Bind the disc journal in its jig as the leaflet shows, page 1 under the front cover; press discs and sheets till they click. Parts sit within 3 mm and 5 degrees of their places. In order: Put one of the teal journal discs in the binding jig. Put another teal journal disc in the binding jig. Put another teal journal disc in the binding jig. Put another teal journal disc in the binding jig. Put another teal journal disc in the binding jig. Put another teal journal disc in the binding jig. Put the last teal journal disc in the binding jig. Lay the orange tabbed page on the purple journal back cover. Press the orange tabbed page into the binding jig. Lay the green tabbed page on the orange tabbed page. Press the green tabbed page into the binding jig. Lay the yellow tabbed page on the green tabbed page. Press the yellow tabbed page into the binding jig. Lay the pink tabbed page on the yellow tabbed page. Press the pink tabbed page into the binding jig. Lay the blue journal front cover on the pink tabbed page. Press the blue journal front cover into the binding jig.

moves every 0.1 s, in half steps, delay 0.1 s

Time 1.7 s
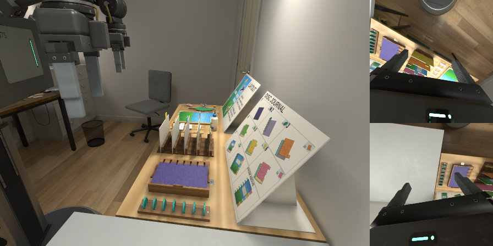C522 R463521327500600500481500598110e409438297 L440520441500600500481500598110e392420479

hold
B500500506
B500500521
L500500502 B500500540
R501498506 B500500553
R503498509 L501500508 B500500557
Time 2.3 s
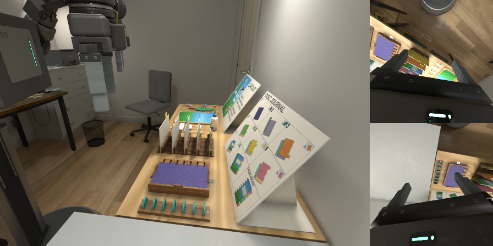C522 R471521340500600500471500596110e420438306 L437520452500600500471500596110e385420485

R501498506 L499500506 B500500551
B500500538
R497500495 B500500518
hold
R499502491 L502500494
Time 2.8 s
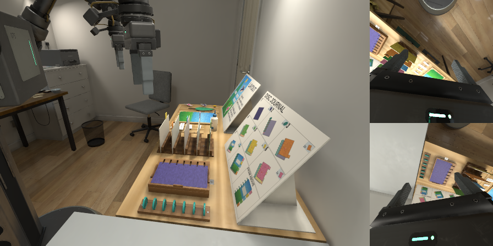C522 R479520358500600500461500592110e432438317 L432520465500600500461500592110e377420491

R499500496 L501500496
hold
hold
hold
hold
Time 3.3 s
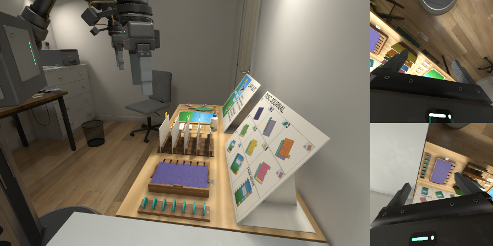C522 R479520357500600500461500592110e432438317 L432520464500600500461500592110e377420491

hold
E493500
E471500
E443500
E423500
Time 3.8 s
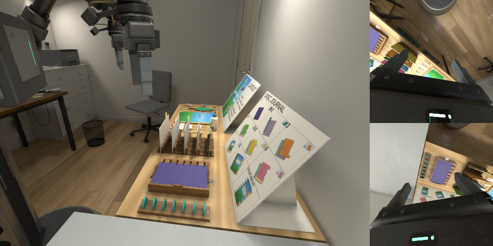C522 R479521357500600500461500592110e432438317 L432520464500600500461500592110e377420491

E425500
E448500
hold
hold
hold
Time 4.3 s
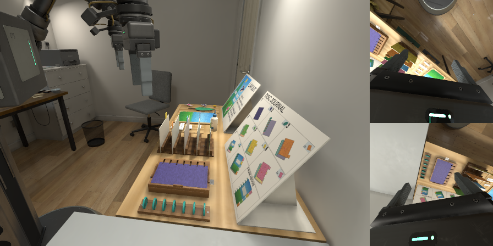C522 R479521357500600500461500592110e432438317 L432520464500600500461500592110e377420491

hold
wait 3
R500500498
R500498492
R501498484500500498500
R501498474
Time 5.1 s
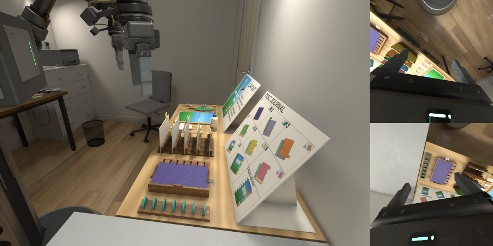C522 R479520355500600500461500592110e431438316 L432520464500600500461500592110e377420491

R501500464502500496500e479498477
R500500454502502496500e473498471
R498502448502502494500e473502467
R498504440502500494500e469506461
R496508434e467508457
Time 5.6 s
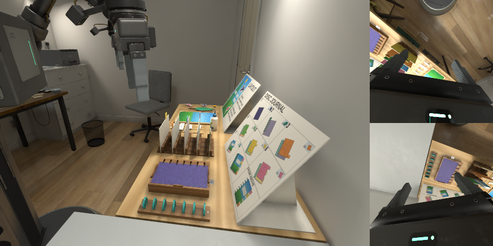C522 R479521343504600502461500592110e425439307 L432520464500600500461500592110e377420491

R492512430502500496500e464514455
R487518426504500494500e458518449
R484526427504498496500e456524447
R480532429506496496500e458530447
R476542433506494496500e458536447
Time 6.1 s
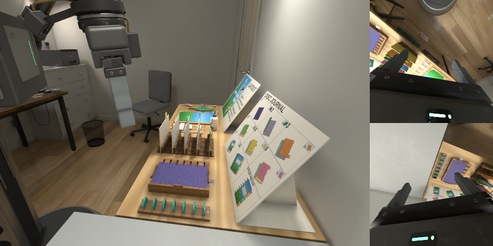C522 R476526324508599506460498592110e414445294 L432520464500600500461500592110e377420491

R474552439508492498500e460544447
R470562447510490498500e462552449
R469570457510488498500
R467578471510486498500
R469584485512482500500e479570461
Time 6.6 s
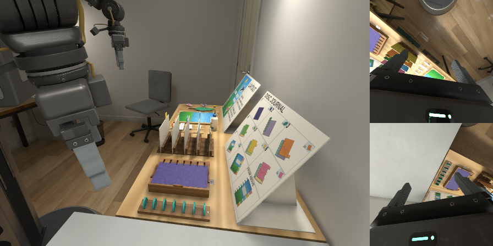C522 R468543312510598516451491587110e404459281 L432520464500600500461500592110e377420491

R470588501512480500500e487576466
R473590517512478500500e493578472
R475588531514478500500e499580478
R478582545514480502500e510582486
R484570555514482504500e518576493
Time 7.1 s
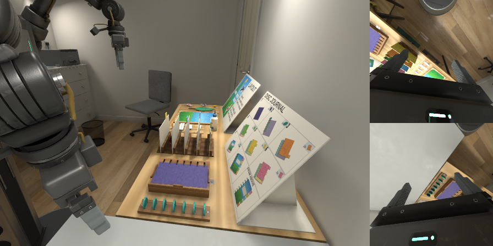C522 R461566317505595530436480574110e403479274 L432520464500600500461500592110e377420491

R488560562514486506500e526570501
R494546564512490508500e532564507
R500534568510492510500e543554515
R500528566506492510500
R504518566504492510500
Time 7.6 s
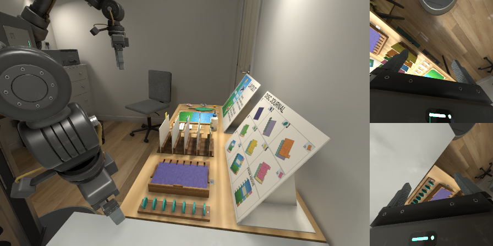C522 R460578333495592539430469565110e412495277 L432520464500600500461500592110e377420491

R508512564502488508500e551536528
R512506560498486504500e557518534 Le504498500
R514504554496482502500e555502534
R516500549494478498500e559498538
R519496543490474494500e553488540
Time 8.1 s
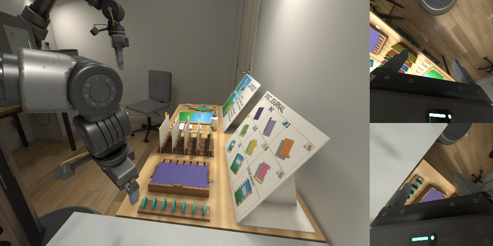C522 R463580348486592537423467555110e426500285 L432520464500600500461500592110e377420491

R519494533488474492500e549478540
R521492525488472490500e545476538
R523490517488472488500e539472535
R522488511486472488500e537468535
R524484505486474488500e531466531
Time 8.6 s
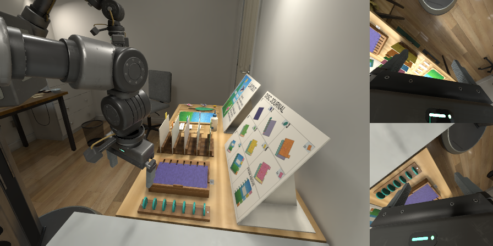C522 R468578354487597523409479537110e438493295 L432520464500600500461500592110e377420491

R524482501486476488500e527462531
R524482495486480488500e521462525
R524480491486482488500e517462523
R522482489486484490500e515466524
R520480489488486490500e511468520
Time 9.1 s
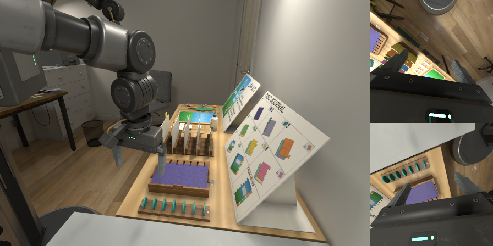C522 R475573353494599509403492521110e443484302 L432520464500600500461500592110e377420491

R518480489490488492500e506472514
R514484490490490492500e504472512
R512486492492492494500
R510488494494496496500
R506494496496498498500
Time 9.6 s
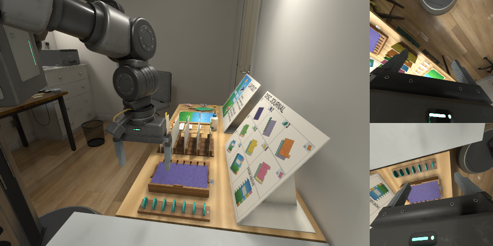C522 R478569350500600501401499514110e444478305 L432520464500600500461500592110e377420491

hold
R500498500
R500498500
hold
hold
R496520500500500500460
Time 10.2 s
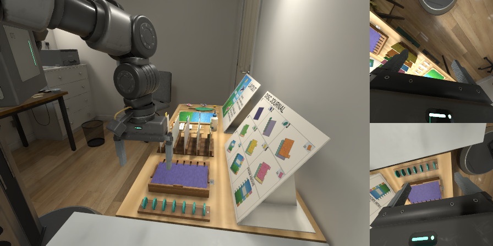C522 R479569350500600500401500513110e445478305 L432520464500600500461500592110e377420491

R492542500500500500460
R490562500500500500460
R492568500e508542502
R492572500500500500460e508554502
R492570500500502500460e506552500
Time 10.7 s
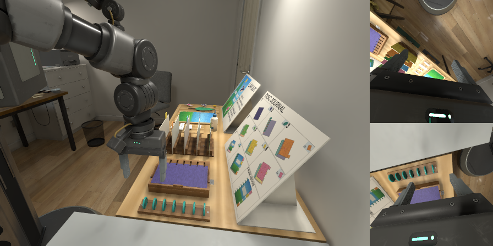C522 R477582350500600500401500513073e447487306 L432520464500600500461500592110e377420491

R492560500500500500460e506538504
R494546500500500498464e504522502
R496524500
R498508500
hold
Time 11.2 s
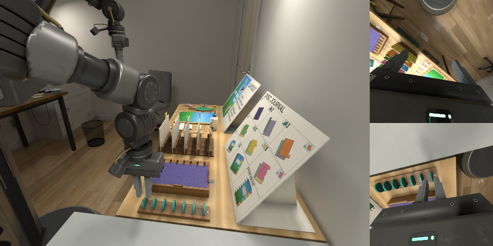C522 R476594350500600499401500514015e448493307 L432520464500600500461500592110e377420491

hold
R500516500
R500532502502500500500
R500534500e502528502
R500522500500500500485e502524502
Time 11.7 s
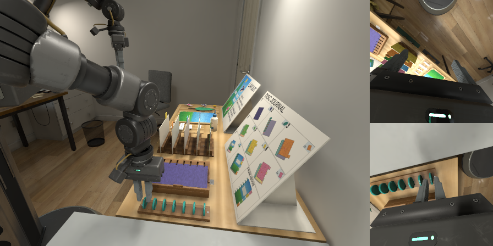C522 R476599350500600500401500513015e448496307 L432520464500600500461500592110e377420491

hold
hold
hold
hold
hold
hold
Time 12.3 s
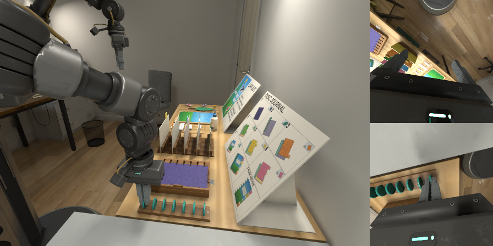C522 R476600350500600500401500514004e448497307 L432520464500600500461500592110e377420491

hold
R500494502
R500470506
R503446518
R508444546
R513456574
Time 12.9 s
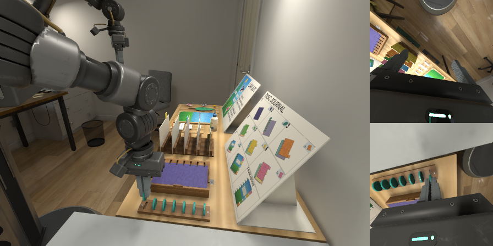C522 R476592354501600500401501514004e449494308 L432520464500600500461500592110e377420491

R517474591
R519486597
R517496599
R517500599e539496587
R517506597e533500593
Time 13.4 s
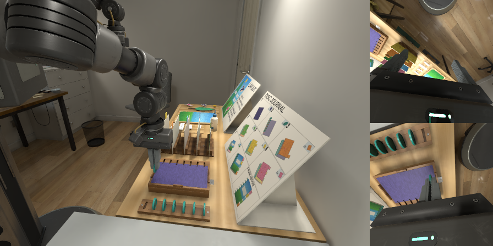C522 R481588379500600500401500514004e460492329 L432520464500600500461500592110e377420491

R517508595e527508589
R515518580e521516575
R512520560e512514560
R505516532
R500506512
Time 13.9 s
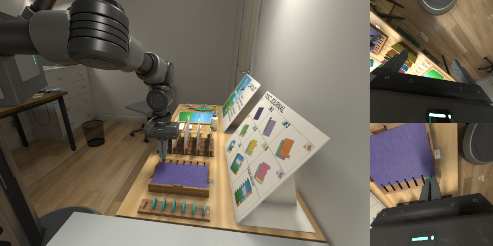C522 R484592397500600500401500513004e464495347 L432520464500600500461500592110e377420491

R500498502502500500500
hold
R500502500
R500512500
R498524498
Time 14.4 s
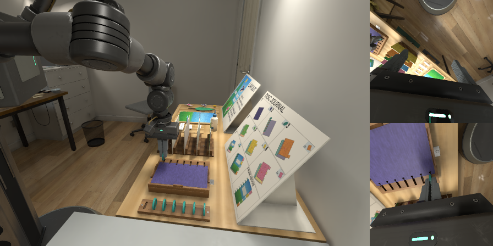C522 R484593397500600500401500514004e464495347 L432520464500600500461500592110e377420491

R498532498
R500532500
R500520500
hold
hold
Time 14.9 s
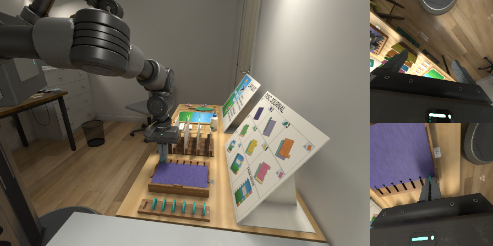C522 R484596397500600500401500514004e464498348 L431520464500600500461500592110e377420491

hold
R500510500
R500502500500500500511
hold
hold
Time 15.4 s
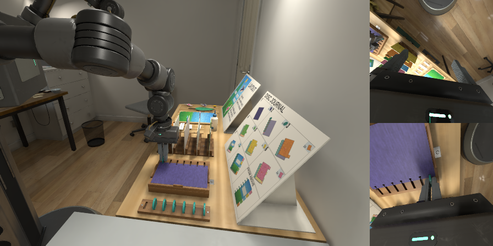C522 R484596397500600500401500513015e464498348 L432520464500600500461500592110e377420491

R498498500
R498492498
R500472490
R499452478
R498456450
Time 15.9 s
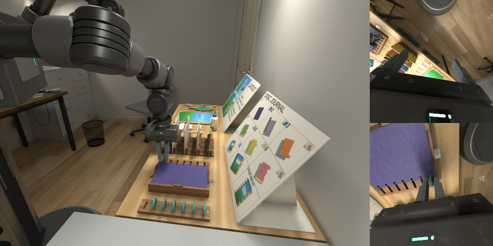C522 R484591395500600500401500513015e464495345 L432520464500600500461500592110e377420491

R495474420e482478429
R497490404e477484415
R497498402e473492415
R497504400e467498419
R497508402e465504421
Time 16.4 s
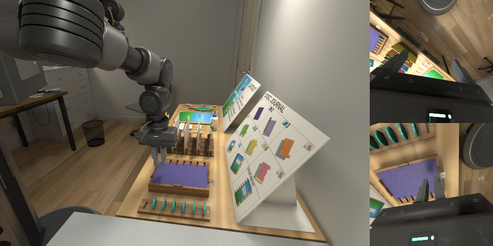C522 R483588372500600500401500513015e458491324 L432520464500600500461500592110e377420491

R497510404e463508425
R497512406e464502433
R495524420
R498528442
R499520468
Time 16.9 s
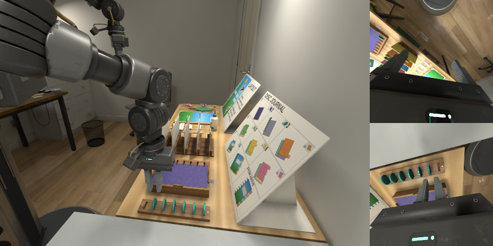C522 R483593350500600500401500513015e449494309 L432520464500600500461500592110e377420491

R500508490
hold
hold
hold
hold
R500516500
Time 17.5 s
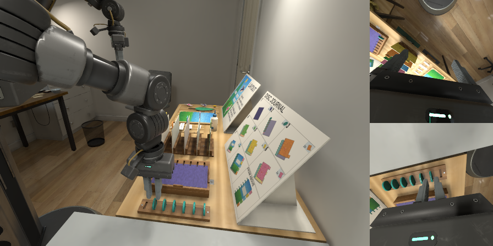C522 R482594349500600500401500513015e449494308 L432520464500600500461500592110e377420491

R500532500
R500534500
R500522500500500500485
hold
hold
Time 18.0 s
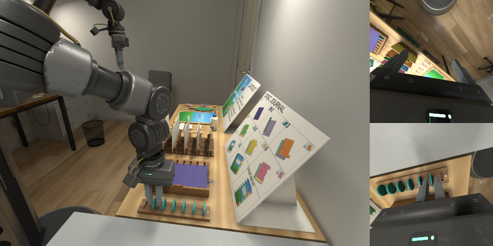C522 R483600349500600500401500513012e450497310 L432520464500600500461500592110e377420491

hold
hold
hold
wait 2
R500494502
R500470506
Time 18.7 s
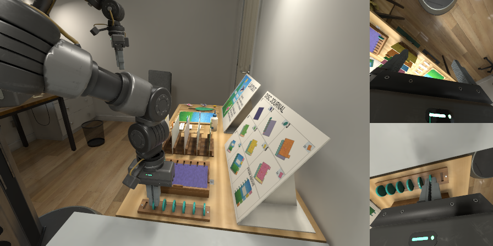C522 R483600349500600500401500513004e450497310 L432520464500600500461500592110e377420491

R503446518
R508444546
R511456574
R515474592e540480569
R517486597
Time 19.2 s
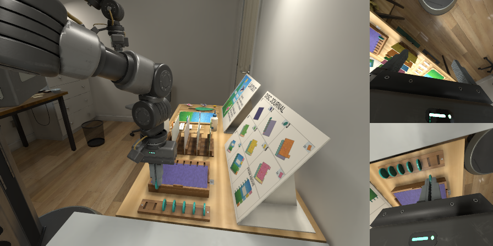C522 R485588363500600500401500514004e455492318 L432520464500600500461500592110e377420491

R517496599
R515502598
R515504600
R515508596
R513516582
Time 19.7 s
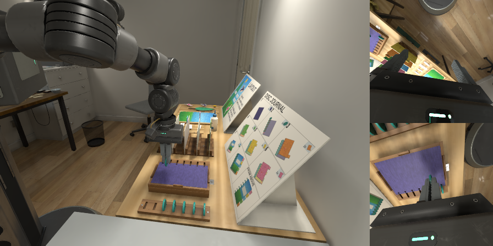C522 R489589388500600500401500514004e463493340 L432520464500600500461500592110e378419491

R510520562
R505516532
R502506510
hold
hold
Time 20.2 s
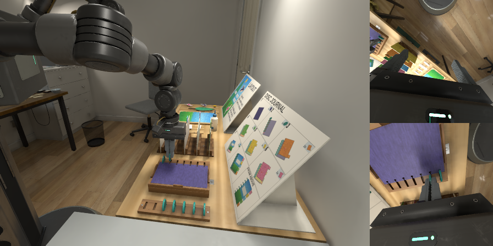C522 R490592396500600500401500513004e464496349 L432520464500600500461500592110e378419491

hold
hold
R500514500
R500528498
R500536498
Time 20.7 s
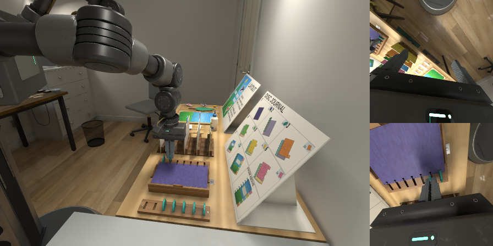C522 R490595396500600500401500514004e464497349 L432520464500600500461500592110e378419491

R500532500
R500522500
R500522500
hold
hold
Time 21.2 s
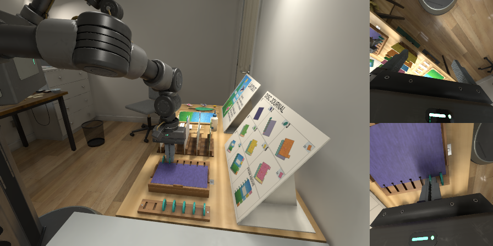C522 R490596396500600500401500514004e464499350 L431520464500600500461500592110e378419491

R500512500
R500502500502500500511
R500500500
hold
R498498500
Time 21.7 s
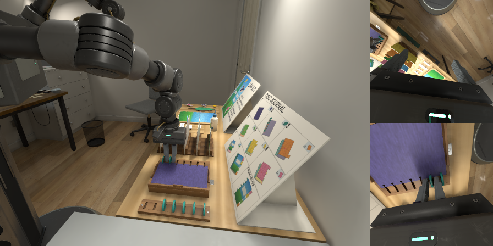C522 R491596396500600500401500513015e464499349 L432520464500600500461500592110e378420491

R498494498
R498472492
R499452480
R500456452
R497474420
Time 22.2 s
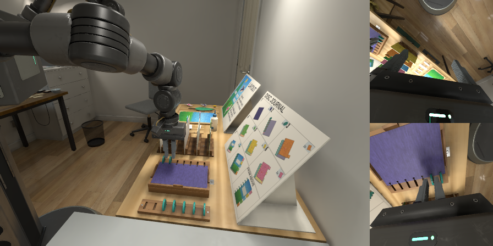C522 R490589392500600501401500513015e463494343 L432520464500600500461500592110e378419491

R497490404e477486421
R497498400e475486421
R499502402
R497506402
R497510402
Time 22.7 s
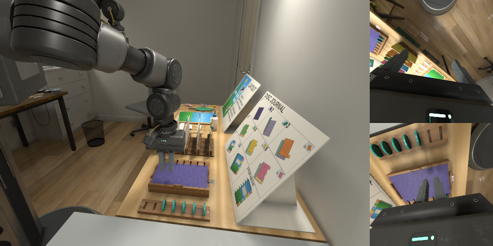C522 R490588366500600501401500513015e457492322 L432520464500600500461500592110e378419491

R497516406
R497524420
R498528442
R499520468
hold
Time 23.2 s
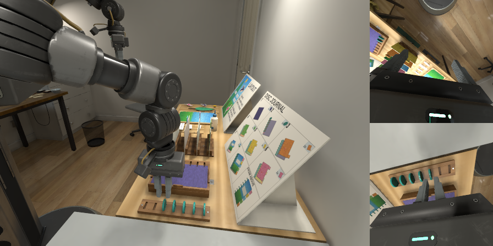C522 R489594348500600501401500513015e451495311 L432520464500600500461500592110e378419491

hold
R500500502
R500502500
R500518500
R500532500
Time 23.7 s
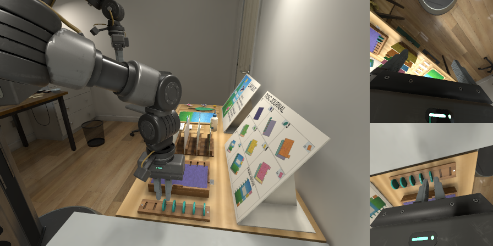C522 R489595348500600501401500513015e451496311 L432520464500600500461500592110e378419491

R500532502498500500500
R500520502498500500485
R500508500
hold
hold
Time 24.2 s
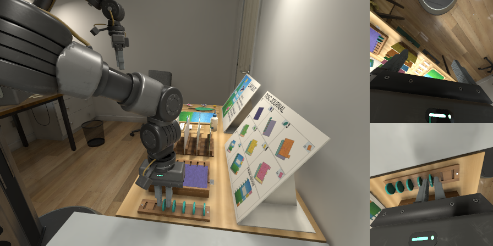C522 R489600348500600500401500513015e452498313 L432520464500600500461500592110e378419491

hold
hold
hold
hold
R500494502
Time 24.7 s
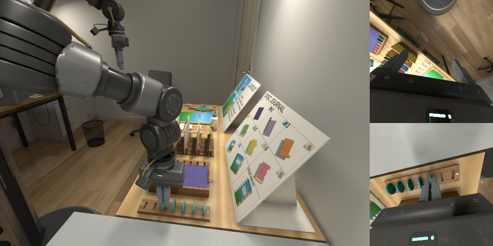C522 R489600348500600500401500513004e452498313 L432520464500600500461500592110e378419491

R500470508
R503446518e502466502
R508444546
R511456574
R513472594
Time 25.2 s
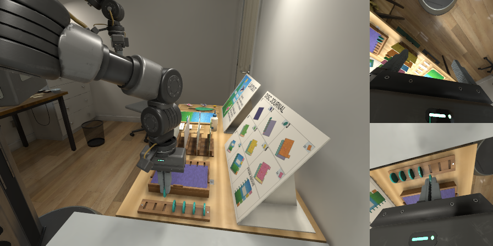C522 R491590357500600500401500514004e454493317 L432520464500600500461500592110e377420491

R515486598
R515498600
R515502600
R515504600502500500500
R513508596e521506585
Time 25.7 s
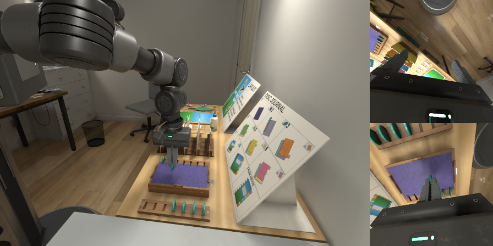C522 R495588383500600500401500514004e462494338 L432520464500600500461500592110e377420491

R513516580
R510522562
R505516532
hold
hold
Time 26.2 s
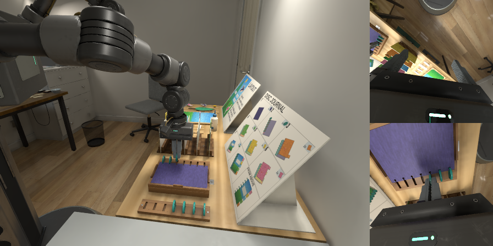C522 R497592396500600500401500514004e465496351 L432520464500600500461500592110e378420491

hold
R500514500
R500528500
R500534498
R500530498500500498500
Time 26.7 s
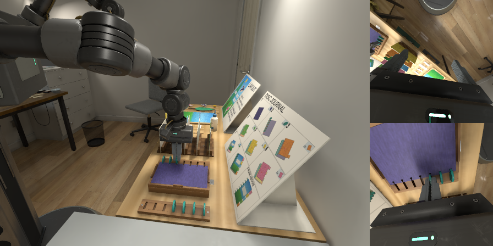C522 R497596396500600500401500514004e465499352 L432520464500600500461500592110e378420491

R500522498
hold
hold
hold
R500512498
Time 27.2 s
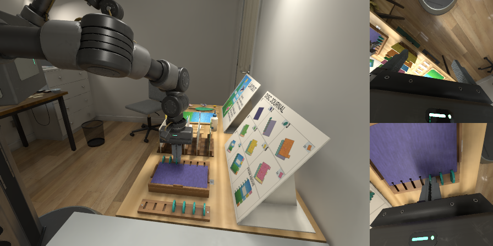C522 R497596396501600500401501514004e465499352 L431520464500600500461500592110e378420491

R500504498500500502511
R500502498
R500500500500500500500
R498496500
R498492498
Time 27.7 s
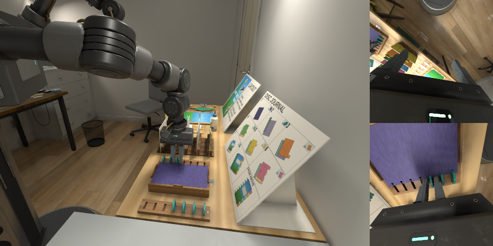C522 R497596395500600500401500514015e465499351 L432520464500600500461500592110e377420491

R500472492
R501454480
R500456452
R497474420e488474430
R497488404
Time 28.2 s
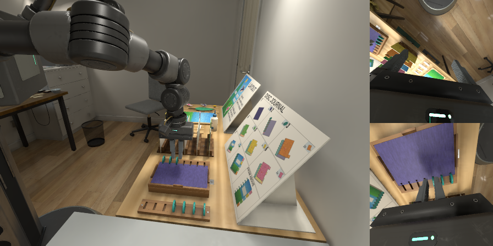C522 R497588386500600500401500514015e463493342 L432520464500600500461500592110e378419491

R499498400
R499504402
R499506404
R499510402
R499514404
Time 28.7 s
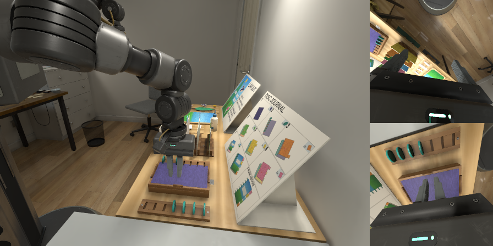C522 R496589360500600500401500514015e457493322 L432520464500600500461500592110e378419491

R499524420
R498530440
R499520468
R500506490
hold
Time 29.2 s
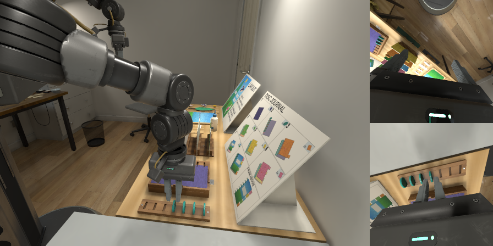C522 R496594347500600500401500514015e453496315 L432520464500600500461500592110e378419491

hold
hold
hold
R500518500 Le494508498
R500532500
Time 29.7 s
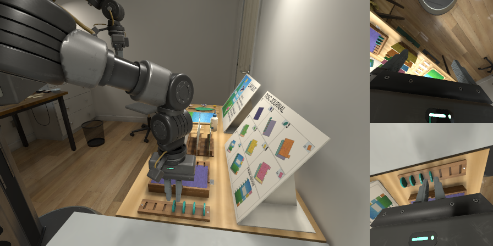C522 R496595347500600500401500514015e453496315 L432520464500600500461500592110e378419491

R500534500
R502520500500500500485
R500510500
hold
hold
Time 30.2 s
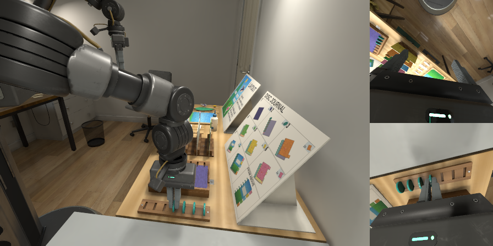C522 R496600347500600500401500514004e454500316 L432520464500600500461500592110e377420491

hold
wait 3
R498494502
R500470506
R503446518
R506442546
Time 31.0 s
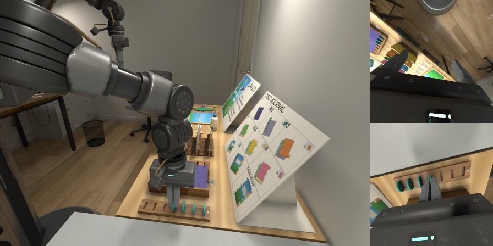C522 R497596348500600500401500514004e453497316 L432520464500600500461500592110e377420491

R509456574
R513474592
R515488598
R515496600e533496581
R513500598
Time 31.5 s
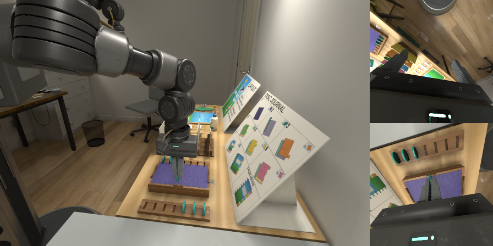C522 R499588369500600500401500514004e461495332 L432520464500600500461500592110e377420491

R513504598
R511510596
R511516582
R508522562
R505516532
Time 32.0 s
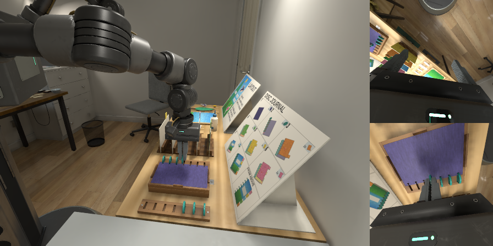C522 R503590392500600500401500514004e465498352 L432520464500600500461500592110e377420491

hold
R500498500
hold
hold
hold
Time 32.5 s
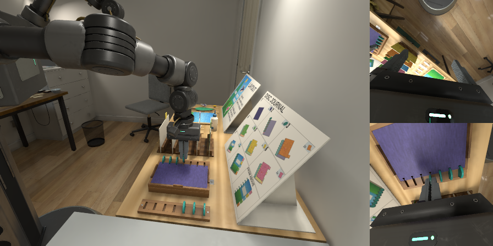C522 R503592395500600500401500514004e465498354 L432520464500600500461500592110e377420491

R500514500
R500528500
R500536498
R500532500
R500522500
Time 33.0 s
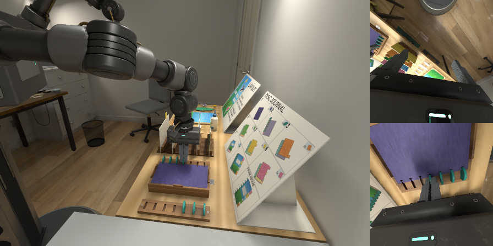C522 R503596395500600500401500514004e465501355 L432520464500600500461500592110e377420491

hold
hold
R500512498
R500504498500500500511
R500502498
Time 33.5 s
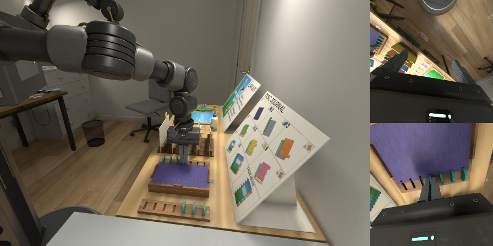C522 R503596395500600500401500514004e465501355 L432520464500600500461500592110e377420491

hold
R500498500
R500492500
R500472494
R499452480
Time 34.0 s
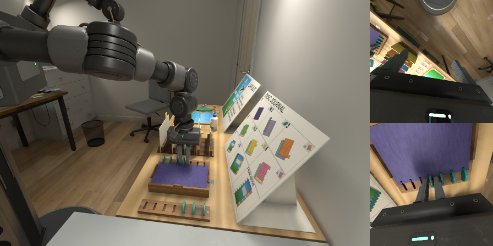C522 R503595394500600500401500514015e465500354 L432520464500600500461500592110e377420491

R500456450e494464450
R499474418e492470430
R499490402e483486423
R501496400e483494423
R501502400
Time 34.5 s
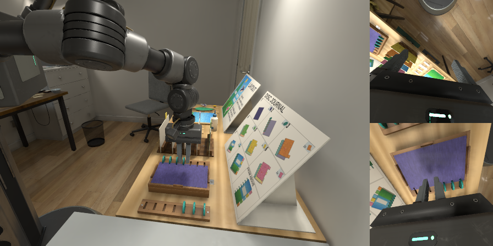C522 R503588377500600500401500514015e462494337 L432520464500600500461500592110e377420491

R499506402
R499510404
R499516406
R499524420
R500528440
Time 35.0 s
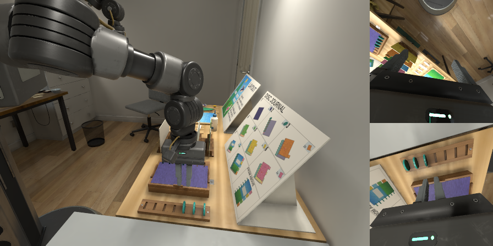C522 R503590352500600500401500514015e456496321 L432520464500600500461500592110e377420491

R501520468
R502508490500500500500
R500500500
hold
R498502500
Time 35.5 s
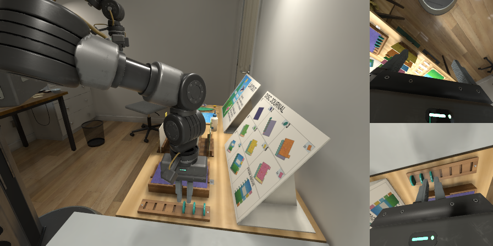C522 R503594346500600500401500514015e455497319 L432520464500600500461500592110e377420491

R500516502
R500530502
R498532500
R500522500500500500485
hold
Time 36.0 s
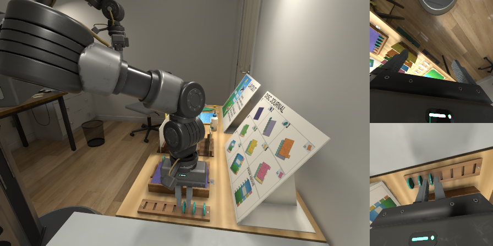C522 R503599346500600500401500514015e456501321 L432520464500600500461500592110e377420491

hold
hold
hold
hold
hold
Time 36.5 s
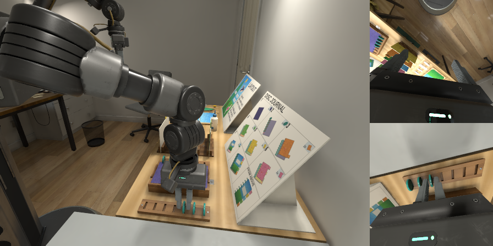C522 R503600346500600500401500514005e456501321 L432520464500600500461500592110e377420491

R500498500
R500492502
R500470506e500478498
R501448518e502468500
R504444546e511466520
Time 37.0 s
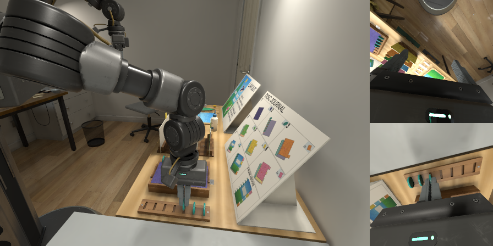C522 R503594348500600500401500514004e456497321 L432520464500600500461500592110e377420491

R509456574
R513474594
R513488600
R513496600
R511500600
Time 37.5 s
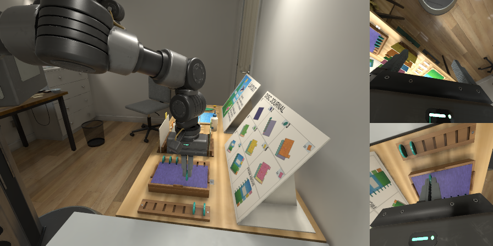C522 R506588371500600500401500514004e462495336 L432520464500600500461500592110e377420491

R511504598
R511510596
R511518582
R508522562
R505516532
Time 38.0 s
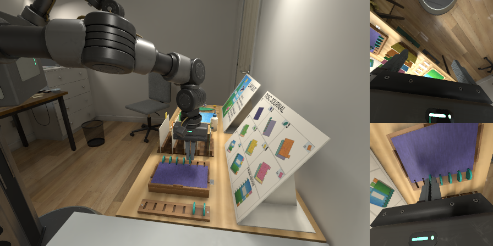C522 R509591393499600500401499514004e465499357 L432520464500600500461500592110e377420491

R502504510
hold
hold
R500514500
R500526500
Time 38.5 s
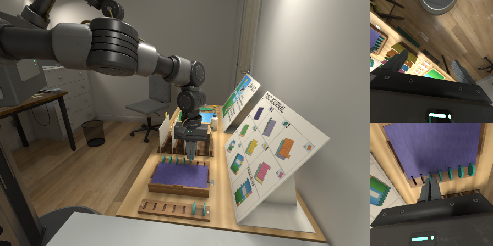C522 R509593394500600500401500514004e465500359 L432520464500600500461500592110e377420491

R498534500
R500532500
R500522500
hold
hold
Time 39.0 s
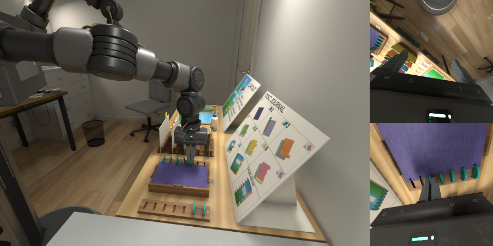C522 R509596394501600500401501514004e465503360 L431520464500600500461500592110e377420491

hold
R500512500
R500504500500500500511
R500502500
hold
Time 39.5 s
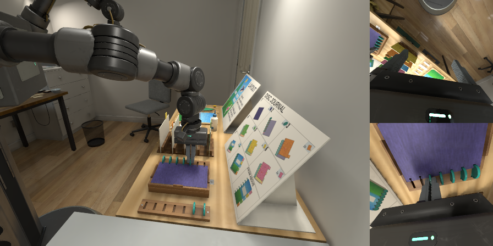C522 R509596394500600499401500514011e465502360 L432520464500600500461500592110e377420491

hold
R498492498
R500472492e502476488
R501452478e501462472
R500454450e498464448
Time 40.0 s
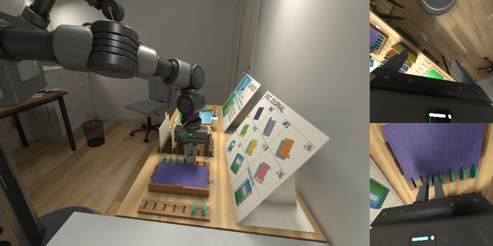C522 R509591392500600500401500514015e465498357 L432520464500600500461500592110e377420491

R499472420e494480428
R501490402e489486424
R503500398
R501504402
R501506402
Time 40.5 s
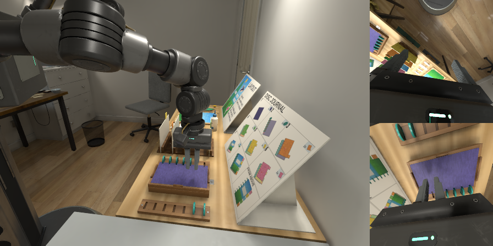C522 R510588369500600500401500514015e462495338 L432520464500600500461500592110e377420491

R501508402
R501514404
R501524420
R500530440
R501522468
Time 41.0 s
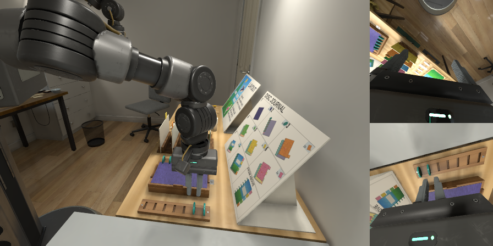C522 R510593347500600500401500514015e458497326 L432520464500600500461500592110e377420491

hold
hold
R498498500500500500500
R498502500
R500516500
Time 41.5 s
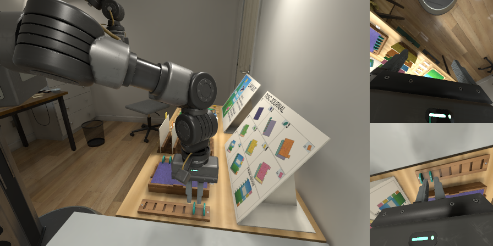C522 R510594345500600500401500514015e458498326 L432520464500600500461500592110e377420491

R500532500
R500532500
R500522502500500500485
hold
hold
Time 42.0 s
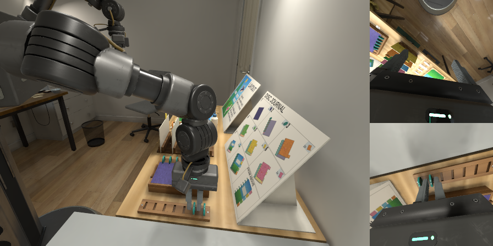C522 R510600345500600500401500514005e459502327 L432520464500600500461500592110e377420491

hold
R500498500
hold
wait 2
R498494502
R500470506
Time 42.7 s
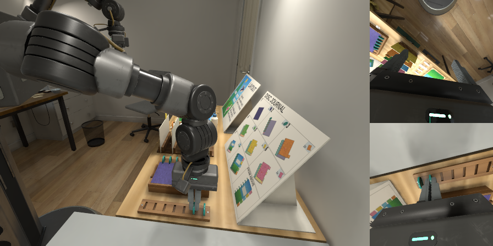C522 R510600345500600500401500514004e459502327 L432520464500600500461500592110e377420491

R503446518
R504442546
R507456574e519472541
R509474594e522480563
R511488600
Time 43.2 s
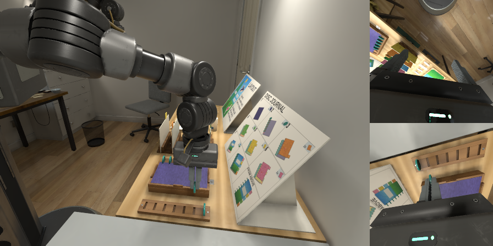C522 R511588359500600500401500514004e461495334 L432520464500600500461500592110e377420491

R511496600
R511500598
R511504600
R511510598
R509518582
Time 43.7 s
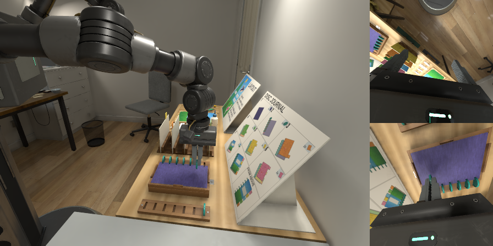C522 R514589385500600500401500514004e465497356 L432520464500600500461500592110e377420491

R506520562
R503516532
hold
hold
hold
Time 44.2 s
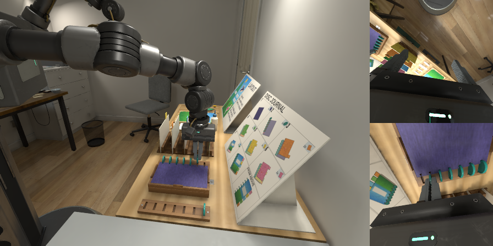C522 R515592393500600500401500514004e465500365 L432520464500600500461500592110e377420491

R500514502
R500528502
R500536500
R500534498
R500522498
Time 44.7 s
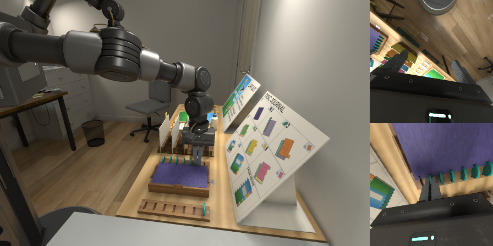C522 R515596393500600500401500514004e465504367 L432520464500600500461500592110e377420491

hold
hold
hold
R500512498
R500502498500500502511
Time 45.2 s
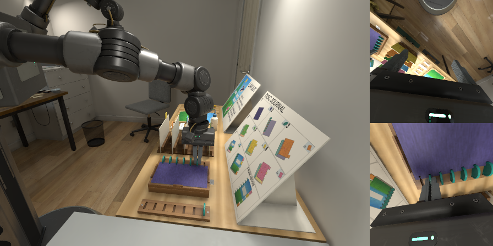C522 R515596393501600500401501514004e465504367 L431520464500600500461500592110e377420491

hold
R500500500500500500500
R498496500
R498490498
R500472490
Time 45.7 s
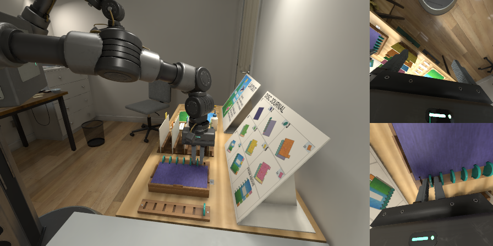C522 R515596393500600500401500514015e465503366 L432520464500600500461500592110e377420491

R501454478
R502456450
R501474420
R503488404e495482426
R503498400e490488428
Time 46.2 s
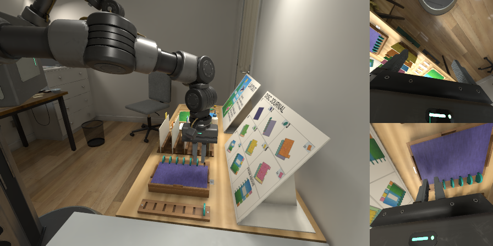C522 R516588378500600500401500514015e465497352 L432520464500600500461500592110e377420491

R503502402e490496434
R501506402e488498438
R501510402
R503516404
R501524420
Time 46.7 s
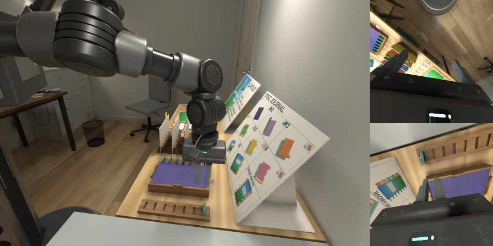C522 R517590352500600500401500514015e462497337 L432520464500600500461500592110e377420491

R502528442
R501520468
hold
hold
hold
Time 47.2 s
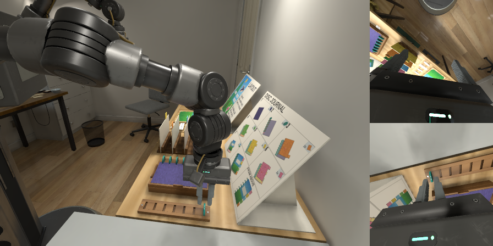C522 R517594344500600500401500514015e461500334 L432520464500600500461500592110e377420491

hold
hold
R500516500
R500532500
R500534500
R502524500500500500485
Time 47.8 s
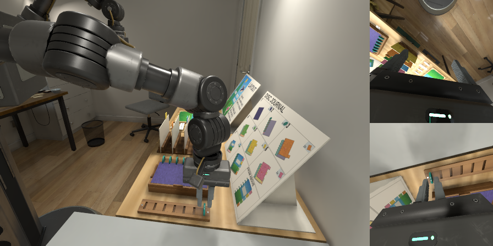C522 R517598344500600500401500514015e461503336 L432520464500600500461500592110e377420491

hold
hold
R498496500
hold
hold
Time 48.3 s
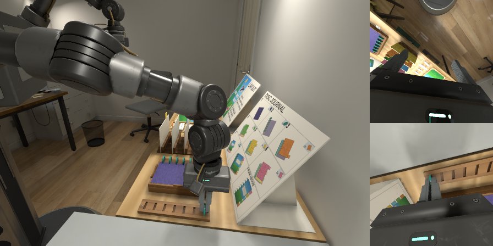C522 R517600344500600500401500514004e461504336 L432520464500600500461500592110e377420491

hold
hold
R500494502
R500470508
R503446518
R504444546
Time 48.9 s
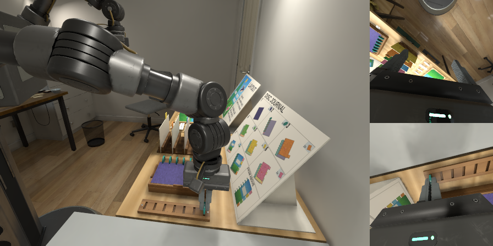C522 R517596345500600500401500514004e461500335 L432520464500600500461500592110e377420491

R507456574
R509474594
R509486600
R509496602
R509500600
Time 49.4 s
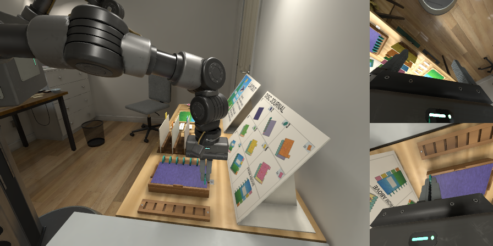C522 R519588366500600500401500514004e465498350 L432520464500600500461500592110e377420491

R509504598
R509510596e501514600
R509518582
R506520564
R503514534
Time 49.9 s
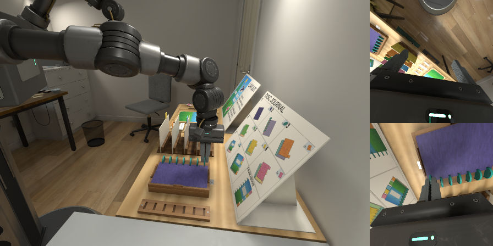C522 R521590389500600500401500514004e464503374 L432520464500600500461500592110e377420491

R502506510
hold
hold
R500514500
R500530500
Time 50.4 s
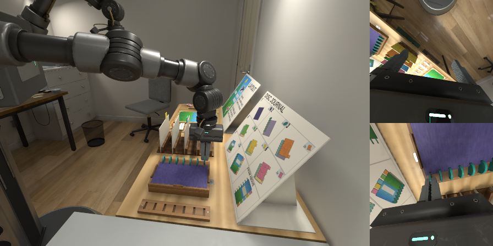C522 R522592392500600500401500514004e464505377 L432520464500600500461500592110e377420491

R498538500
R500532500
R500522500
hold
hold
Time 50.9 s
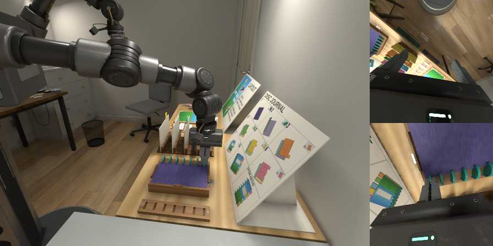C522 R522596392501600500401501514004e462509380 L431520464500600500461500592110e377420491

hold
R500512500502498500500
R500502500502498500511
R500500500
hold
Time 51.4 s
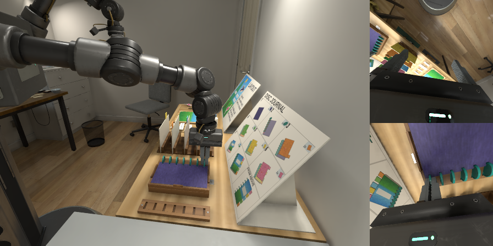C522 R522596392500600500401500513004e463508378 L432520464500600500461500592110e377420491

hold
R498494500
R496466502504500500500
R494432504508502500511
R482406515518500497500
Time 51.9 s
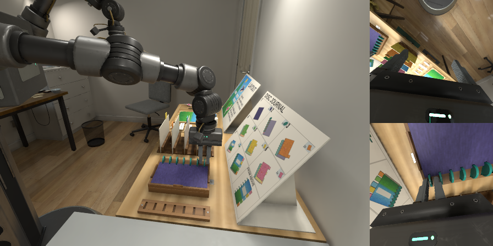C522 R521592393500600502401500513022e465501371 L432520464500600500461500592110e377420491

R467400527526500497500
R455404538534500495500
R447420544538500495500
R438434552540500497500e478492385
R428446558542500497500e472504397
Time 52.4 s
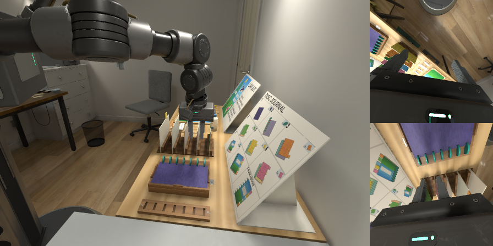C522 R511569401505596527401501514026e463491339 L432520464500600500461500592110e377420491

R416460567540498497500e475520413
R414474573538498497500
R428500570530500499500
R452520560520500499500
R475520539
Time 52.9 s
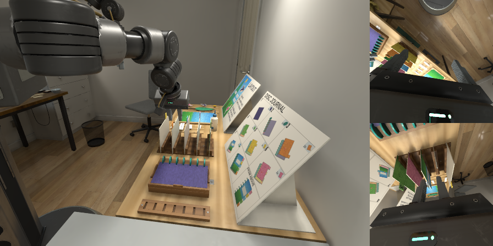C522 R492563417508583554401501514026e458499326 L432520464500600500461500592110e377420491

R491510516
hold
hold
hold
hold
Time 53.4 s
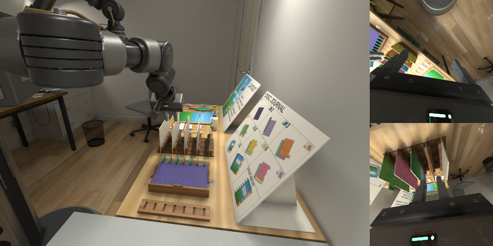C522 R490564421508582557401500514026e458500326 L432520464500600500461500592110e377420491

R502520514
R505536526
R503538526
R503526520502500500474
R500514510
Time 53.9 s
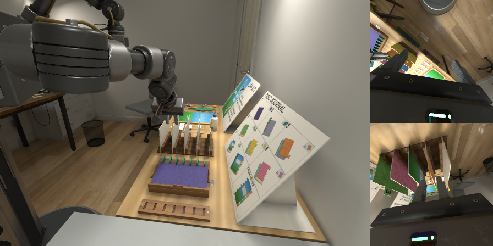C522 R491571425508582557401500514026e460504331 L432520464500600500461500592110e377420491

hold
hold
hold
hold
R500494500
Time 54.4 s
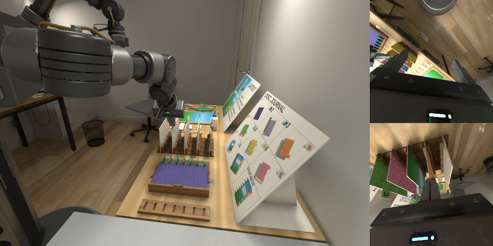C522 R491572426508582557401500514001e460504331 L432520464500600500461500592110e377420491

R498466498
R498432490
R495410464500500500500e491446464
R490410432
R485432398
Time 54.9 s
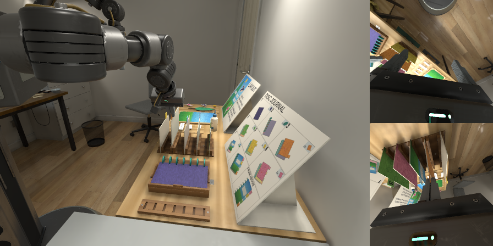C522 R490556419508582557401500514001e457495323 L432520464500600500461500592110e377420491

R482462379502502502500
R483486366504504504500
R488496368508510508500
R494506376519520515500
R500514390527532521500
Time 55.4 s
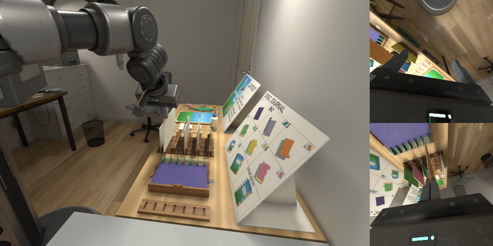C522 R487551386508578562403493522001e440495297 L432520464500600500461500592110e377420491

R507520408533538525500
R512522428535542527500
R510526446537542527500
R507528458537542527500
R501532464537544527500
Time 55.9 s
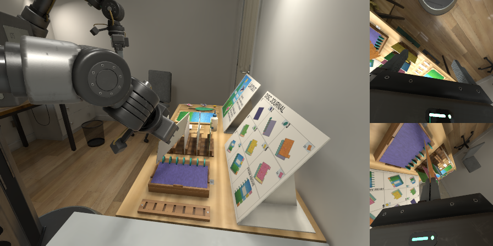C522 R489557368518559579421461547001e422499282 L432520464500600500461500592110e377420491

R499534468537544527500
R493536474537542527500
R491536480537542527500
R490538486537544527500
R488538490537544527500
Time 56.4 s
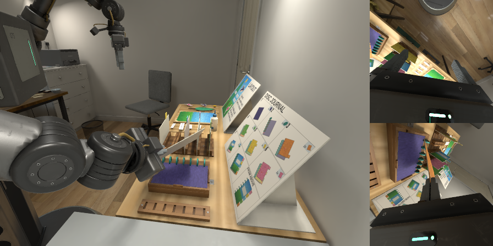C522 R488566362538539584456428554001e415501278 L432520464500600500461500592110e377420491

R484538497537542527500
R482540501537542527500
R480542505537542527500
R482542509535540525500e523542519
R486540510529532519500
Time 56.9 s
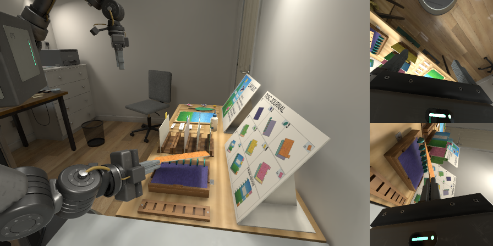C522 R483577362561525575494407536001e418509281 L432520464500600500461500592110e377420491

R490536512520524513500
R492526506510514508500
hold
hold
hold
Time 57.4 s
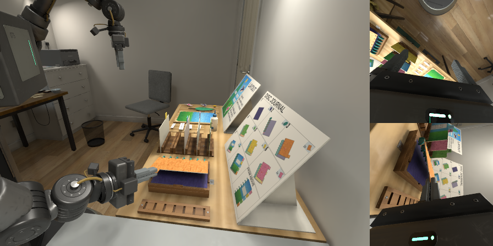C522 R482582363568523570504404527001e420515283 L432520464500600500461500592110e377420491

R500498502
hold
R502498504
hold
R500498502
hold
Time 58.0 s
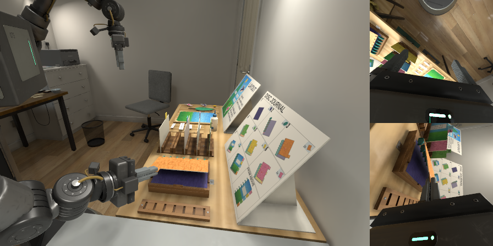C522 R482582363568523570504404527001e420515284 L432520464500600500461500592110e377420491

hold
R500506500
R500514498
R500522498502502500500
R500524498
R498520500
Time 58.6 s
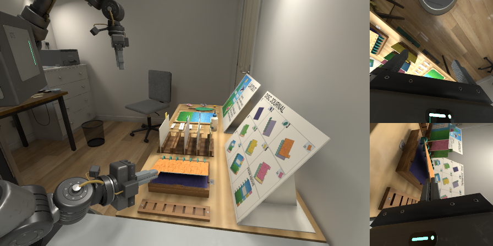C522 R482586363568522570504404527001e421518285 L432520464500600500461500592110e377420491

R500512500498500500515
hold
R500502502500500500500
hold
hold
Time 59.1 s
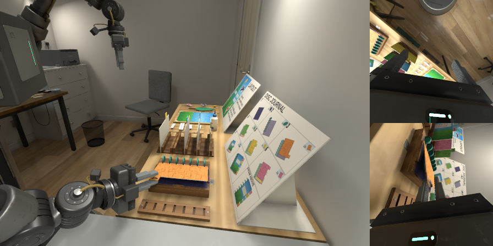C522 R482588363568523570504404527016e422519286 L432520464500600500461500592110e377420491

hold
R498498500500500500527
R498498502
R500500504500500500533
R502500508
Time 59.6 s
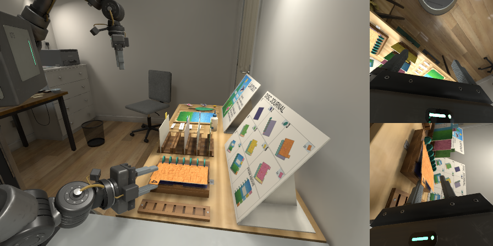C522 R482588364568523570504404527057e422519286 L432520464500600500461500592110e377420491

R502500510
R502498508
R502498506
hold
R500500502500500500526
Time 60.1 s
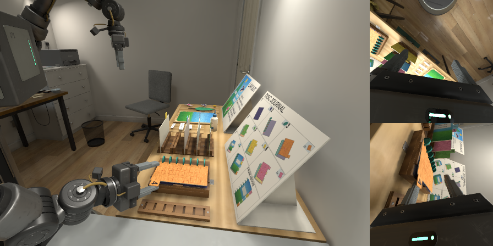C522 R483588365568523570504404527063e422520286 L432520464500600500461500592110e377420491

hold
hold
hold
hold
hold
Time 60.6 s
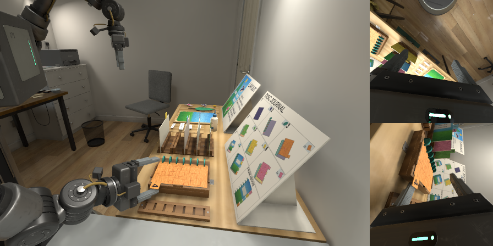C522 R483588365568523570504404527089e422520286 L432520464500600500461500592110e377420491

hold
hold
hold
R498500500
R498500498
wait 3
R493498474496494498500
R486492452490488492500
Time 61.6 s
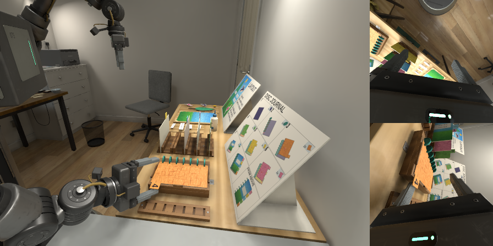C522 R483588365568523570504404527089e422519286 L432520464500600500461500592110e377420491

R491480456479476485500
R497470480471466477460
R508468504465460473460
R515476522463458473460
R521482531463456473460
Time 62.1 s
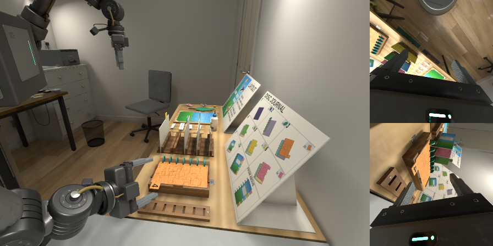C522 R482582359553529580478414546078e418509281 L432520464500600500461500592110e377420491

R523490537463456475460
R525496539463458475460
R527500541463458473460
R527506539463458473473e549494532
R527508537463458473500e551492536
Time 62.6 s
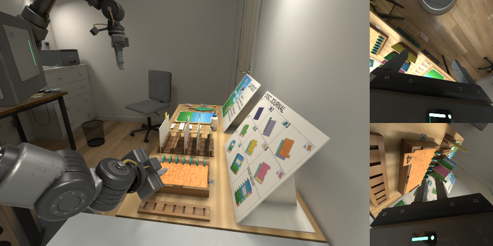C522 R488581368530546584440441554006e426507286 L432520464500600500461500592110e377420491

R529508537463458473500e555492542
R527512535463458475500
R527514533463458475500
R527516531463458473500
R527520529463458473500
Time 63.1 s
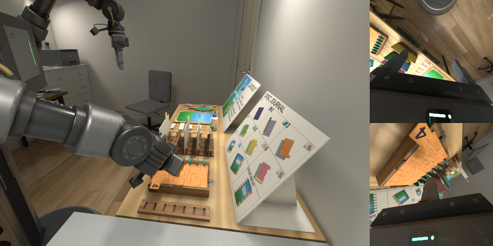C522 R496584377513567573411474539000e440504298 L432520464500600500461500592110e377420491

R525526529465460475500
R523532527471468479500
R517538523477476485500
R508538514488488490500
R502536506
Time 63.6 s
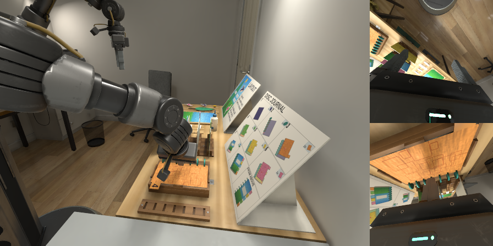C522 R501592384507581558401499514000e451504312 L432520464500600500461500592110e377420491

R500534500
R500530500500500500500
R498526500
hold
hold
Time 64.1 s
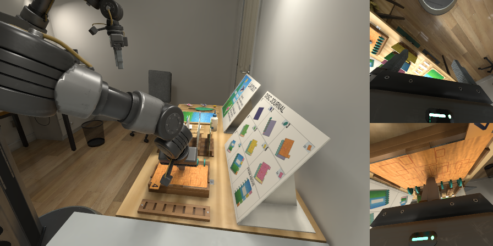C522 R501595385509581558401501513000e451506313 L431520464500600500461500592110e377420491

hold
R500496502e504486504
R504462506496500502526
R515424518
R519402527
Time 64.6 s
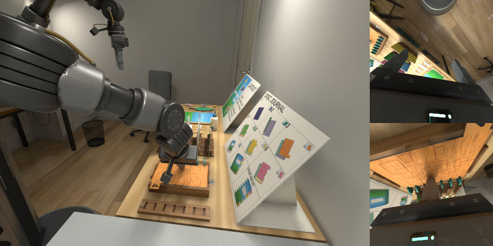C522 R502591386508582557401500513000e452501313 L432520464500600500461500592110e377420491

R527400539
R536410551
R548426560
R556438568e534466573
R559452574e537472585
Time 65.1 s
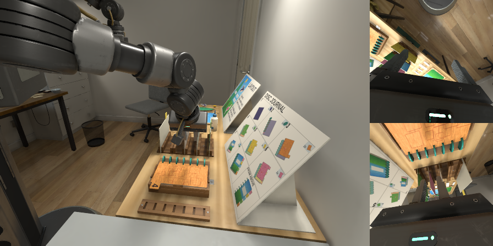C522 R512568398508582557401500513026e458491325 L432520464500600500461500592110e377420491

R561460578e535482599
R561474584e534492611
R559490584e528504619
R549510574e520514609
R534524559
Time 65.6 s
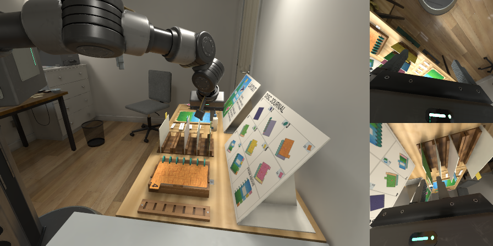C522 R527561418507582557401500513026e465490353 L432520464500600500461500592110e377420491

R517520533
hold
hold
hold
hold
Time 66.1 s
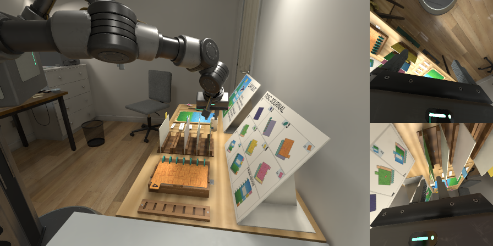C522 R530564424508582557401500513026e465492360 L432520464500600500461500592110e377420491

hold
R500502502
R500502500
hold
hold
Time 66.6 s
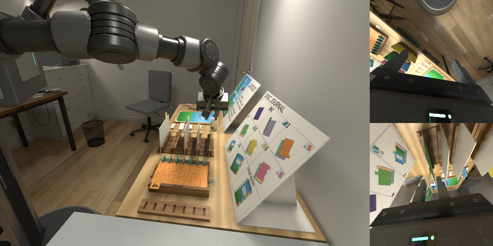C522 R530565424508582557401500513026e465492360 L432520464500600500461500592110e377420491

hold
R502518514
R505534524
R503538526
R503526520500502500474
R500514510
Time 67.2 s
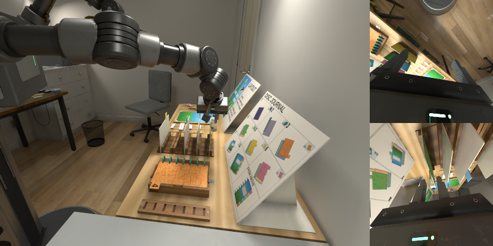C522 R531571428508582557401500513026e465497366 L432520464500600500461500592110e377420491

R500504502
hold
hold
hold
R500494500
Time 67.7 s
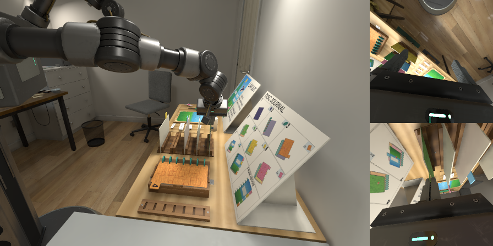C522 R531572429508582557401500514001e465498367 L432520464500600500461500592110e377420491

R500464498
R500432490
R495408462
R488408430
R485432398502500502500
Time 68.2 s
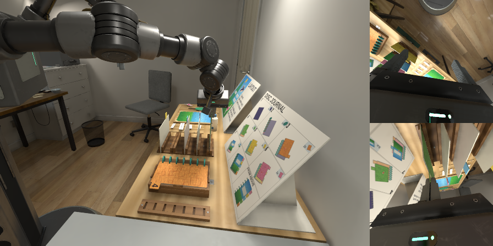C522 R531558424509582557401501514001e465487356 L432520464500600500461500592110e377420491

R484462376
R484484368504504504500e474482385
R484494368508510508500
R480502377519520515500
R476504389529532521500
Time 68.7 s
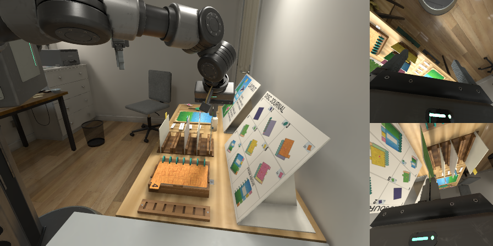C522 R527550393509579560402496519001e458484327 L432520464500600500461500592110e377420491

R473512409533538525500
R472518429537542527500
R470522447537542527500
R466524453537542529500
R463526459537542529500
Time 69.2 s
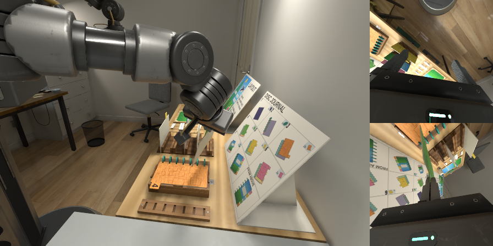C522 R520555373517561577419465546001e443499301 L432520464500600500461500592110e377420491

R461530463537542527500
R459536467537544527500
R457538473539542527500
R453540478539542527500
R451542482537542527500
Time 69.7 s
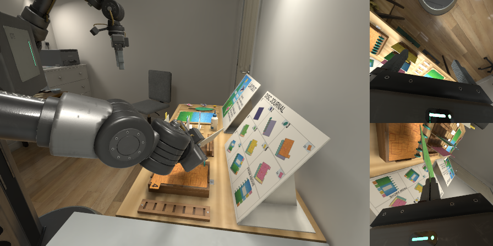C522 R509563364536541584452431554001e426507285 L432520464500600500461500592110e377420491

R450542488537544527500
R448544492539542527500
R446548496537542527500e488520496
R450550500535540525500
R458548505529532519500
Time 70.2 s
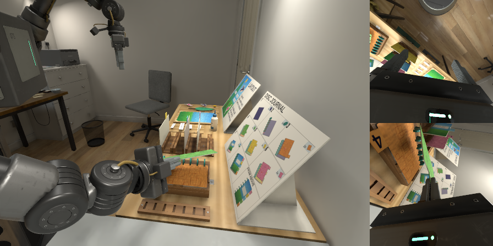C522 R496575361559526576491408539001e420511282 L432520464500600500461500592110e377420491

R468546505520522513500
R484528505510512508500
hold
hold
hold
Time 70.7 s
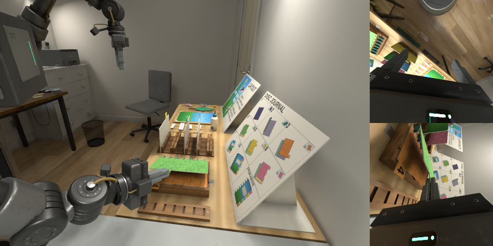C522 R491582362567523570504404528001e420517284 L432520464500600500461500592110e377420491

hold
hold
R500498502
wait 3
R500506500
R500512502502502500500
R498520502
R498522500
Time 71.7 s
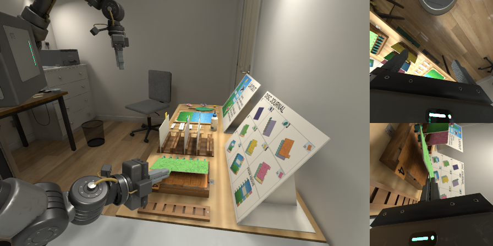C522 R491584362568522570504404527001e421519285 L432520464500600500461500592110e377420491

R500518500
R500512500500500500515
hold
hold
hold
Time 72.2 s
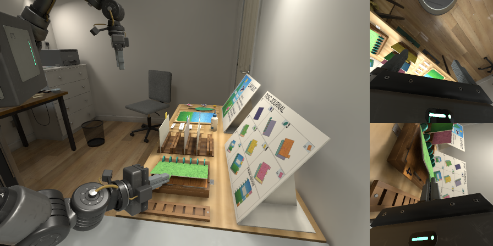C522 R491587362568522570504404527009e421521286 L432520464500600500461500592110e377420491

hold
hold
R500500502500500500529
hold
R500500506500500500539
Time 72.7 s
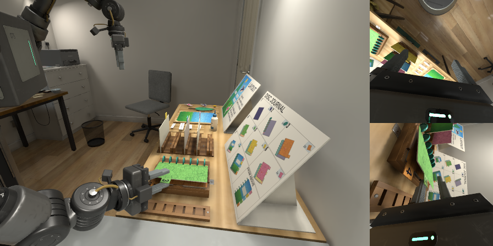C522 R491587362568522570504404527044e421521286 L432520464500600500461500592110e377420491

R502498508
R502498512
hold
R500500506
hold
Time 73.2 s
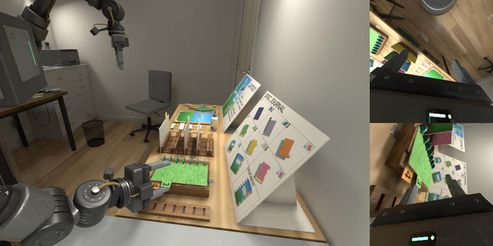C522 R491587364568522570504404527069e422521286 L432520464500600500461500592110e377420491

R500500502500500500520
hold
hold
hold
hold
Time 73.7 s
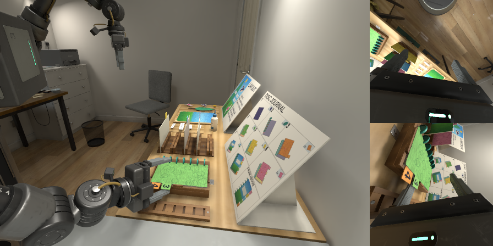C522 R491587364568522570504404527089e422521286 L432520464500600500461500592110e377420491

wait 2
R493496474496494498500
R486490452490488492500
R491480456479476485500
R497472480469466479460
R508468504465460473460
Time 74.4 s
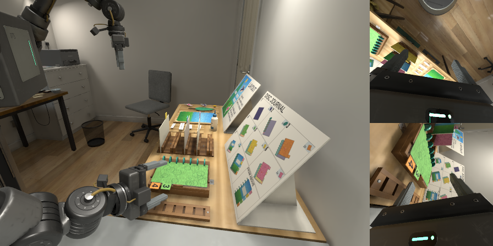C522 R490585357561525575493407536089e419514282 L432520464500600500461500592110e377420491

R511474522465458473460
R513482534465456473460
R513490538463456473460
R513496540463458473460
R515502542463458473460
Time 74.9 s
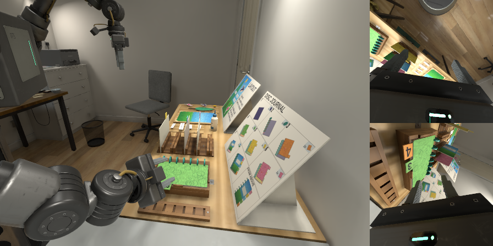C522 R493580364538539584454429553039e423510284 L432520464500600500461500592110e377420491

R515506542463458475468
R517506541463458473500e549492536
R515510538463458473500e551488540
R515512536463458473500e552488544
R515516534463458475500e554486550
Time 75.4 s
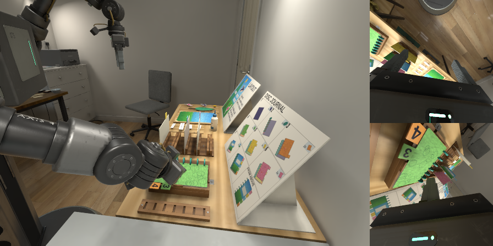C522 R497582374519558579421461547000e435508293 L432520464500600500461500592110e377420491

R515516532463458475500e554484554
R515520532463458473500
R513526530465460473500
R511532528471468479500
R509538524477476485500
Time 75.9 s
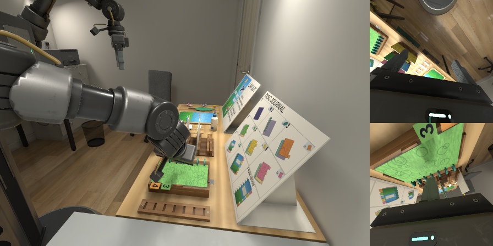C522 R500587382508578562402493521000e448505308 L432520464500600500461500592110e377420491

R505540516488486492500
R502536508496496496500
R498534502
R500528500
R500526500
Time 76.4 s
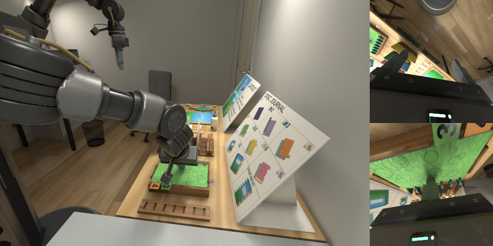C522 R501595385508581558401501513000e450508313 L432520464500600500461500592110e377420491

hold
hold
hold
R498494504
R496458512496500502526
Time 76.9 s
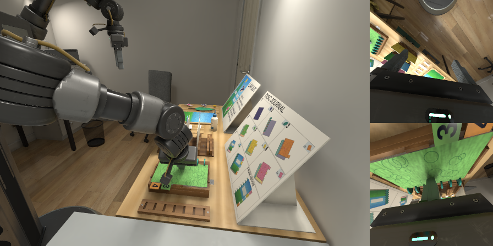C522 R501595385509581558401501513000e450508312 L431520464500600500461500592110e377420491

R493422530e502456494
R483402545500500500500e506452498
R474406561e510460508
R472418575e513468520
R473436585e521470533
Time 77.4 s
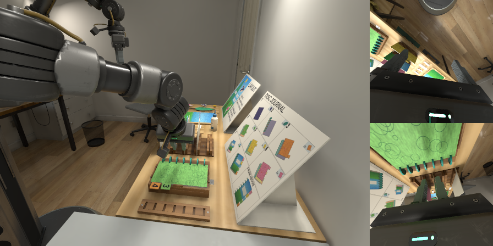C522 R497575396508582557401500514026e452498313 L432520464500600500461500592110e377420491

R471446591
R467456597
R465462601
R463472603
R466480605
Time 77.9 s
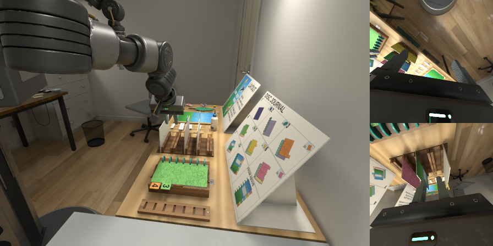C522 R489563420508582557401500513026e459494327 L432520464500600500461500592110e377420491

R468490605e527492583 Le500500498
R469498603e525498585
R475512591e521506577
R484522571
R493518540
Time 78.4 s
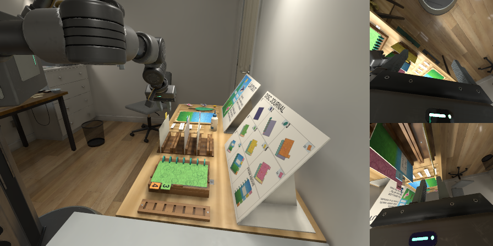C522 R482563446508582557401500513026e464495348 L432520464500600500461500592110e377420491

hold
hold
hold
hold
hold
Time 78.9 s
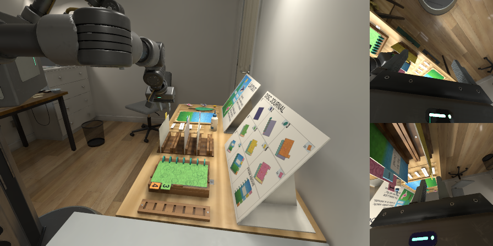C522 R481564449508582557401500513026e465495350 L432520464500600500461500592110e377420491

R502518514
R503536524
R503540526
R503528520500502500474
R500514510
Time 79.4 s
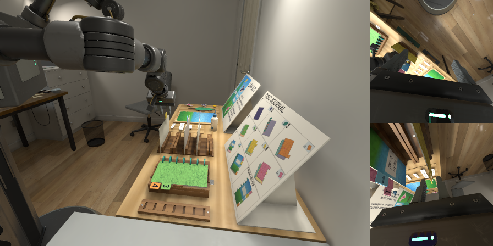C522 R482571453508582557401500513026e465500355 L432520464500600500461500592110e377420491

hold
hold
R500494498
R500468498
R500438492
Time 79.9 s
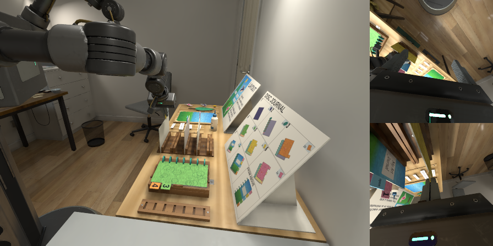C522 R482571453508582557401500514001e465499355 L432520464500600500461500592110e377420491

R495414470e497440464
R490412442
R487430410
R486458388
R488478376502502502500
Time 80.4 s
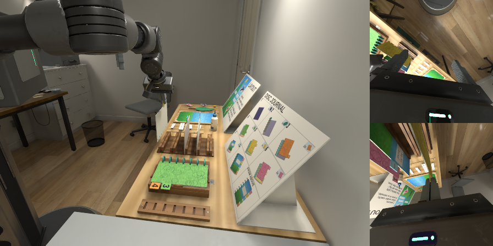C522 R480552440509582557401500514001e462488337 L432520464500600500461500592110e377420491

R492488374506506504500
R506492378512514510500e442510372
R522494383519522515500
R542496392525530521500
R557500404531534525500
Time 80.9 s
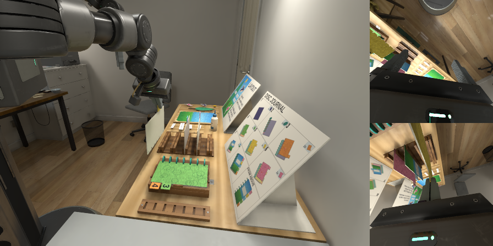C522 R482549409510576564404490526001e447492306 L432520464500600500461500592110e377420491

R565504416535538525500
R562508426535540525500
R556514430533540525500
R552518432533540525500
R546526434535540525500
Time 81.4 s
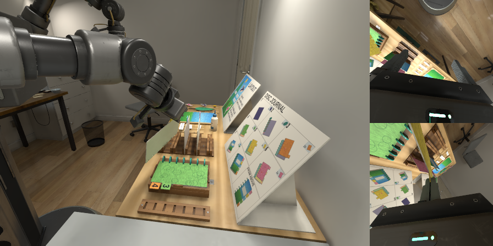C522 R498551388519558579423458549001e435500292 L432520464500600500461500592110e377420491

R540530437535542525500
R532534441535540525500
R528538443535540525500
R522544447535540525500
R516548451535540525500
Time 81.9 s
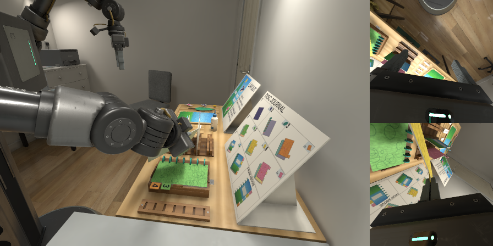C522 R507559372538538584456428553001e427506286 L432520464500600500461500592110e377420491

R510552456535542525500e490522496
R505554460535542525500
R501556466533540525500
R495560472531536523500
R495556480527530517500
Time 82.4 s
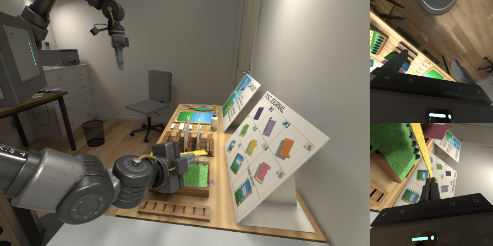C522 R509574362560526576492408538001e425514287 L432520464500600500461500592110e377420491

R496548490518522511500
R498530496508512506500
hold
R500500500500500500500
hold
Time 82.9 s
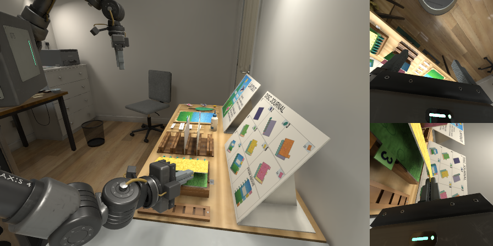C522 R508582359568522570504404527001e426519288 L432520464500600500461500592110e377420491

hold
R502514502
R502528502
R500526502
R500514500502500502515
R500506500
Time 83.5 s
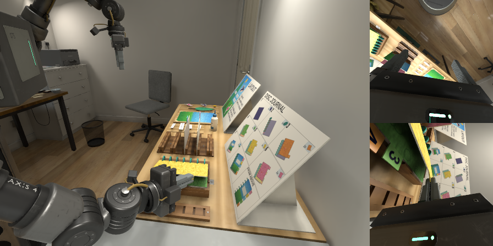C522 R509586360568522570504404527001e427522290 L432520464500600500461500592110e377420491

R500502500500500500500
hold
hold
hold
R498500502500500500530
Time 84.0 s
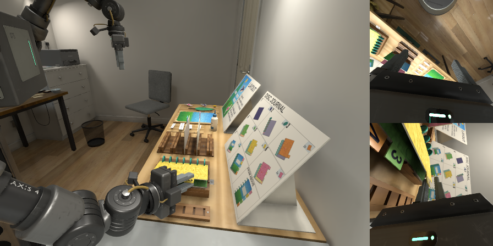C522 R509587359568522570504404527016e427523291 L432520464500600500461500592110e377420491

hold
R500498506500500500540
R500498508
R500500512
R500500510
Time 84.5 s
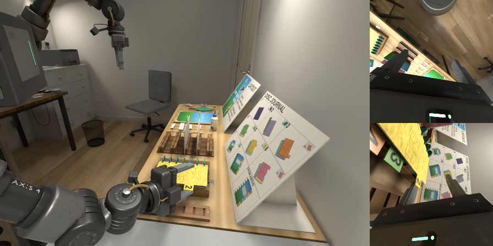C522 R509587361568523570504404527070e427523291 L432520464500600500461500592110e377420491

hold
R500498502
R500498502500500500519
hold
R500500500
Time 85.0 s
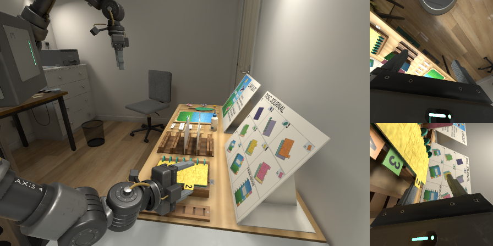C522 R509587362568523570504404527088e427523291 L432520464500600500461500592110e377420491

hold
hold
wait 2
R493496474496494496500
R486492452490488492500
R489480456479476485500
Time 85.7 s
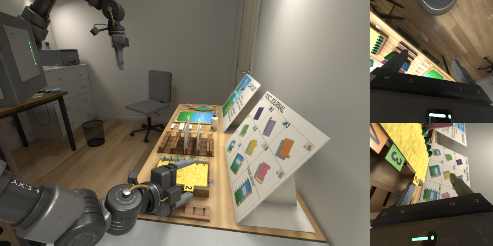C522 R507586357565523572500405530089e426521289 L432520464500600500461500592110e377420491

R497470480471466479460
R502468506465460475460
R501476522463458473460
R499484534463456473460
R497490540465458473460
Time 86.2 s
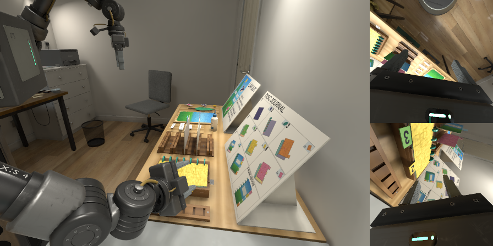C522 R507580358544534583466421551043e427513288 L432520464500600500461500592110e377420491

R493496544465458473460e531474519
R492500546463458473471e537472525
R494504546463458473500
R492508544463458475500
R489510540463458475500
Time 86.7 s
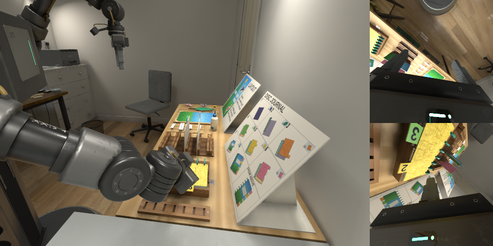C522 R505581370524552582430450552000e436507294 L432520464500600500461500592110e377420491

R489510538463458473500
R489514536463458473500
R489516536463458473500
R489520536463458473500
R491524534465460475500e544472553
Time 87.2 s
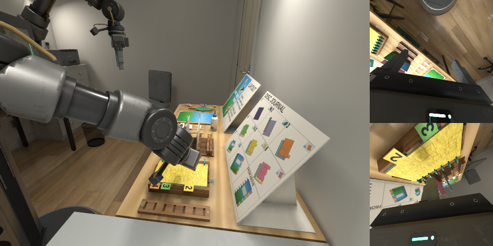C522 R502585379510573568406485530000e446501305 L432520464500600500461500592110e377420491

R493532530471468479500
R495538526479476485500
R497540516488486492500
R500536506
R500534502
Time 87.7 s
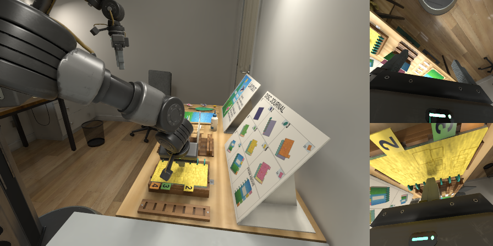C522 R501594385507582557401500513000e453501314 L432520464500600500461500592110e377420491

R500530500
R498526500
hold
R498526500
hold
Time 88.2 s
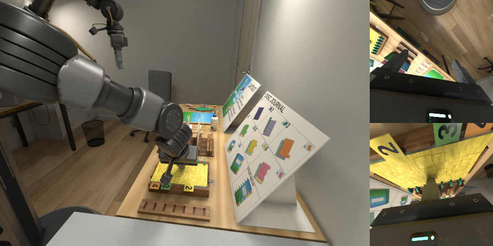C522 R502594385508581558401501513000e452502314 L431520464500600500461500592110e377420491

R498520502
R500492506
R502458514498500502526
R511420534e502456504
R514402550e513444518
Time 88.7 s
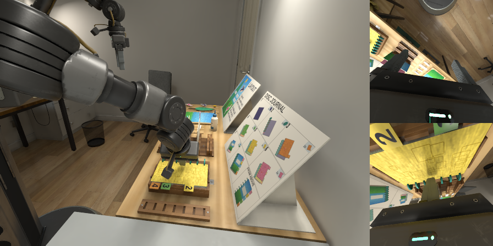C522 R503587388508582557401500513000e453497314 L433520464500600500461500592110e377420491

R516406569
R523422581
R529438589
R531448597
R529458601
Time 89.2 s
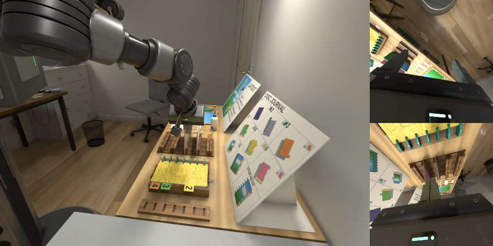C522 R509568409507582557401500513015e459488329 L432520464500600500461500592110e377420491

R530464607
R532472607
R532482609e520494609
R532492609e514502616
R532500607e508510618
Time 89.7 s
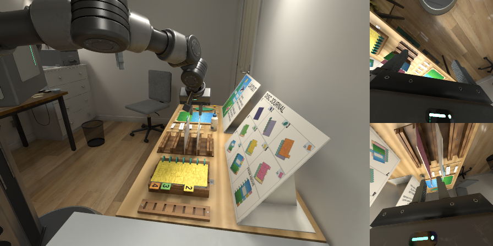C522 R517561437507582557401500513026e465486356 L432520464500600500461500592110e377420491

R525512591
R519520573
R511518540
R504508514
hold
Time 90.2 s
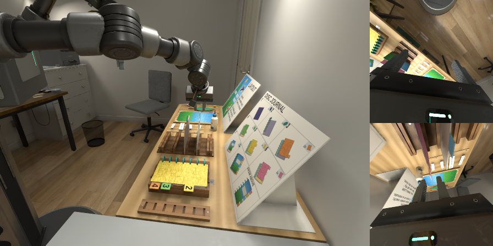C522 R521565452507582557401500513026e464491375 L432520464500600500461500592110e377420491

hold
hold
hold
R502518514
R503536524
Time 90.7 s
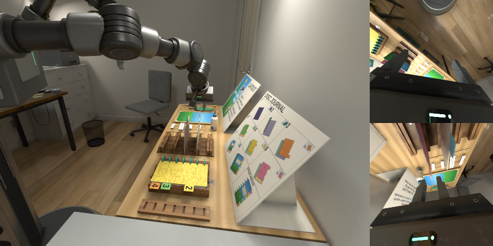C522 R521565453508582557401500513026e464492376 L432520464500600500461500592110e377420491

R503540526
R503528518500502500474
R500514510
R500504502500500498500
hold
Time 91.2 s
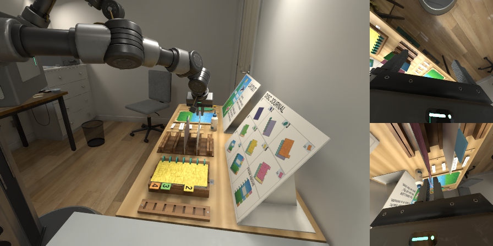C522 R522572457508582557401500514002e463497382 L432520464500600500461500592110e377420491

R500494500
R500468498
R498436492
R495414468
R490410442
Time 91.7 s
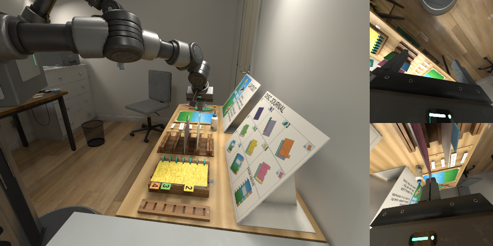C522 R521561455508582557401501514001e464489377 L432520464500600500461500592110e377420491

R489428410e503436400
R486456388500502502500
R488478376502504504500
R490488374506506506500
R500490378512512510500
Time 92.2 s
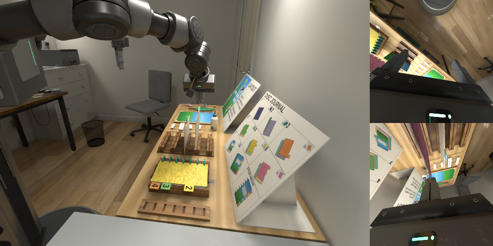C522 R519549427509581558401499517001e463480347 L432520464500600500461500592110e377420491

R510490380519522515500
R518490391527530521500
R523494405533536525500
R525498417535538527500e469542423
R525502425535540527500
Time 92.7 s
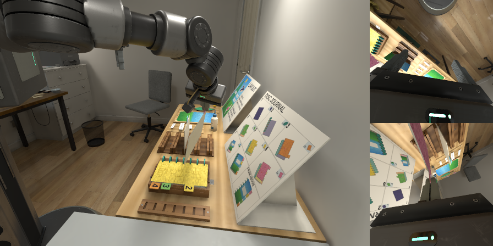C522 R523548400513567573412474539001e456489321 L432520464500600500461500592110e377420491

R520508429533540525500
R516516429533540525500
R510524430535540525500
R506530432535540525500
R500536434535540525500
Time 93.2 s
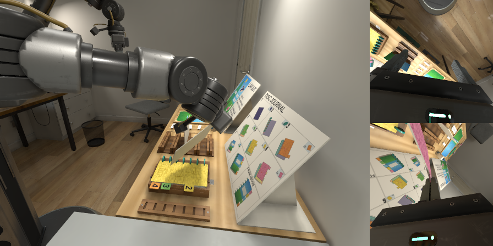C522 R527552382529548583439442554001e446502305 L432520464500600500461500592110e377420491

R496540438535540525500
R490546440535540525500
R484550443535540525500
R478556447535540525500
R472560451535540525500e461530473
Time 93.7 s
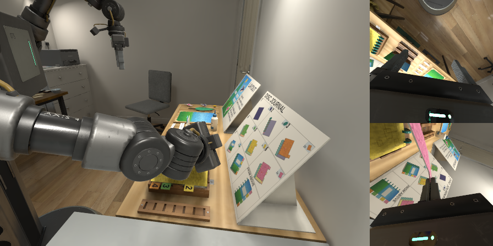C522 R525565367550531581475416548001e433514293 L432520464500600500461500592110e377420491

R467566457535540525500
R467566463533536523500
R469562477525528517500
R480550487516520511500
R488532494510512506500
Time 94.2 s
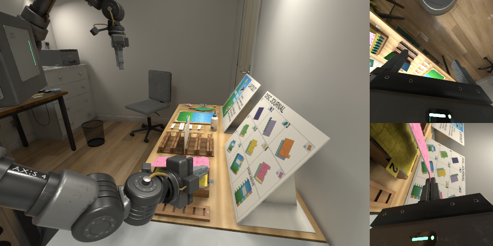C522 R517580358566523571503404529001e427522290 L432520464500600500461500592110e377420491

hold
hold
hold
R500512502
R500524504500500502500
R500524502
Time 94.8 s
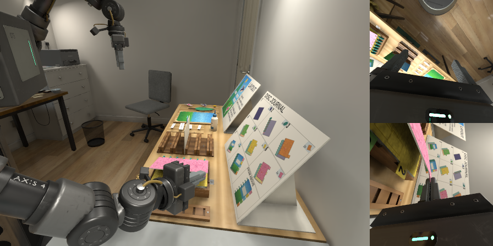C522 R517584358568522570504404527001e427525292 L432520464500600500461500592110e377420491

R502514500500500502515
hold
hold
hold
R500498502500500500530
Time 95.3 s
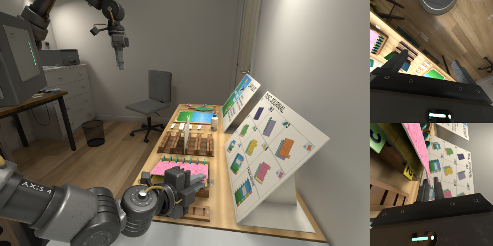C522 R517586358567523570505404527016e427526292 L432520464500600500461500592110e377420491

R500500504
R500500506500500500540
R500500508
R500498510
R498498510
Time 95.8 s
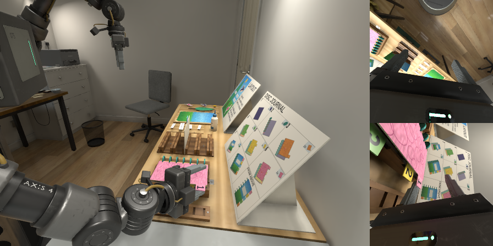C522 R517586360567523570505404527070e427527293 L432520464500600500461500592110e377420491

R498500508
hold
R500500500498500500519
hold
R500498500
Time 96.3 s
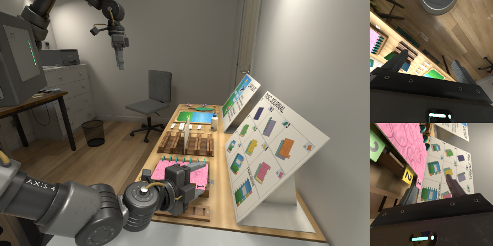C522 R517586361567524570505404528070e428526293 L432520464500600500461500592110e377420491

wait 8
R498500500
hold
hold
R500500500
R500500496500498498500
R493496474496494496500
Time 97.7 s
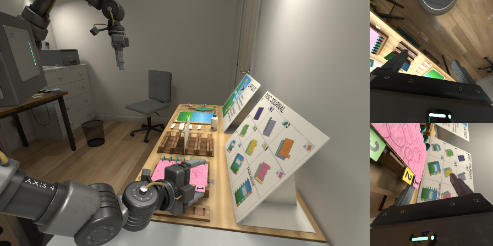C522 R517586361567524570505404528089e427527293 L432520464500600500461500592110e377420491

R488492452492488492500
R491480458481478485500
R495470482471466479460
R500468506465460475460
R497476522463456473460
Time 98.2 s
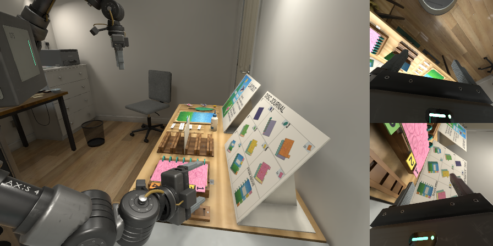C522 R515582354556527578486410542089e427520290 L432520464500600500461500592110e377420491

R491484534463456473460
R487490540463458473460
R484496547465458473460
R482500547465456473460e535468523
R482504545463458475467
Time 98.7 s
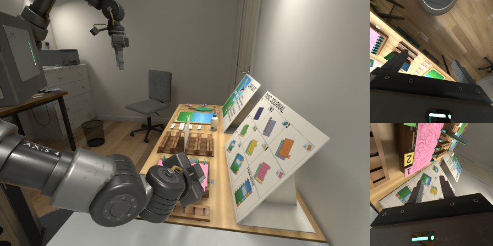C522 R512579363534542584447434554026e434512294 L432520464500600500461500592110e377420491

R480506545463458473500
R478510545463458473500
R477512541463458473500
R477514539463458473500
R477518537463456473500
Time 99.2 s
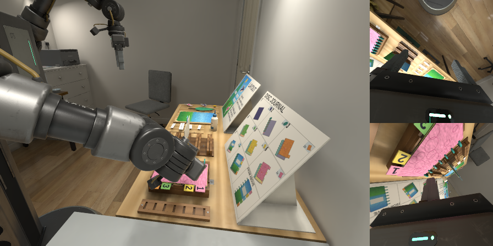C522 R507582374516563576416468544000e442505301 L432520464500600500461500592110e377420491

R477520537463458475500
R479524535465460475500
R483532531471466479500
R487538526479476485500e529496539
R493538518490488492500
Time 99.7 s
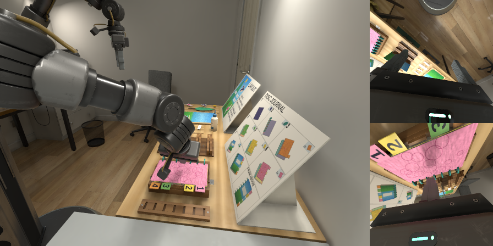C522 R502588383508580559401497517000e450501311 L432520464500600500461500592110e377420491

R498536508
R500534500498500500500
R502530500
R500528500
hold
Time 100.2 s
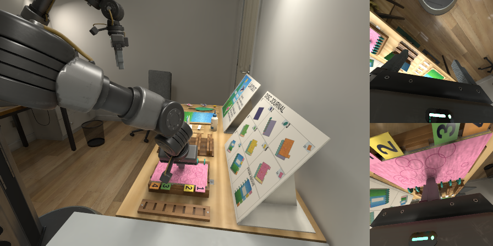C522 R501594385509581557401501514000e452504314 L431519464500600500461500592110e377420491

hold
hold
R500494504
R500460510498500502526
R505424526
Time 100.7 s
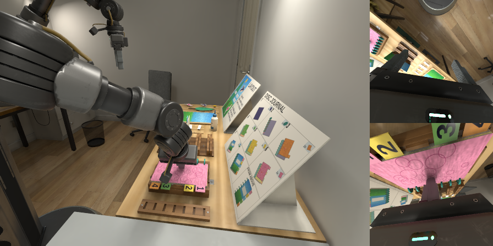C522 R501593385508582557401500513000e451502313 L432520464500600500461500592110e377420491

R503402538e506446504
R500402556
R502412570
R507432584
R511446590
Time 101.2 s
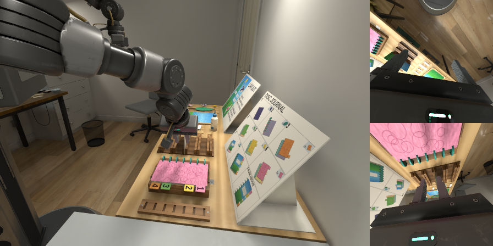C522 R502570398508582557401501514026e455491318 L432520464500600500461500592110e377420491

R509456600
R507464604
R508478608e529484585
R508494604
R509510590
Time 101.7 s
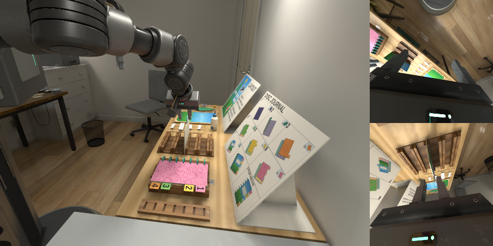C522 R504561424508582557401500513026e462487339 L432520464500600500461500592110e377420491

R506522570
R503518538
R500508512
hold
hold
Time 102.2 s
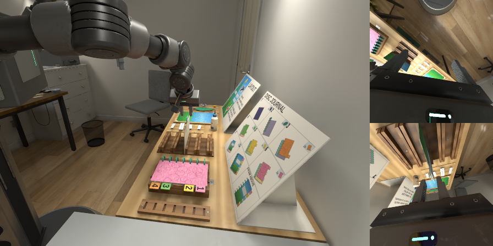C522 R506565436508582557401500513026e464490348 L432520464500600500461500592110e377420491

R502518512
R505534524
R503538526
R503526520500502500474
R502514510
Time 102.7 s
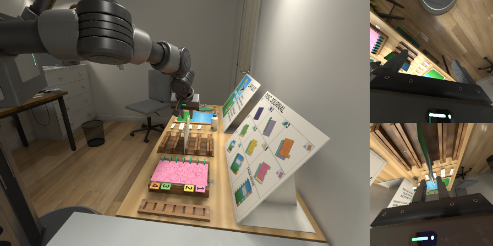C522 R506571441508582557401500513026e465494353 L432520464500600500461500592110e377420491

hold
hold
hold
hold
R498494500
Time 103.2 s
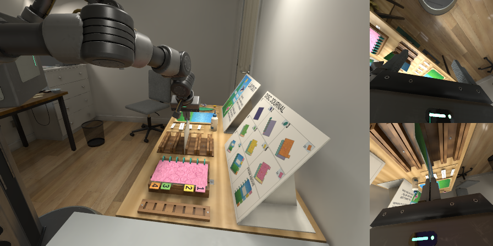C522 R506572441508582557401500514001e465494354 L432520464500600500461500592110e377420491

R498466496
R498432490
R495408462e491438456
R490408430
R487432398
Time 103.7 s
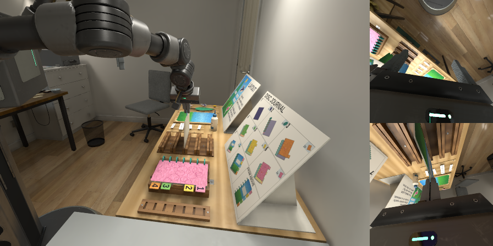C522 R506558436509582557401500514001e463484344 L432520464500600500461500592110e377420491

R484462378502500502500
R486484368504504504500
R492492368508510508500
R500498374516520513500e446522388
R510500382527530521500e442532396
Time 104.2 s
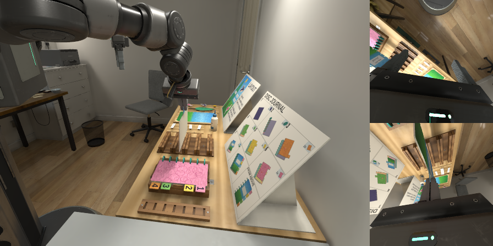C522 R503549405509579560402496520001e452484315 L432520464500600500461500592110e377420491

R515506399533538525500e443540410
R519512417537542527500
R518516433537542527500
R514520439537542527500
R508524446537542527500
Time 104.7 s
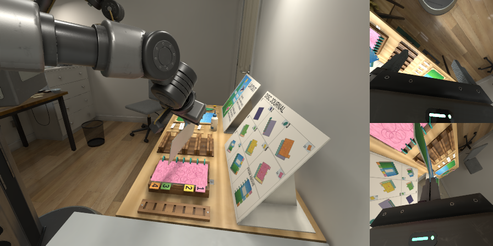C522 R507552382517561577418465546001e439495296 L432520464500600500461500592110e377420491

R504528448537544527500
R500534450537544527500
R496538454537542527500
R491540458537542527500
R485544464537542527500
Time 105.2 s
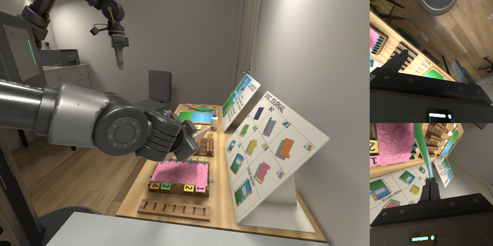C522 R508561369536541584451432554001e427504286 L432520464500600500461500592110e377420491

R481550469539544527500
R479552473539544527500
R475554479537542527500
R473556483535540525500
R476554491529532519500e506536512
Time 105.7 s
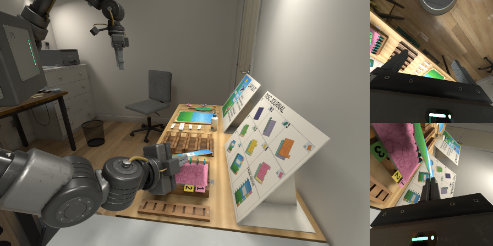C522 R503574361559526576491408539001e423512285 L432520464500600500461500592110e377420491

R482548497520524513500
R492528500510512508500
hold
hold
R500498500500500498500
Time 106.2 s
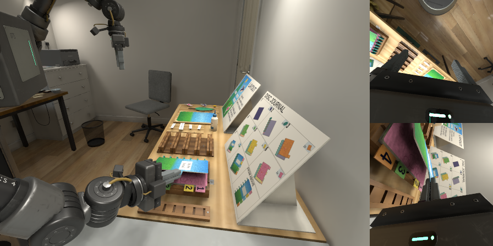C522 R499582360567523570504404527001e425516287 L432520464500600500461500592110e377420491

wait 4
R500498502
hold
hold
hold
R500510502500502502500
R498520502
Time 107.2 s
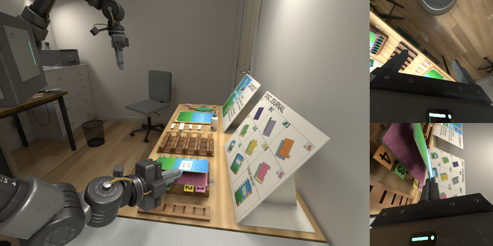C522 R500582360568522570503404527001e425517287 L432520464500600500461500592110e377420491

R498520502
R498512500500500500515
R500506500
hold
hold
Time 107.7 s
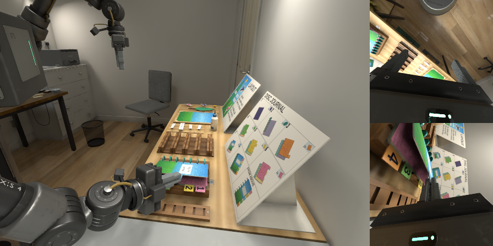C522 R499586361568523570504404527016e426519288 L432520464500600500461500592110e377420491

R500500500500500500530
R500500502
R500500506500500500540
R500498508
R500498510
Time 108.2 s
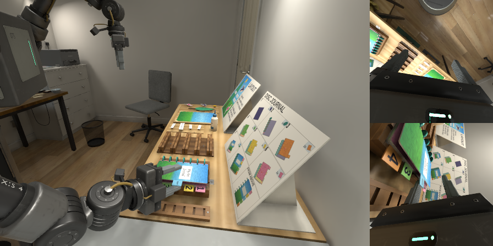C522 R500586361568523570504404527066e426519288 L432520464500600500461500592110e377420491

R500498510
hold
R500500502
R500500502500500500519
hold
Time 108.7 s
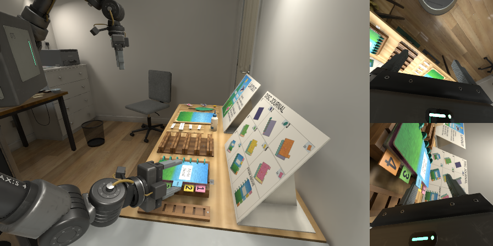C522 R500586363568523570504404527070e426519289 L432520464500600500461500592110e377420491

R500500500
hold
hold
hold
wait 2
R493496474496494498500
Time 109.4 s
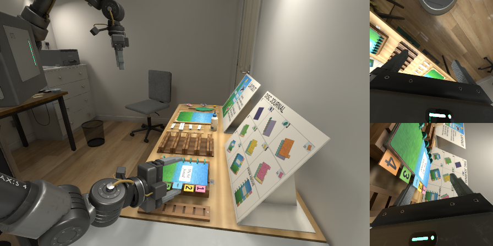C522 R500586363568523570504404527089e426519289 L432520464500600500461500592110e377420491

R486492452490488494500
R489480456479476485500
R497470482471464477460
R504468506465458473460
R507474522463458473460
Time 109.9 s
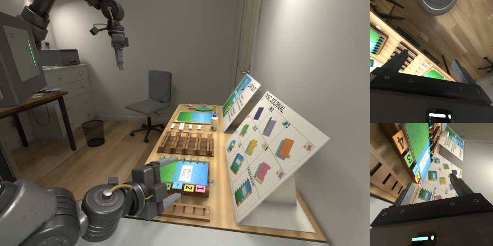C522 R498581356554529579482412544087e423512284 L432520464500600500461500592110e377420491

R505484534465458473460
R505490538465458475460
R505496542463458475460
R505500544463458473460e537482525
R503506544463458473467e545480532
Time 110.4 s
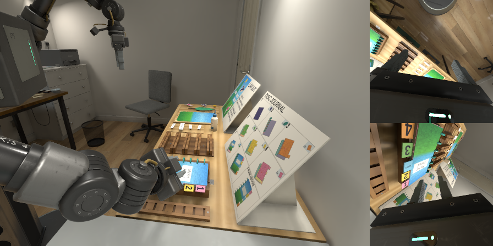C522 R500579366532545584444438554019e429507288 L432520464500600500461500592110e377420491

R503508542463458473500e547480536
R503510540463456473500e545482538
R503512536465458473500
R503514536463458473500
R503514534463458473500
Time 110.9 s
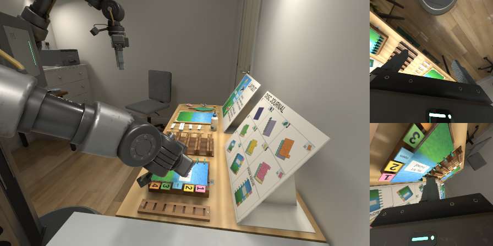C522 R501581376515565575414471541000e440502298 L432520464500600500461500592110e377420491

R503520534463458475500
R503526532465460475500
R503532530471466479500
R501538524477476485500
R501538516488488492500
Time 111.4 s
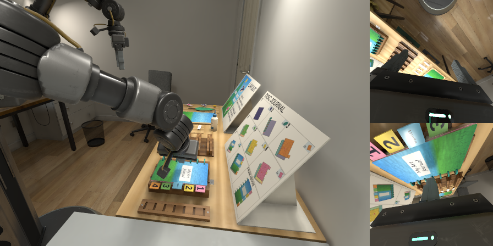C522 R501589384508581558401498515000e451499312 L432520464500600500461500592110e377420491

R500536508
R500534502e506512514
R500530500
R500526500
hold
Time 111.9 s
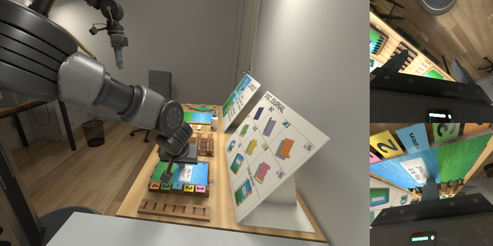C522 R501593385508581558401501513000e453501315 L431519464500600500461500592110e377420491

hold
hold
R496496498
R494464492498500502540
R485426482500500500540
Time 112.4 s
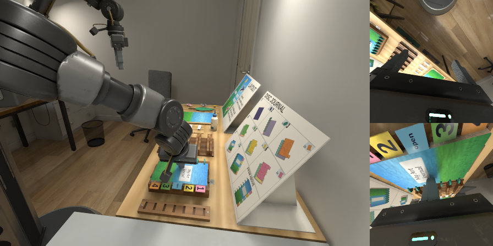C522 R501591384507582557401500513000e452499313 L432520464500600500461500592110e377420491

R473404471500500500540
R459404457500500500540
R452414446500500500540e444460432
R448432438500500500540
R446446436500500502540
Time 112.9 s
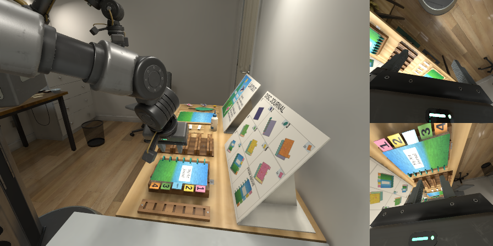C522 R491569373509582557401501514057e439489296 L432520464500600500461500592110e377420491

R450462444500500502540
R461472457500498502539
R477486477
hold
hold
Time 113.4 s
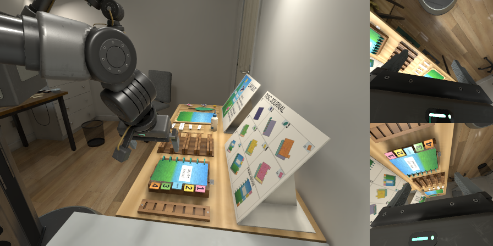C522 R483563363508582557401500513110e429490287 L432520464500600500461500592110e377420491

R502500502500500500500
hold
hold
R498500500
hold
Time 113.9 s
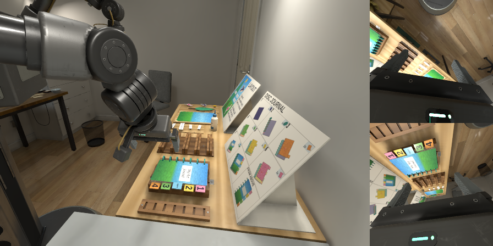C522 R483563363508582557401500513110e429490287 L432520464500600500461500592110e377420491

hold
hold
hold
hold
hold
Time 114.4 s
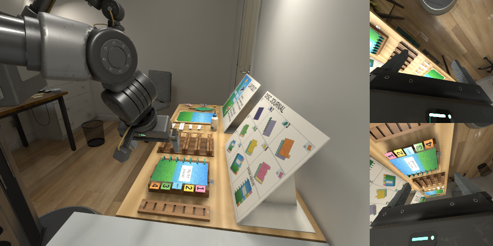C522 R483563363508582557401500513110e429490287 L432520464500600500461500592110e377420491

hold
hold
hold
hold
hold
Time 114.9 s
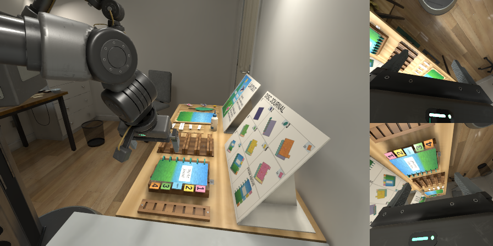C522 R483563363508582557401500513110e429490287 L432520464500600500461500592110e377420491

done
